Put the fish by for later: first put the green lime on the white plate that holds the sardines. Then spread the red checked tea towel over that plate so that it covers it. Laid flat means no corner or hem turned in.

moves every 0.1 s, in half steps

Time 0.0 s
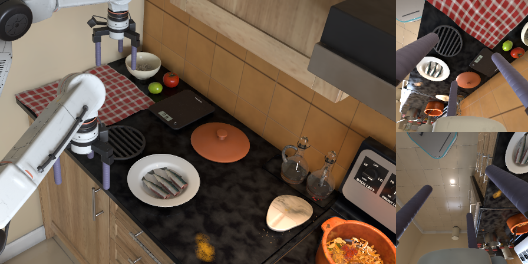C540 R455725466500600500504500600116e422671374 L459729603500600500503500600116e397652527

R497498497 L497498497
L501502504500502500500e516506502
L507510515501504498493e533512501
L516526531503508499500e556524505
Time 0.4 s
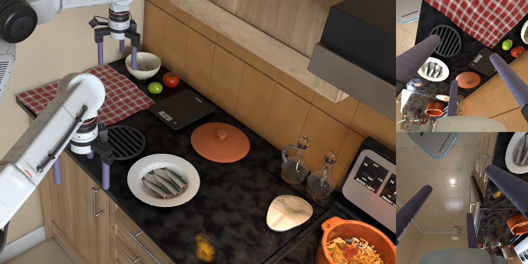C540 R455724466500600500504500600116e422671374 L459730605500600500505500600109e400653527

L526540547504512499495e562532522
L532550560504516499500e552534546
L533556567503518497494e542534562
L535558570504518495500e538538565
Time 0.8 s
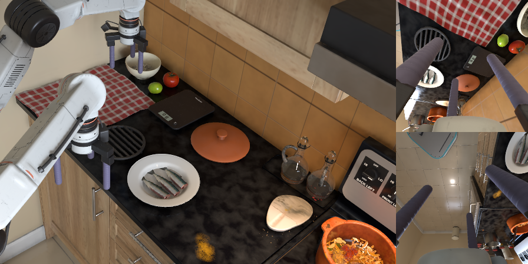C540 R455725466500600500504500600116e422671374 L467743620501600502518498598098e411660536

L535556570506518496494
L535554568505520498500
L537556568505520498495
L536558570506518496500
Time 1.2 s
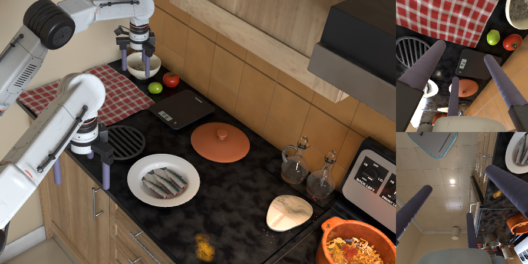C540 R455725466500600500504500600116e422671374 L474754633502600504530495595087e418670551

L536558570506518496494
L537556568506518496500
L537556568506518496495
L536552566506518496500
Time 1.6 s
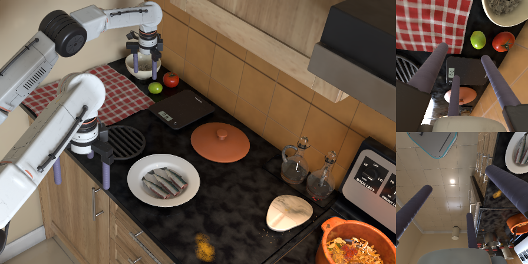C540 R455725466500600500504500600116e422671374 L484769651505600507545492589076e423684566

L535550563506516496500
L526540552505514498500
L517526536503510497500
L508510518
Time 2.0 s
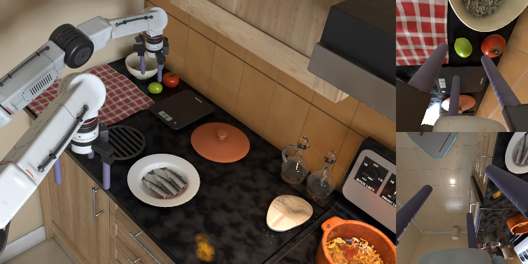C540 R455725466500600500504500600116e422671374 L489777661507599508552490585076e425701577

L501500504503502499497
L499496497503500499497
hold
hold
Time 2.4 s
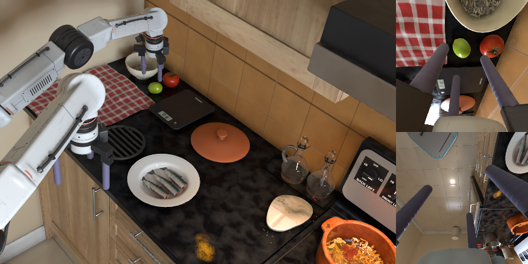C540 R455724466500600500504500600116e422671374 L489777662508599509552488584073e425702578

L497498497
hold
hold
hold
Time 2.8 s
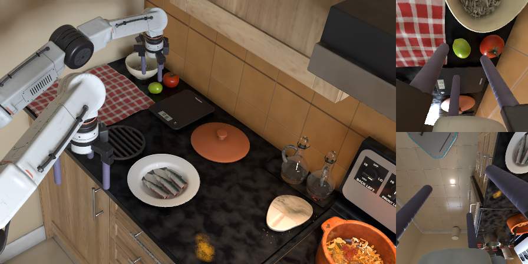C540 R455725466500600500504500600116e422671374 L489777662507599509552488584073e425702577

hold
hold
L496494494
hold
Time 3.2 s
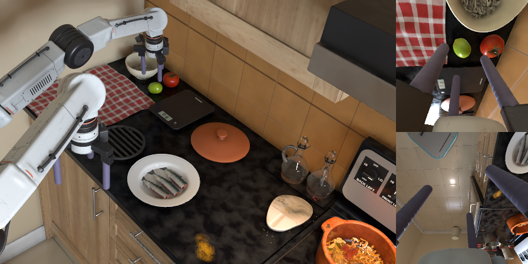C540 R455725466500600500504500600116e422671374 L489777662507599509552488584073e425701577

hold
hold
L499514497
L498532499e514526503
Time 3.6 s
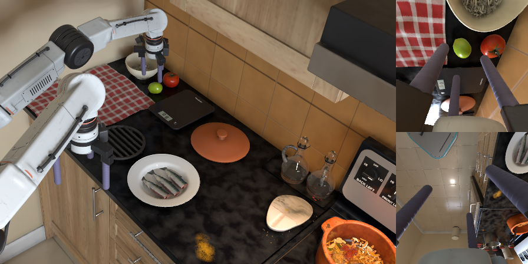C540 R455725466500600500504500600116e422671374 L489779662508599509552488584073e425701577

L499546502e516534503
L502548501
L500546500
L497538501
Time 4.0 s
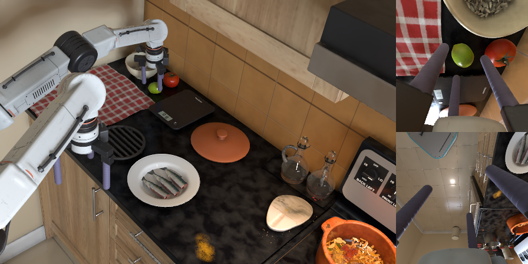C540 R455725466500600500504500600116e422671374 L490790663507599509552488584073e428707578

L500532500
L500528500
L498514499
hold
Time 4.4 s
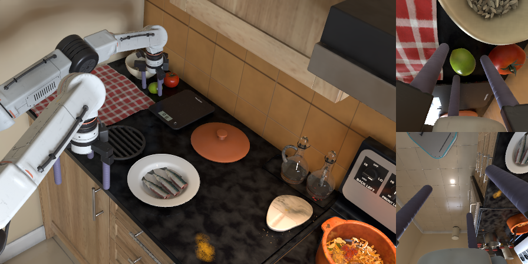C540 R455725466500600500504500600116e422671374 L490795663507599509552488584073e429711579

hold
L498494495500502500471
hold
L497498497500500500500
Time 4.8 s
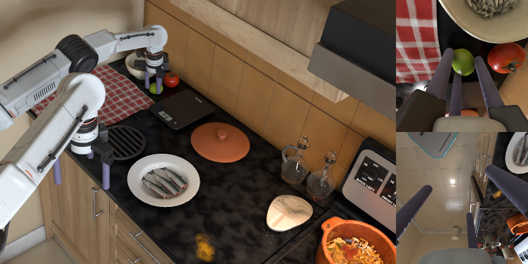C540 R455725466500600500504500600116e422671374 L491795663507599509553488584049e429710579

hold
hold
L497498497500500500495
hold
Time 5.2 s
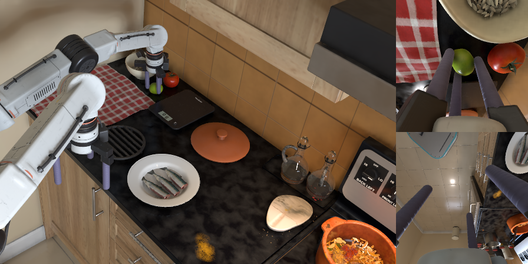C540 R455725466500600500504500600116e422671374 L491795663507599509553488584048e429711579

hold
L497496497
L497486497
L496470494
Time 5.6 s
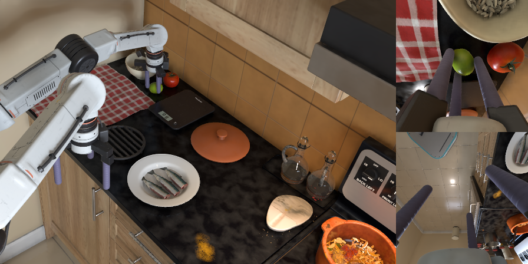C540 R455725466500600500504500600116e422671374 L490794663507599509553489584047e428710579

L496454488
L495442479
L496436469
L501438462
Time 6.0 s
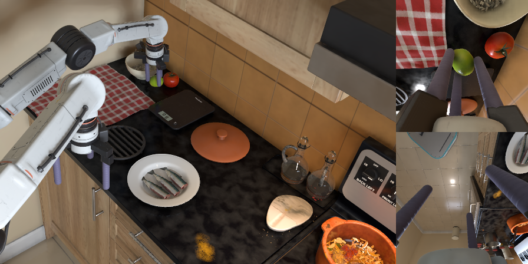C540 R455725466500600500504500600116e422671374 L490782658508599509553488584047e427701575

L502454465
L502470475e507488481
L500484487
hold
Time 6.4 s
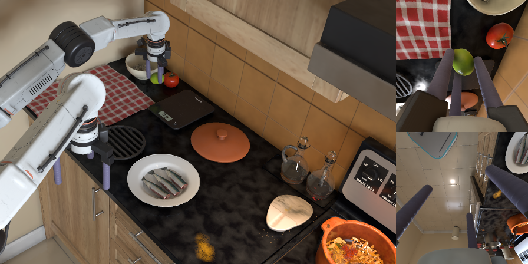C540 R455725466500600500504500600116e422671374 L491776654507599509553488584047e427695571

hold
hold
L499496480500504500500
L500496460500508500500
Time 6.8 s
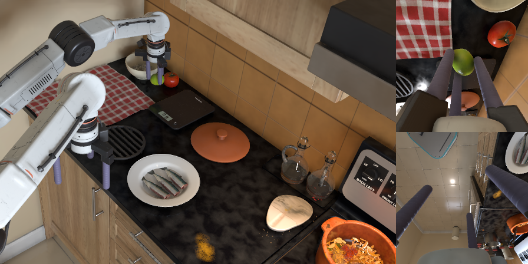C540 R455725466500600500504500600116e422671374 L491777653507599509554489584047e427694570

L503494431499514502500
L504496410499518502500
L505498398499520504500
L504498393499522504500e505460438
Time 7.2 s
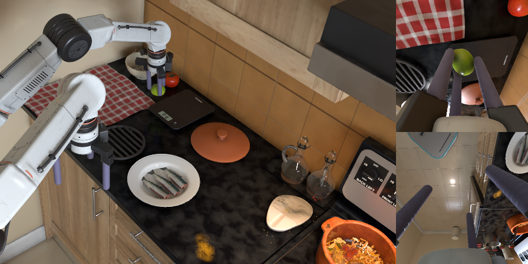C540 R455725466500600500504500600116e422671374 L493777635507599508564490576047e427683559

L505498391497522503500e505464438
L505498391497522503500e501468443
L507498392496524505500e500472447
L507498392499524504500e500476447
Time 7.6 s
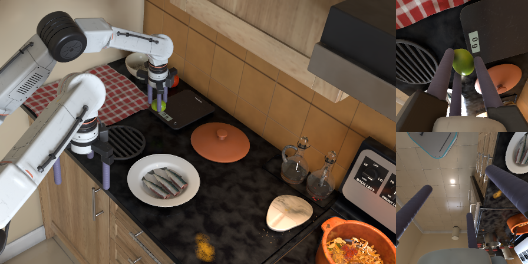C540 R455724466500600500504500600116e422671374 L495777609505600505578493562047e427674544

L507498392497522503500e498478446
L505498391497522503500
L505498391497524503500
L507498392497522503500
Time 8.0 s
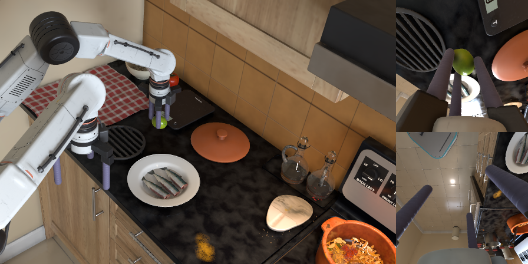C540 R455725466500600500504500600116e422671374 L497777586504600503588495548047e425668532

L507498392499522504500
L507496392499522504500e500492447
L507498392497524503500e499496449
L506502394497524503500
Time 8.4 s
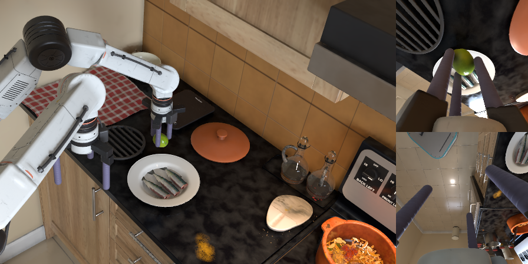C540 R455725466500600500504500600116e422671374 L499778565502600502594498534047e423665520

L504508406497520503500
L502518422497516503500
L501536445
L501550467500502500500
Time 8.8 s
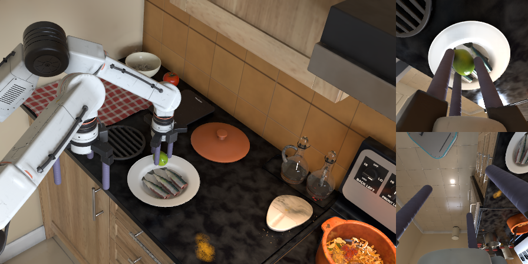C540 R455724466500600500504500600116e422671374 L500783548500600500597500523047e424666514

L500546481e527522490
L500536489e522518493
L498526495e517514500
L496520499500500500515e514512503
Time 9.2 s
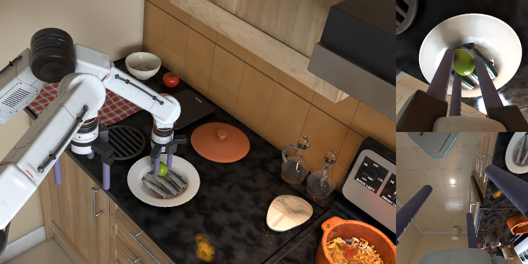C540 R455725466500600500504500600116e422671374 L501792546500600500597500523047e428669513

L498508499e510510501
Le506506500
hold
hold
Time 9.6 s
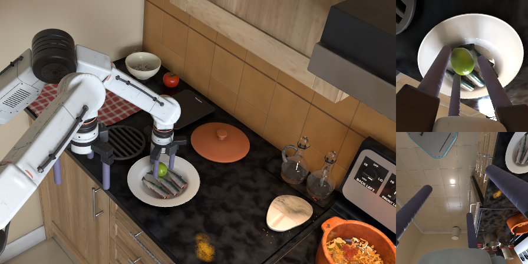C540 R455725466500600500504500600116e422671374 L501793546500600500597500523062e429670513

hold
hold
hold
hold
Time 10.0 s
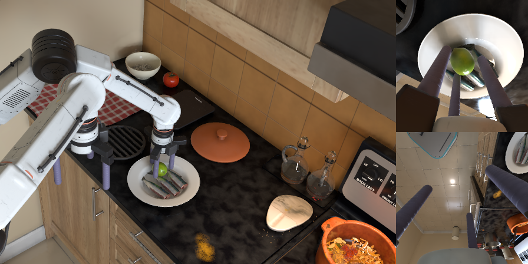C540 R455725466500600500504500600116e422671374 L501793546500600500597500523062e429670513

L498500499
L497500501
hold
hold
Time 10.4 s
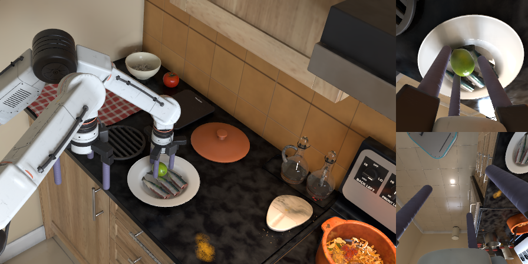C540 R455725466500600500504500600116e422671374 L501793546500600500597500523062e429670514

hold
R496504505501504503500 L496480499
R495510515504510508500 L496460499501498498500
R494518528506518513500 L494442500501496498500
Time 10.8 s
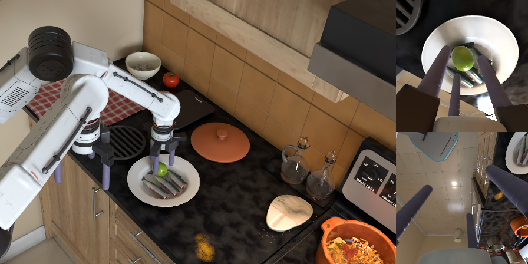C540 R455726469496600502509499600116e423672375 L500788546500600500597500524062e427668513

R493522538507524515495 L486434503500494500497
R491528543508526518500 L460448517499492502500e467474497
R490528545510528520500 L430472530499492502500e460472499
R491530548512528521500 L410488538500492500496e456470505
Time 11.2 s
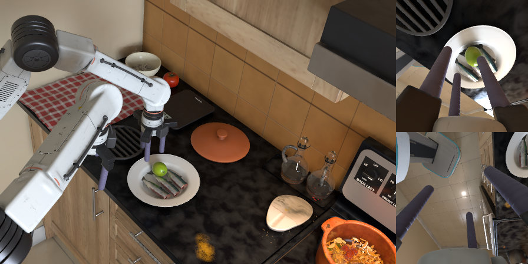C540 R454732477484598508527496596111e430677380 L492779550500600500596500528059e418661512

R491528548512528519496 L402496542500492500492e454472511
R492528546512530519500 L400500543500492500500e455474514
R492528546510530520500 L400502541500490500497e457478512
R494528547510528520500 L400500541499490502500e459480513
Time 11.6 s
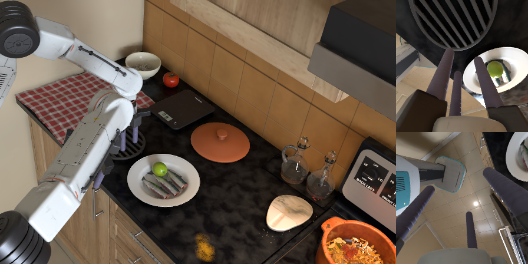C540 R452739489471593522551496586107e437686382 L468780560501600500593499536048e406655515

R494528547512528521495 L400500543501492503496e459482513
R494528547512528521500 L400500543502492501500e459484513
R494528547510528520500 L400500543502492501496e470488500
R494526547510530520500 L400500543499492502500e490496480
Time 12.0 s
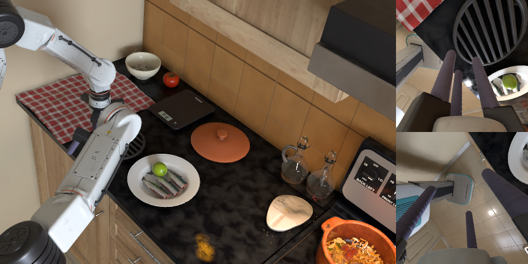C540 R451746500463586535568500573102e443695384 L446780570501600500591499541040e396650517

R496526547512530519496 L400502541499492502497e507504469
R498526546512530519500 L405508540501492503500e522508469
R498526548512528521500 L409514540502492501500e533512480
R496528547510528520500 L422524534e542516496
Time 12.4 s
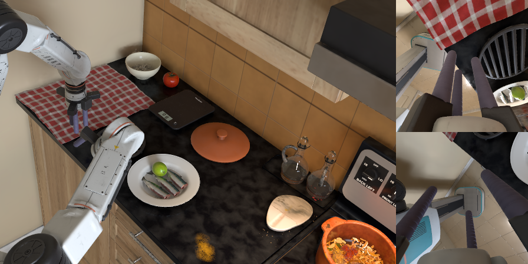C540 R451752511459576550582507556098e448704385 L426783578501600499589499547037e398651512

R496528547510530519495 L435536528501498503500e536514519
R496526547510530519500 L447546524e524510545
R498526548512530521500 L455552518e516508557
R498526548512528521500 L468546512502500501500e513508552
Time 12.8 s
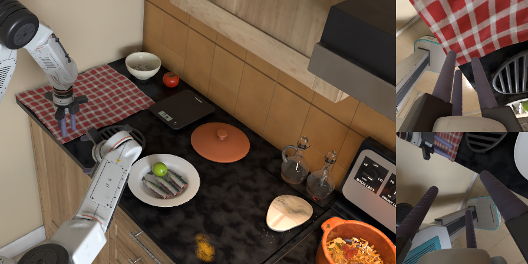C540 R450758522461566564591517537093e451713386 L416794583500600499588500547037e402653521

R498526546510528520496 L479534505e512508538
R499524544510530520500 L490524503e511506527
R499526544510530519500 L496520499e513508522
R498526546512530519500 L506512489
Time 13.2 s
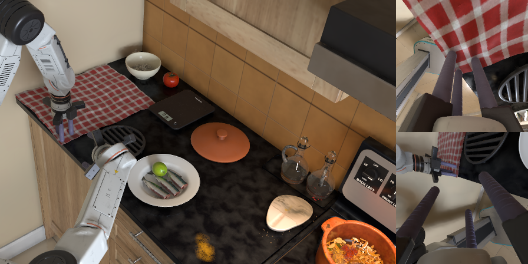C540 R451764533467555576594530519089e453721388 L414799584500600500588500547037e403654529

R500526547512530521496 L515502482
R500526542510528519500 L522500474
R500522540509524516500 L525500471
R500516530506520513500 L526500469
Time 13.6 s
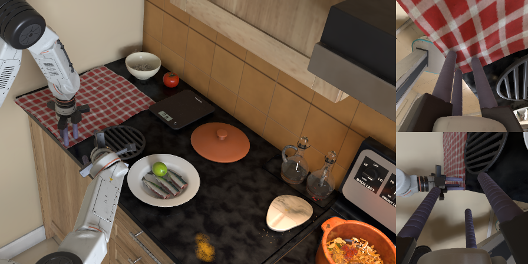C540 R451770542475546585591541505085e454727391 L419799579500600500588500547037e405655525

R500508519506514508500 L525500471
R497502508503506503500 L522500474
L519500477
L512500485
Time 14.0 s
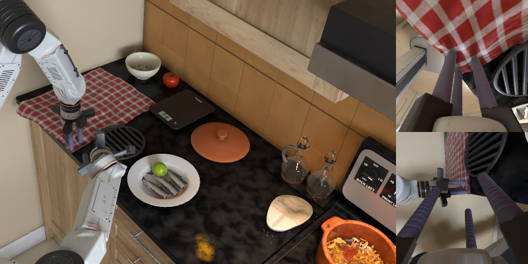C540 R451771545478544587589545500085e454727393 L424799574500600500588500547037e406655520

R499498497
hold
hold
hold
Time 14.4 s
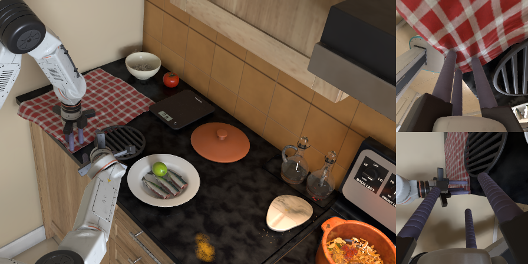C540 R451771545478544587589545500085e454727393 L425799574500600500588500547037e406655520

hold
R497496497
hold
hold
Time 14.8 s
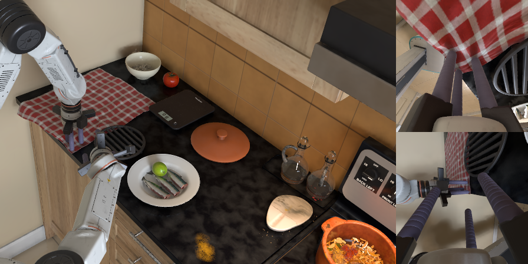C540 R451771544478544587589545500085e454727392 L425799574500600500588500547037e406655520

hold
L498484499500502500500
L498464499500504500500e490494469
L501444503501508498500e482492455
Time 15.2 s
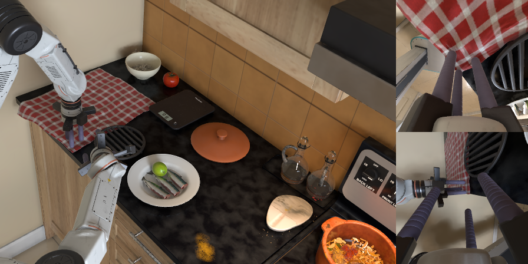C540 R451771545478544587589545500085e454727392 L425796574500600500589500546037e405654517

L507436509501510498508
L526450535500510500500
R496498501 L547472564499512502517
R492504512 L559490578499514502500
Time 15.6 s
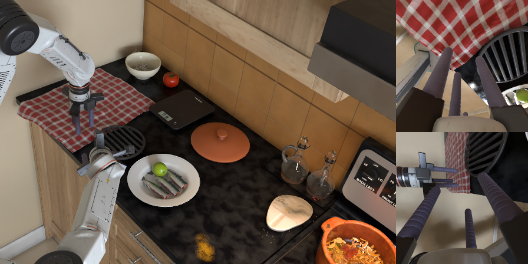C540 R450771544478544587589545500085e454727393 L430786581500600500593500538054e404654516

R485506524e499492525 L561496584500512500509e545524563
R471506539 L560496583501512498500e545528563
R461508550 L560494581503512499509
R458512557 L560494581503512499500
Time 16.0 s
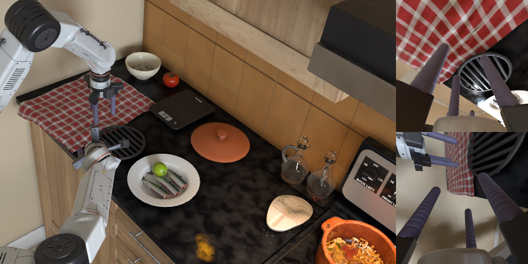C540 R445773553478544587589545500085e454724401 L444785600500600500596500529072e413659530

R457512561 L562494582501514498509
R456512563 L564496582501514498500e535544568
R454512562 L562496582503512499509e537550564
R457512561500502500500 L562498582503512499500e533554567
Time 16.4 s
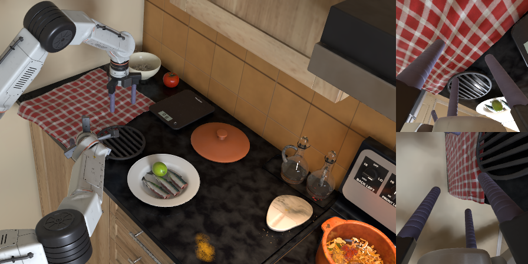C540 R435777569478544587589545500085e451723416 L460785621499600500598501518091e419668545

R458510559 L560498581501512498500e530560570
R458510559 L557504578501512498500
R459512555 L554506570501512498500
R468508542 L541506551501508498500
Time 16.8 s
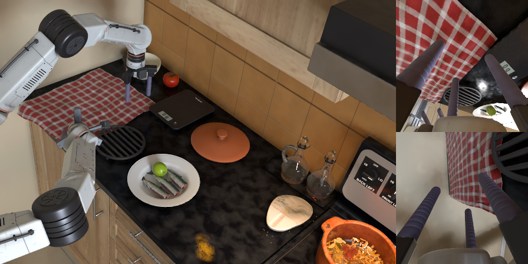C540 R427779580478544587589545499085e446722431 L471786637499600499599501510091e424681560

R478504526 L526504533503504499500
R488498509 L512498513
hold
hold
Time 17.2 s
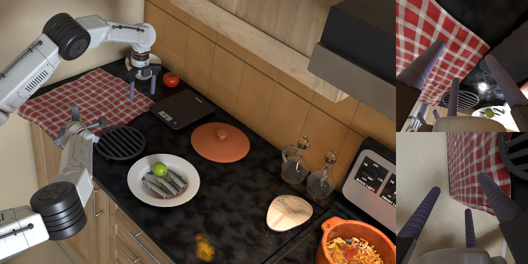C540 R425780584479544587589545499085e444721435 L475787641500600500600500508091e425685564

hold
R498512499 L498510499
R498524499 L497524497
R496536499 L496536494
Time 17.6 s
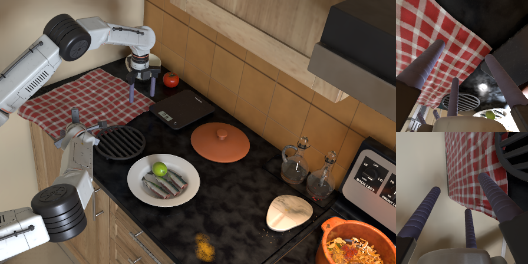C540 R425784584479544587589545499085e445724435 L475791641500600500600500508091e426686564

R497540497 L496540492
R497534497 L496534492e515522505
R499524497 L495524496e513520505
R497520497 L497516497e508518507
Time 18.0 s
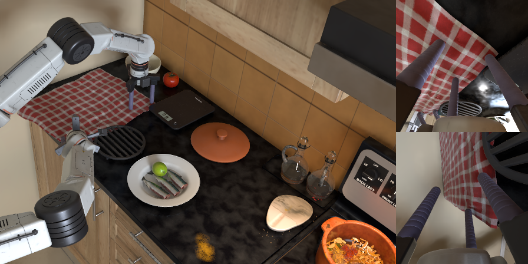C540 R425791584478544587589545499085e445729436 L475797641500600500600500508091e428689565

R498516499 L497514497e506516508
R500510500 L491508495e503508503
R504510501500500500490 L484500492500502500490e498498499
R508512503500500500490 L481502489500502500490e499496497
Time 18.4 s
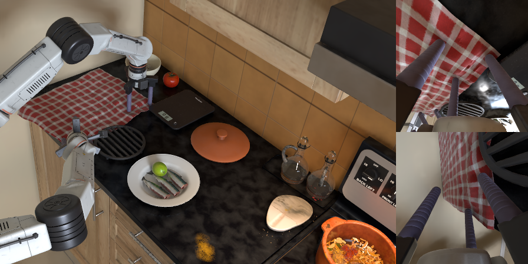C540 R425793584478543588589545500077e445732436 L472799639500600500600500507091e428689565

R509516503498500499490 L480502491500500500490e498494495
R507514505498500499490 L480502491
R509518505498500499490 L481500489
R506516506498500499490e499538504 L483502490e500498500
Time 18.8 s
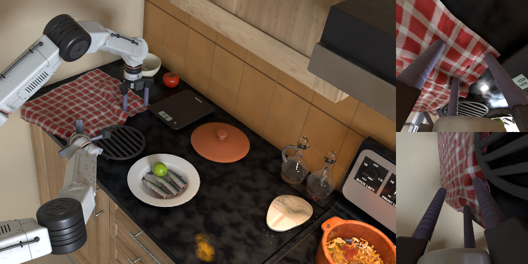C540 R427794586478543588589545500056e446736436 L469799637500600500600500508091e426686563

R507520505498500499490 L483502490e498494495
R507518505498500499490 L481502489500500500490e498494495
R508520503498500499490 L482502491500500500490
R503516503498500499490 L487500495500500500490
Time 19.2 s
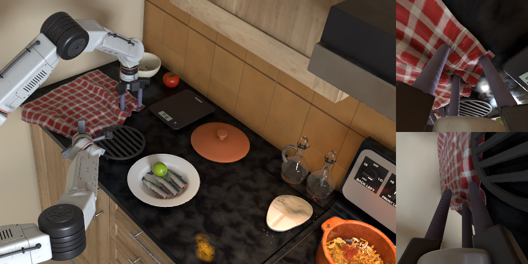C540 R429795586478543588589545500040e446741436 L466799636500600500600500508070e425684562

R502516501498500499490 L494500498500500500490
R497512501498500499492 L499502497500500500490
R496512499496500499490 L501500498500500500490
R496508499498500499490 L499502497500500500490
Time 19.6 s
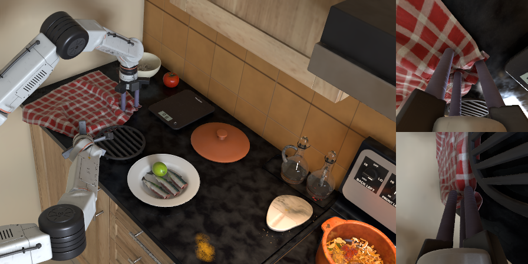C540 R429796587478543587589545500013e445742436 L465799635500600500600500508050e425683562

R496506499498500499491 L499502497500500500490
R496504499498500499494 L499502497500500500490
R496502499498500499495 L498502499500500500490
R496502499500500500495 L498502499500500500490
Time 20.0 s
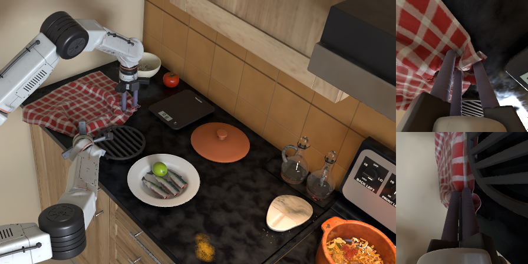C540 R429797587479544587589545499009e445742437 L465799635500600500600500508039e425683562

L499502497500500500490
L499502497500500500490
L499502497500500500490
L499502497500500500490
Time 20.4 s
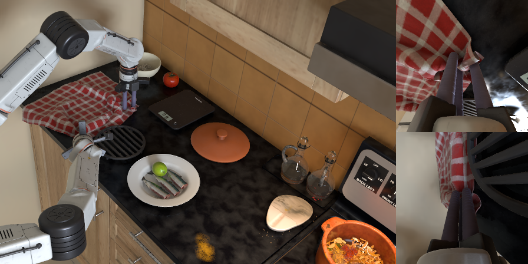C540 R429797587479543588589545500009e445742436 L465799636500600500600500508021e425683562

L499502497500500500490
L499502497500500500490
L499502497500500500490
L499502497500500500490
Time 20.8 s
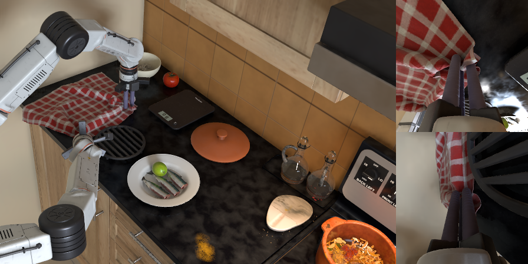C540 R429797587479543588589545500009e445742436 L465799635500600500600500508011e425683562

L499502497500500500492
L499502497500500500494
L499502497500500500495
L499502497500500500495
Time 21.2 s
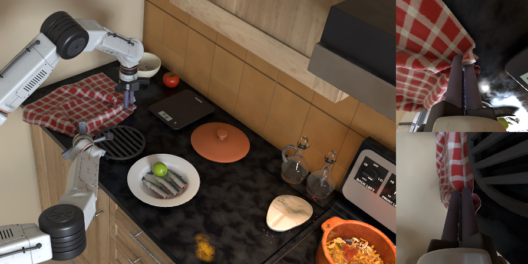C540 R429797587479543588589545500009e445742436 L465799635500600500600500508009e425683562

hold
hold
R496500499 L499500497
R499490497 L499488497
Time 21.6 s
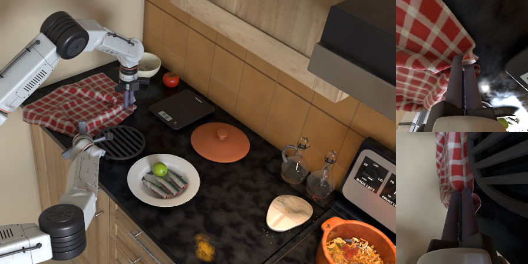C540 R429797587479543588589545499009e445742436 L465799635500600500600500508009e425683562

R499476497 L501476496
R499462496 L503462492
R498456493 L501454490
R500448494 L502448488
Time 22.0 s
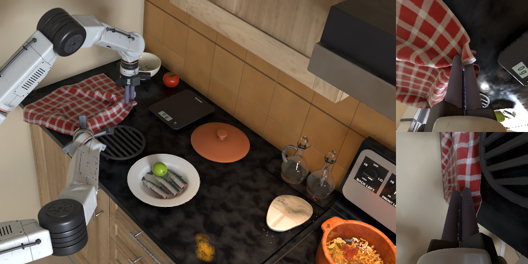C540 R430790587479544587589545499009e446737435 L466793635500600500600500508009e423679559

R501444498 L505442487e499486485
R500440500 L507440486e499486480
R500440500 L508440484e495486483
R500452500 L505450485e496490488
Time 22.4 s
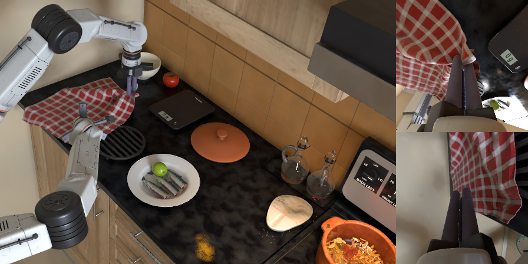C540 R430777587479544587589545499009e446729435 L468779632500600500600500508009e421675554

R498464499500500500490 L502464488
R498480499 L500482494
hold
hold
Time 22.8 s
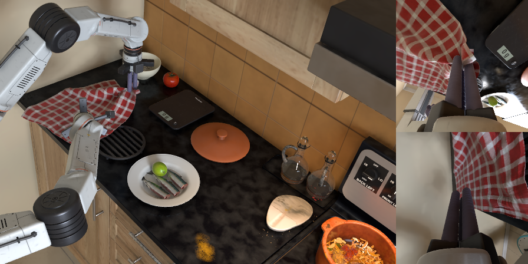C540 R431773587479544587589545499008e445726434 L469776631500600500600500508009e420673553

hold
hold
hold
hold
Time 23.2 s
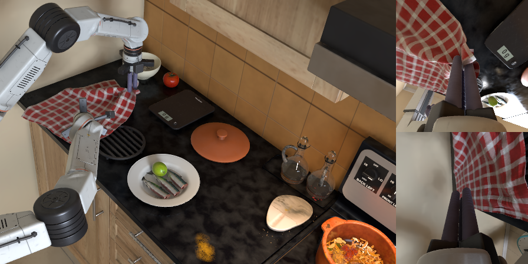C540 R431773587479544587589545499008e446726434 L469776631500600500600500508009e420673553

hold
hold
hold
hold
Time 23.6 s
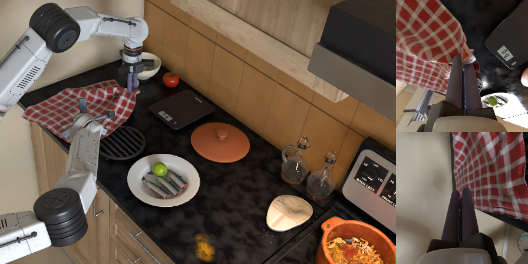C540 R431773587479544587589545499008e446726434 L469776631500600500600500508009e420673553

hold
hold
hold
hold
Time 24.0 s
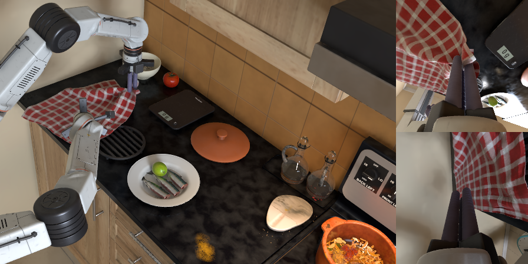C540 R431773587479544587589545499008e445726434 L469776631500600500600500508009e420673553

hold
hold
hold
hold
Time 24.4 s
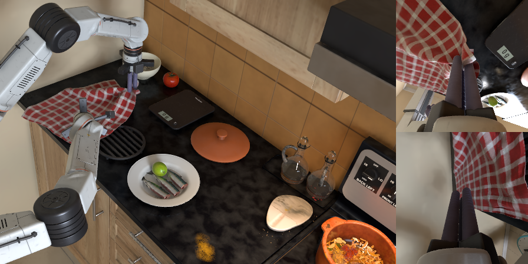C540 R431773587479544587589545499008e445726434 L469776631500600500600500508009e420673553

hold
hold
hold
hold
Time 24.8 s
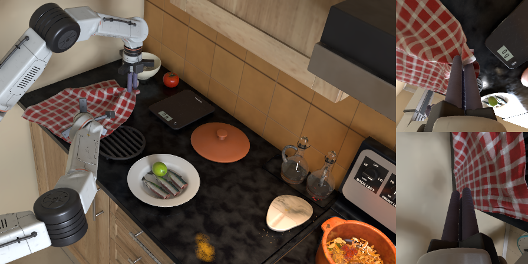C540 R431773587479544587589545499008e445726434 L469776631500600500600500508009e420673553

hold
hold
hold
hold
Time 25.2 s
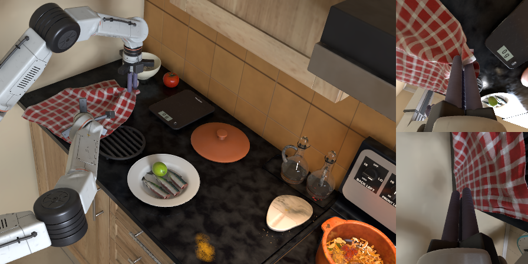C540 R431773587479544587589545499008e445726434 L469776631500600500600500508009e420673553

hold
hold
hold
hold
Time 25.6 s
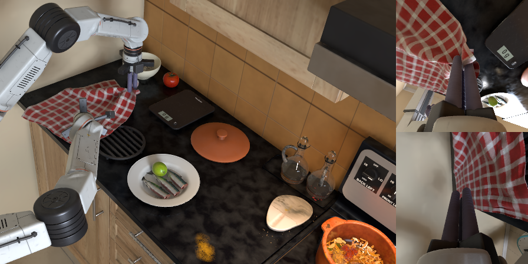C540 R431773587479544587589545499008e445726434 L469776631500600500600500508009e420673553

hold
hold
hold
hold
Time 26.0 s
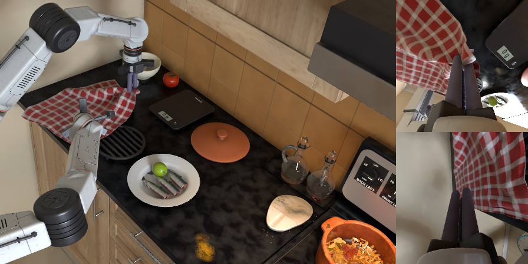C540 R431773587479544587589545499008e445726434 L469776631500600500600500508009e420673553

hold
hold
hold
hold
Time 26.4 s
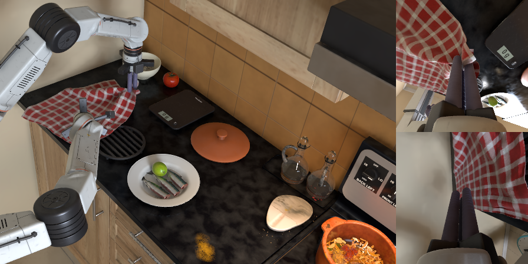C540 R431773587479544587589545499008e445726434 L469776631500600500600500508009e420673553

hold
hold
hold
hold
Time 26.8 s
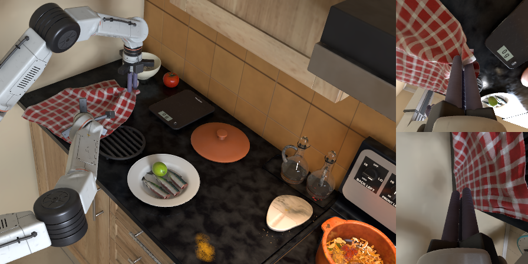C540 R431773587479544587589545499008e445726434 L469776631500600500600500508009e420673553

hold
hold
hold
hold
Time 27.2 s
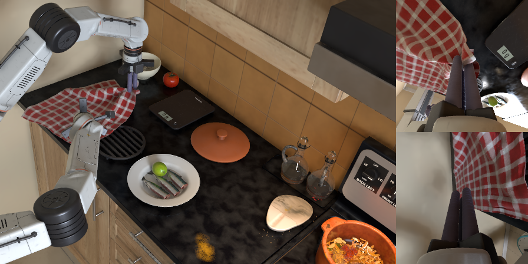C540 R431773587479544587589545499008e445726434 L469776631500600500600500508009e420673553

hold
hold
hold
hold
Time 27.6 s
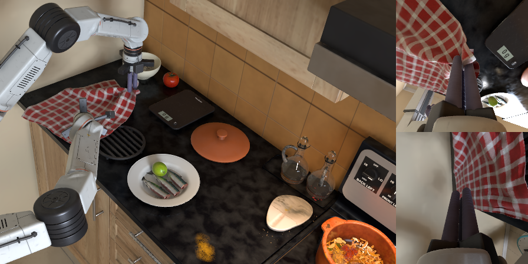C540 R431773587479544587589545499008e445726434 L469776631500600500600500508009e420673553

hold
hold
hold
hold
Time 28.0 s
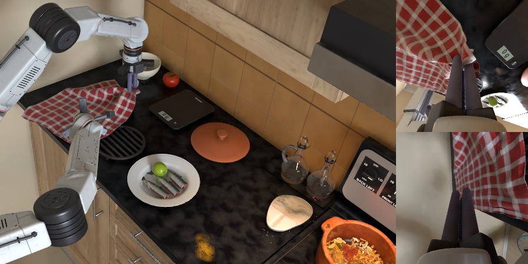C540 R431773587479544587589545499008e445726434 L469776631500600500600500508008e420673553

hold
hold
hold
hold
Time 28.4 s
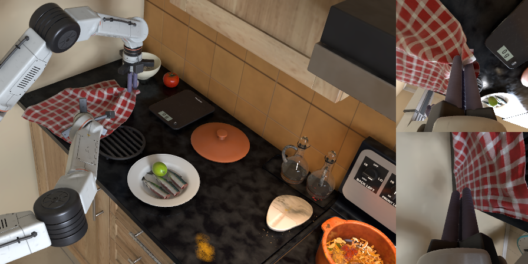C540 R431773587479544587589545499008e445726434 L469776631500600500600500508008e420673553

hold
hold
hold
hold
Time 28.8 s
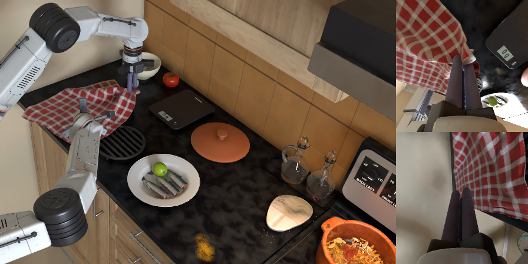C540 R431773587479544587589545499008e445726434 L469776631500600500600500508008e420673553

hold
hold
hold
hold
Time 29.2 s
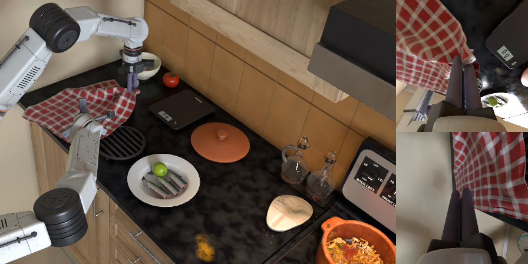C540 R431773587479544587589545499008e445726434 L469776631500600500600500508008e420673553

hold
hold
hold
hold
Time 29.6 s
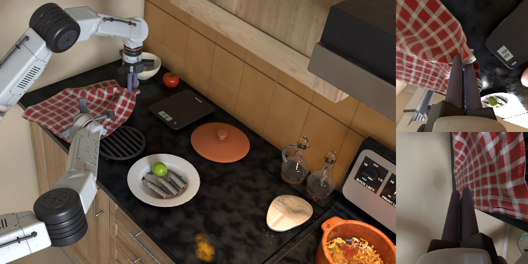C540 R431773587479544587589545499008e445726434 L469776631500600500600500508008e420673553

hold
hold
hold
hold
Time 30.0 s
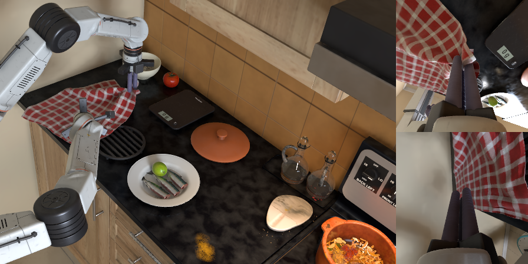C540 R431773587479544587589545499008e445726434 L469776631500600500600500508008e420673553

hold
hold
hold
hold
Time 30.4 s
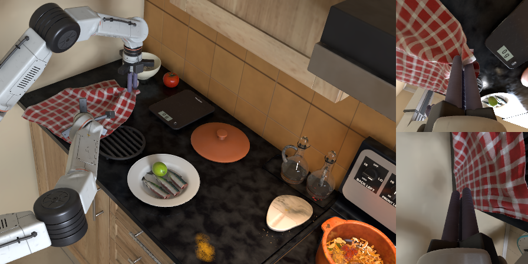C540 R431773587479544587589545499008e445726434 L469776631500600500600500508008e420673553

hold
hold
hold
hold
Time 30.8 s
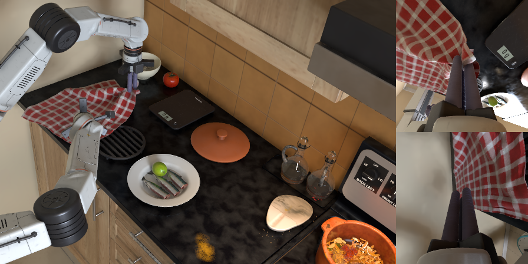C540 R431773587479544587589545499008e445726434 L469776631500600500600500508008e420673553

hold
hold
hold
hold
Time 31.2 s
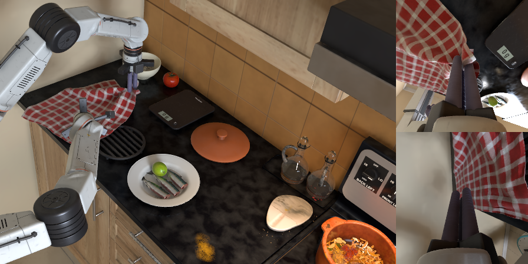C540 R431773587479544587589545499008e445726434 L469776631500600500600500508008e420673553

hold
hold
hold
hold
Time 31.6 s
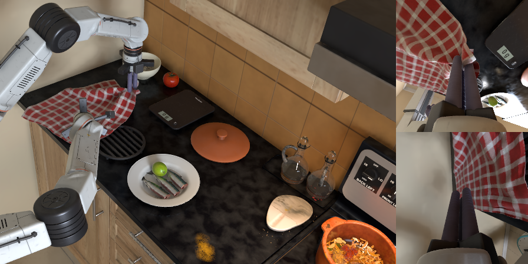C540 R431773587479544587589545499008e445726434 L469776631500600500600500508008e420673553

hold
hold
hold
hold
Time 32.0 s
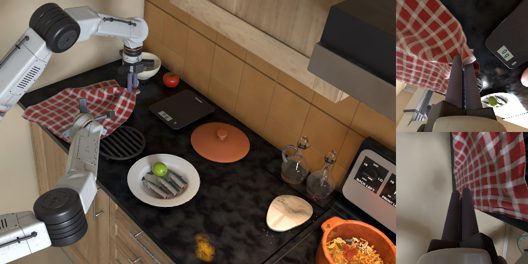C540 R431773587479544587589545499008e445726434 L469776631500600500600500508008e420673553

hold
hold
hold
hold
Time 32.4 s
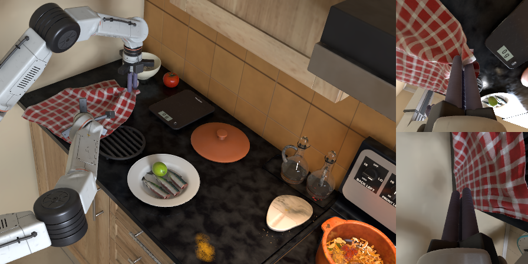C540 R431773587479544587589545499008e445726434 L469776631500600500600500508008e420673553

hold
hold
hold
hold
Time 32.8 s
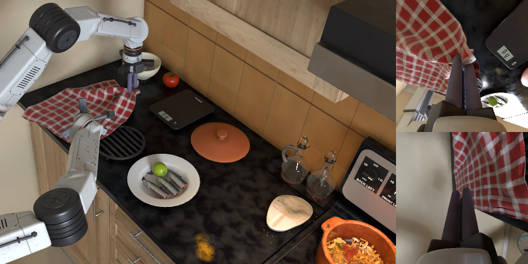C540 R431773587479544587589545499008e445726434 L469776631500600500600500508008e420673553

hold
hold
hold
hold
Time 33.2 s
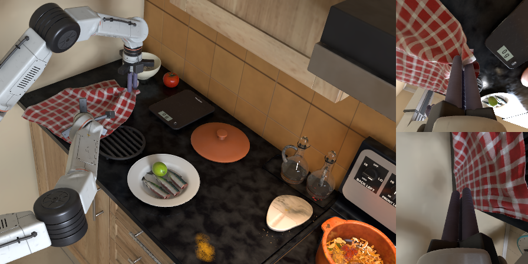C540 R431773587479544587589545499008e445726434 L469776631500600500600500508008e420673553

hold
hold
hold
hold
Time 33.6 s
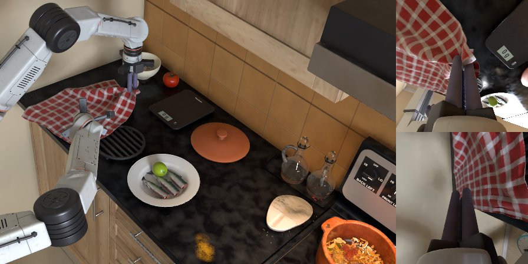C540 R431773587479544587589545499008e445726434 L469776631500600500600500508008e420673553

hold
hold
hold
hold
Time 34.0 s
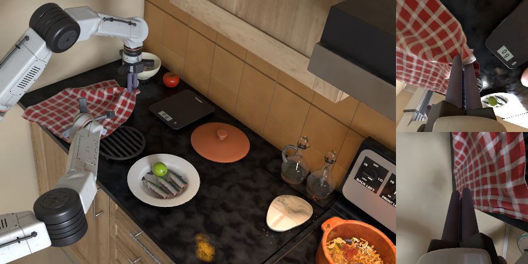C540 R431773587479544587589545499008e445726434 L469776631500600500600500508008e420673553

hold
hold
hold
hold
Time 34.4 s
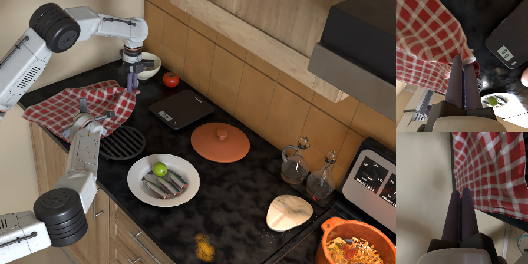C540 R431773587479544587589545499008e445726434 L469776631500600500600500508008e420673553

hold
hold
hold
hold
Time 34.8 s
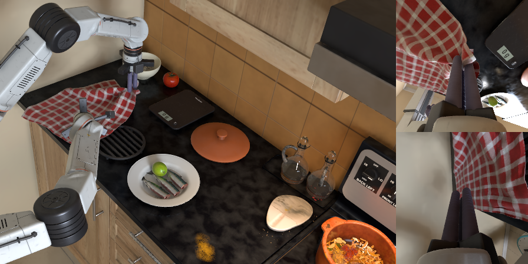C540 R431773587479544587589545499008e445726434 L469776631500600500600500508008e420673553

hold
hold
hold
hold
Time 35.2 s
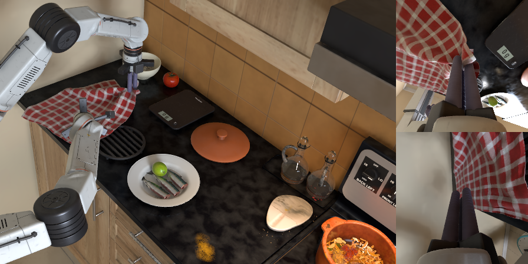C540 R431773587479544587589545499008e445726434 L469776631500600500600500508008e420673553

hold
hold
hold
hold
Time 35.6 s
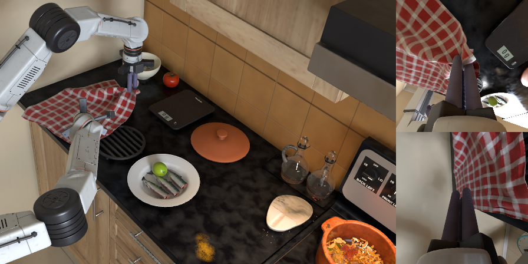C540 R431773587479544587589545499008e445726434 L469776631500600500600500508008e420673553

hold
hold
hold
hold
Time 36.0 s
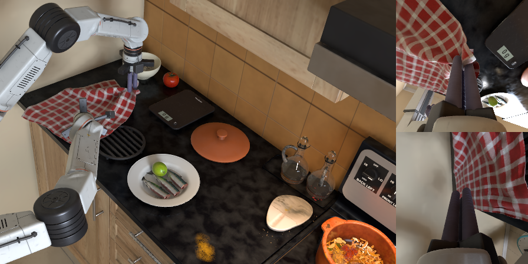C540 R431773587479544587589545499008e445726434 L469776631500600500600500508008e420673553

hold
hold
hold
hold
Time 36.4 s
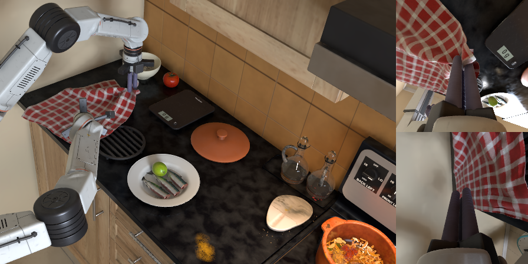C540 R431773587479544587589545499008e445726434 L469776631500600500600500508008e420673553

hold
hold
R496500494501504498510
R496504494500508500500
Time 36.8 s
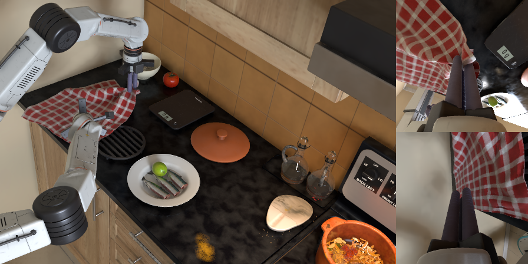C540 R431774587480544588589545498008e445725434 L469776631500600500600500508008e420673553

R496502494e499496504
R495500496500502500500e504520501
R499500497500500500504e505528498
R499498497500500500500e506538500
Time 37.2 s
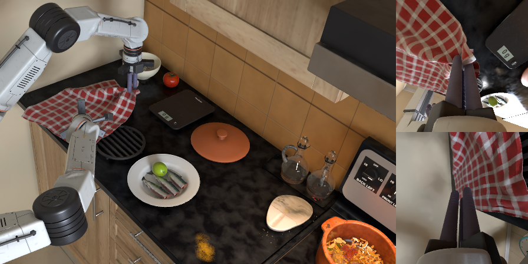C540 R430774586481544588589545496012e445725434 L469776631500600500600500508008e420673553

Re507542498
R497498497500500500497e506540496
Re504542499
Re503542497
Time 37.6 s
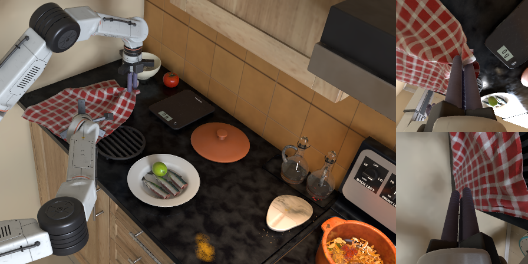C540 R430774586481544588589545496010e447732433 L469776631500600500600500508008e420673553

Re503546499
Re502550501 Le504504506
Re499552504
Re497554503
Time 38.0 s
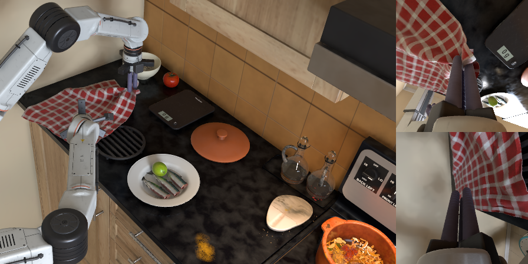C540 R430774586481544588589545496010e447742432 L469776631500600500600500508008e420673553

Re495552502
Re494548506
R496496499501502498523e492546506
R494504494501508498500e494538504
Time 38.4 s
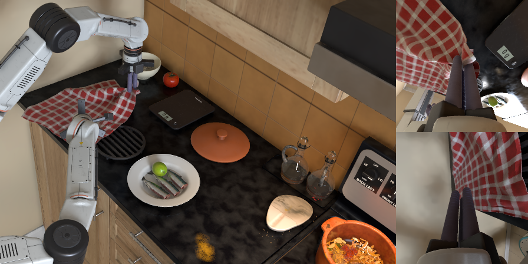C540 R430774586482544588589545496010e446752432 L469776631500600500600500508008e420673553

R493512491498518499500e499516497
R491516488498524499532
R491516488500524500500
R492518487500524500530e499502502
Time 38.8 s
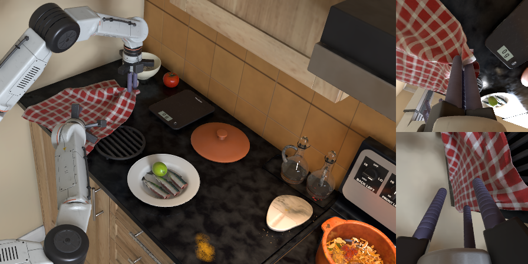C540 R429778585496545589587545482060e447755430 L469776631500600500600500508008e420673553

R494522487498524499500
R495522490498522499500
R493536491500514500500
R494546494
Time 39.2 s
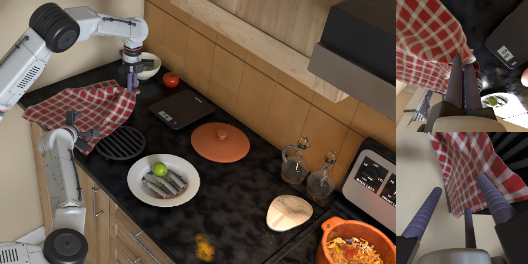C540 R428786582509545589584545468079e446759431 L469776631500600500600500508008e420673553

R498542495
R499530497
R497522497
R496518499
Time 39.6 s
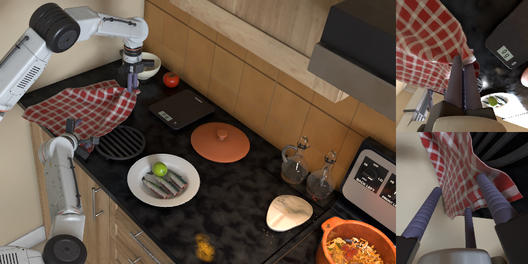C540 R428793582509545589584545468079e445764430 L469776631500600500600500508008e420673553

R499512497 L496498494
R501510498500500500490 L494502492
R503514499498500499490 L494504492
R504516499498502499490 L494504492
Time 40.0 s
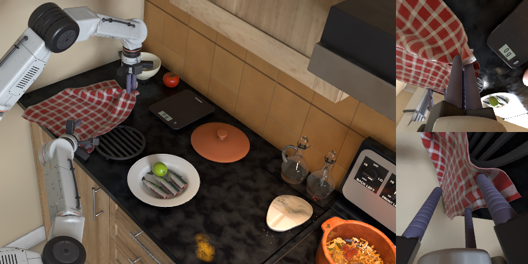C540 R428793582509544589584545469078e444765430 L468777629500600500600500508008e420673553

R506520502 L494504492
R506518502497500501490 L495504490
R508520503497500501490
R506520502498500499490
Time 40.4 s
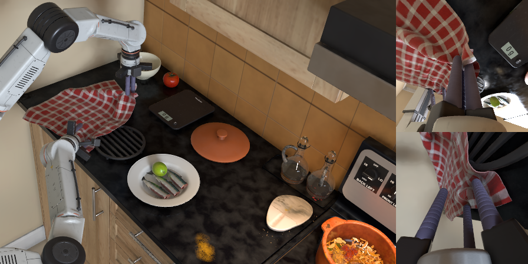C540 R429794583509544589584545469050e444766430 L467778628500600500600500508008e420672552

R506522502498502499490
R504520501497502501490 L498498499
R504520501496500501490
R502516501496500501490
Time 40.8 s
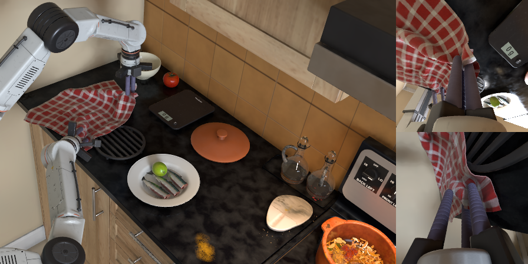C540 R429795583509544589584545469035e444766430 L467778628500600500600500508008e420672552

R503516499497502501490
R501512498498502499490
R501512498498500499490
R501506498497500501493
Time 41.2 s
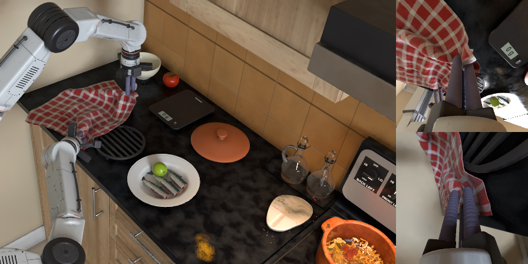C540 R430797583509545589584545469010e443767430 L467778628500600500600500508008e420672552

R501506498497500501493
hold
hold
hold
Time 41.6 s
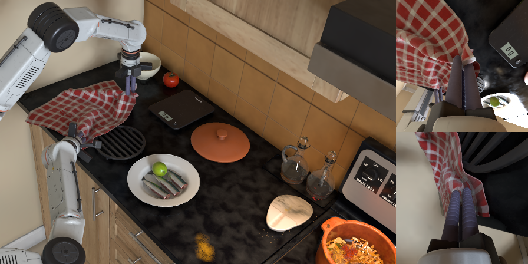C540 R430797583509545589584545469009e444767430 L467778628500600500600500508008e420672552

hold
hold
R501494498
R501482498
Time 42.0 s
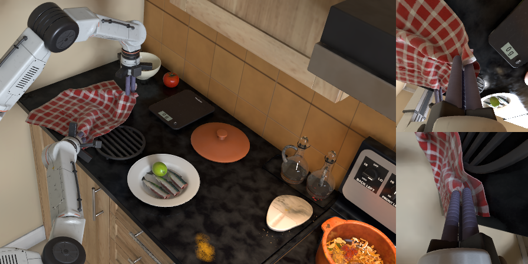C540 R430797583509545589584545469009e444766430 L467778628500600500600500508008e420672551

R498466499
R497456497
R499452496
R502446494
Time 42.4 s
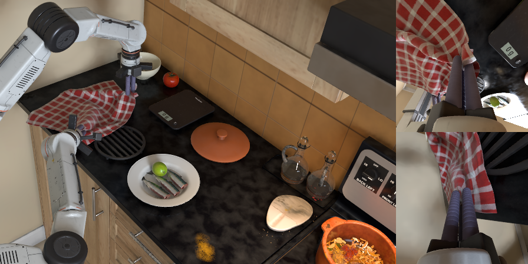C540 R430788583509545589584545468009e445761430 L467778628500600500600500508008e420672551

R503442492
R503442491
R503450491
R500462494
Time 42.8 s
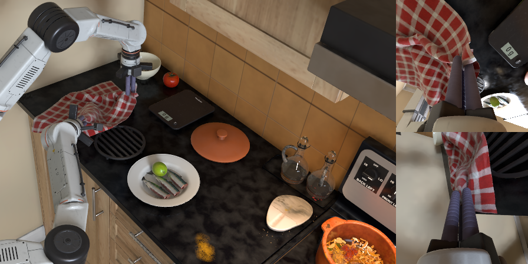C540 R432776581509546589584545468009e447753429 L467778628500600500600500508008e420672551

R499480497
R499492497
hold
hold
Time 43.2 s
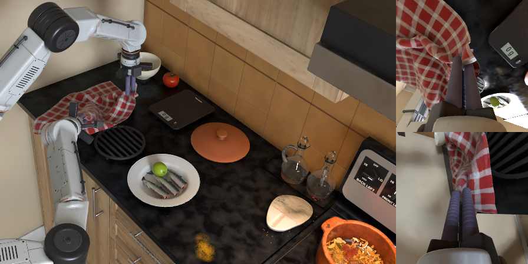C540 R432774581509546589584545468009e448752429 L467778628500600500600500508008e420672551

hold
hold
R503492492 L508490488
R512482485500502500500 L523480478
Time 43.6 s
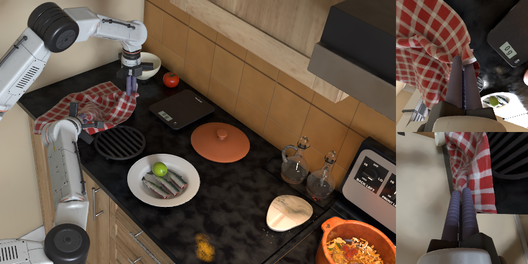C540 R432774581509546589584545468009e448752429 L468777627500600500600500508008e420672551

R525468473498504499500 L539466463500502500500
R534460465498504499500 L551456452500504500500e518500473
R537454462497504501500 L559450447500504500500e520502469
R538454460497504501500 L562452446500504500500e518504473
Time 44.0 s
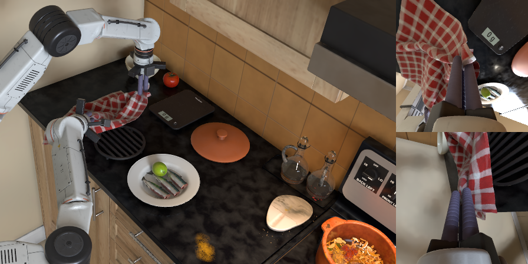C540 R440765573512547587582545465009e451746423 L481768617500600500600500505008e423670544

R540458459498504499500 L562456446500504500500e520508475
R543462456496506499500 L563460442e521510478
R548468449496506501500 L565468438498504499500e523514478
R550476444497504501500 L568474435
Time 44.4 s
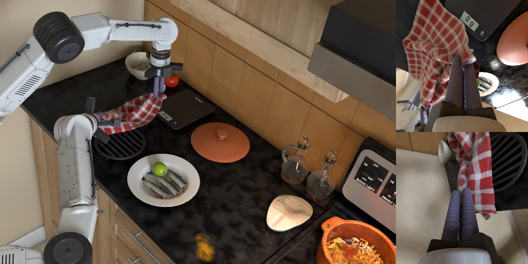C540 R451758563516549586581544460009e453739414 L495760605500600500600500502008e426671538

R556488439498504499500 L568486433501504498500
R560494434498504499500 L567494432
R559500430497504501500 L565500432500502500500
R559506430497504501500 L565504432498504499500
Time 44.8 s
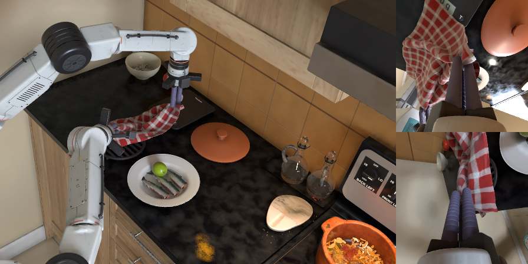C540 R463757551518550585580543458009e455739400 L509759592500600501600500501008e432675533

R560512428497504501500 L565510432e538538482
R560516428497504501500 L562514433499502497500e539542480
R555518430498504499500 L558518434501502498500
R549522435498504499500 L553520436500502500500
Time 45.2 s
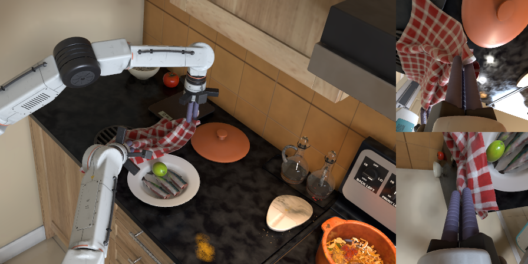C540 R478761534520552583578543454009e454741386 L525764576500600500600500498008e439682528

R544528437 L547526438500502500500
R541532438 L542532441
R539536438497502501500 L541534440499502497500
R539538439 L538536441
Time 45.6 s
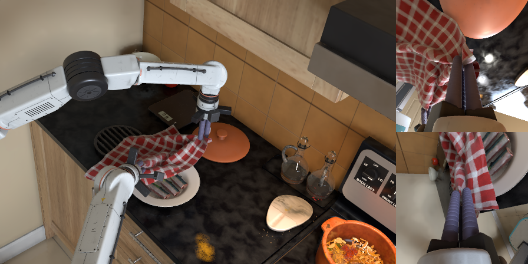C540 R486768522521553582577543453009e452745374 L534770565500600500600500497008e445690524

R532538446500502500500 L533538448501502498500
R528540451 L530540451
R524540457 L524538456
R520542461 L520540462
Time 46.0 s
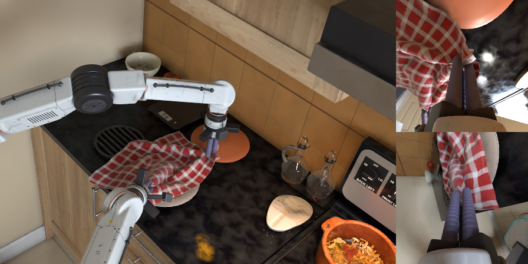C540 R494778511522553582577543452009e449750366 L542780553500600500600500496008e449697521

R519542464 L517542466e524546487
R518542466 L517542466
R514536473 L513536471
R507532479 L507530479
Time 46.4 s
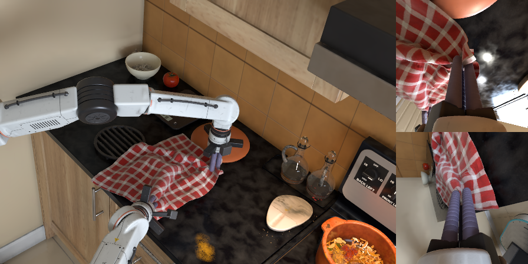C540 R498787504522553582577543452009e447755361 L546790547500600500600500496008e453705518

R505526485 L505526485
R504526489 L504526489
R506526489 L504524489
R506526489 L504526489
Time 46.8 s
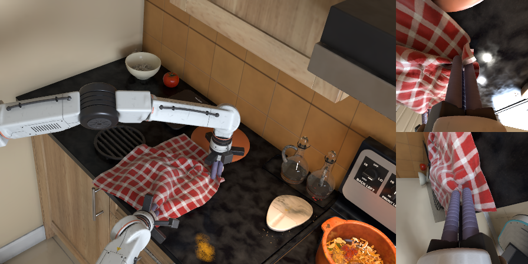C540 R499793502522553582577543452009e445759360 L548795545500600500600500496008e454709518

R504524489 L504524489
R501522490 L501520490
R500512494 L498510495
hold
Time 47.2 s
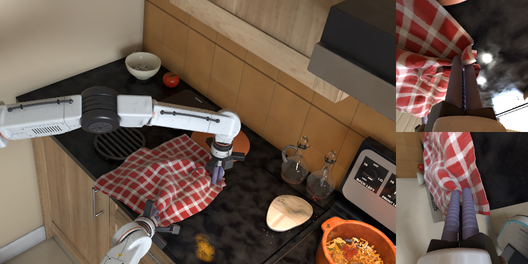C540 R500797500522552582577543452009e445761359 L549799543500600500600500496008e455712518

L496502499
hold
R499500497498500499518 L498500499500500500518
R497498497 L508500503499500497500
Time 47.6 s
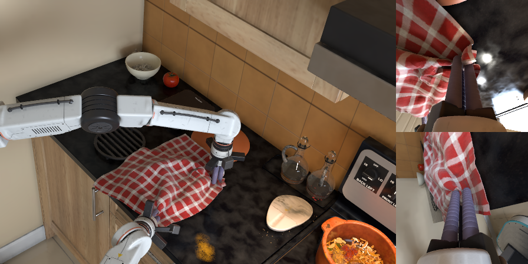C540 R500797500522553582577542452012e445761359 L549799543501600500600499496011e455712518

R495494496500500500536 L517500506498500493536
R492496493 L519500507499500491500
R490504492497500501518 L517500506500500489518
R492502493 L519498507500500489500
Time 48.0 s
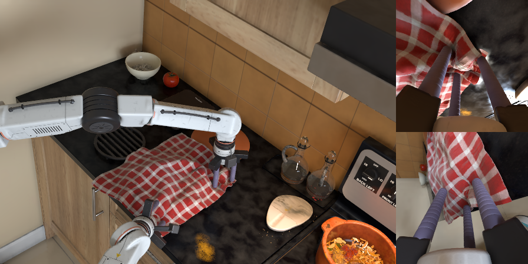C540 R500794499522552582577543452061e444760358 L554799545507600500600493496063e456714520

R491504495497500501521 L523498508501500490520
R491500497 L525498507500500489500
R491498495 L523496506499500491500
R492486493 L513482505500500494500
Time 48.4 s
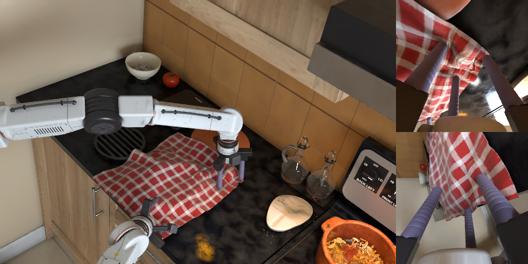C540 R499793498522552582577543452080e444759356 L559798546513599499599487496080e456717522

R493468489 L502464501
R492448480 L491440501
R491438471 L480428503
R495440460 L464424513e485448488
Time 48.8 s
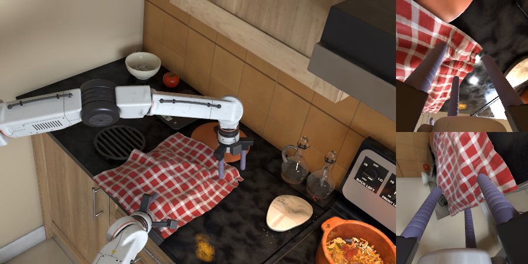C540 R498782493522553582577542452080e443754352 L557786547514599500599486496080e454709522

R499446449 L447428524
R503456439 L435430534
R505458434 L426432540
R502462435 L424436541
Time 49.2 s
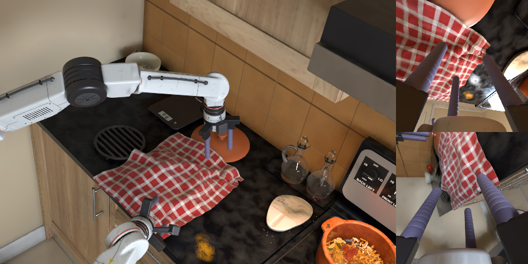C540 R499773480522553582577543452080e438749343 L543771555515599500599485496080e445690518

R503466439 L430440536
R504474455 L448454528
R502482471 L465470520
R501492485 L481488510
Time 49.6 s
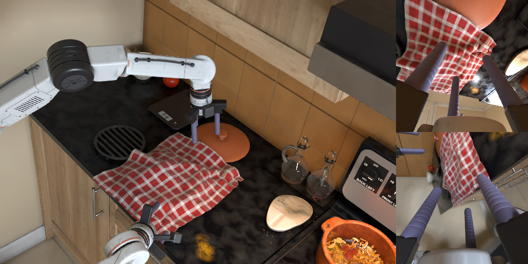C540 R500768471522553582577543452080e433747337 L533763561515599500599485496080e437679518

R499498496 Le508508496
hold
hold
hold
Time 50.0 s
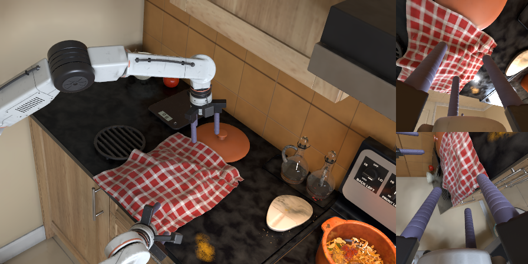C540 R500768471522553582577543452080e433747336 L533763561514599500599486496080e437679518

hold
R497498501
R497498501
hold
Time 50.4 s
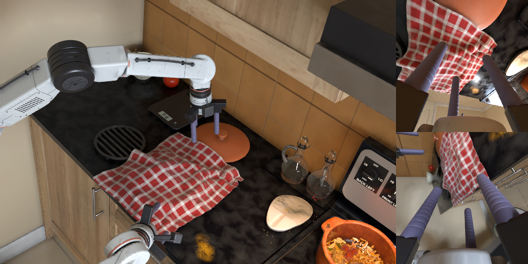C540 R500768471522553582577543452080e433747336 L533763561514599500599486496080e437679518

hold
hold
hold
hold
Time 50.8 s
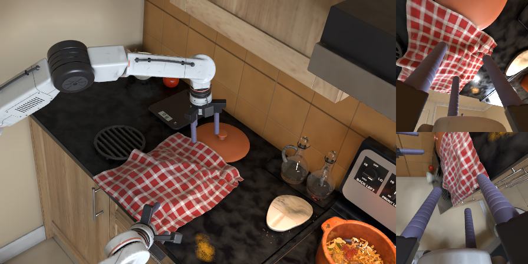C540 R500768471522553582577543452080e433747336 L533763561514599500599486496080e437679518

hold
hold
hold
hold
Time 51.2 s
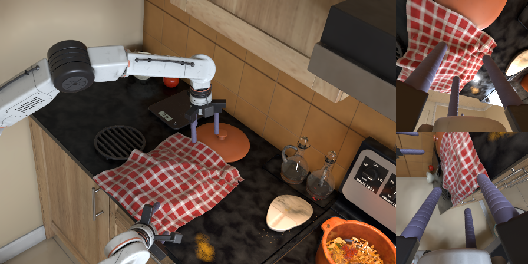C540 R500768471522553582577543452080e433747336 L533763561514599500599486496080e437679518

hold
hold
hold
hold
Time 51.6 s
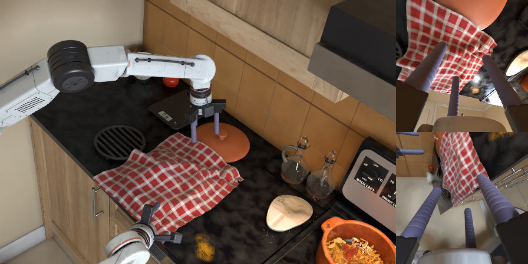C540 R500768471522553582577543452080e433747336 L533763561514599500599486496080e437679518

done
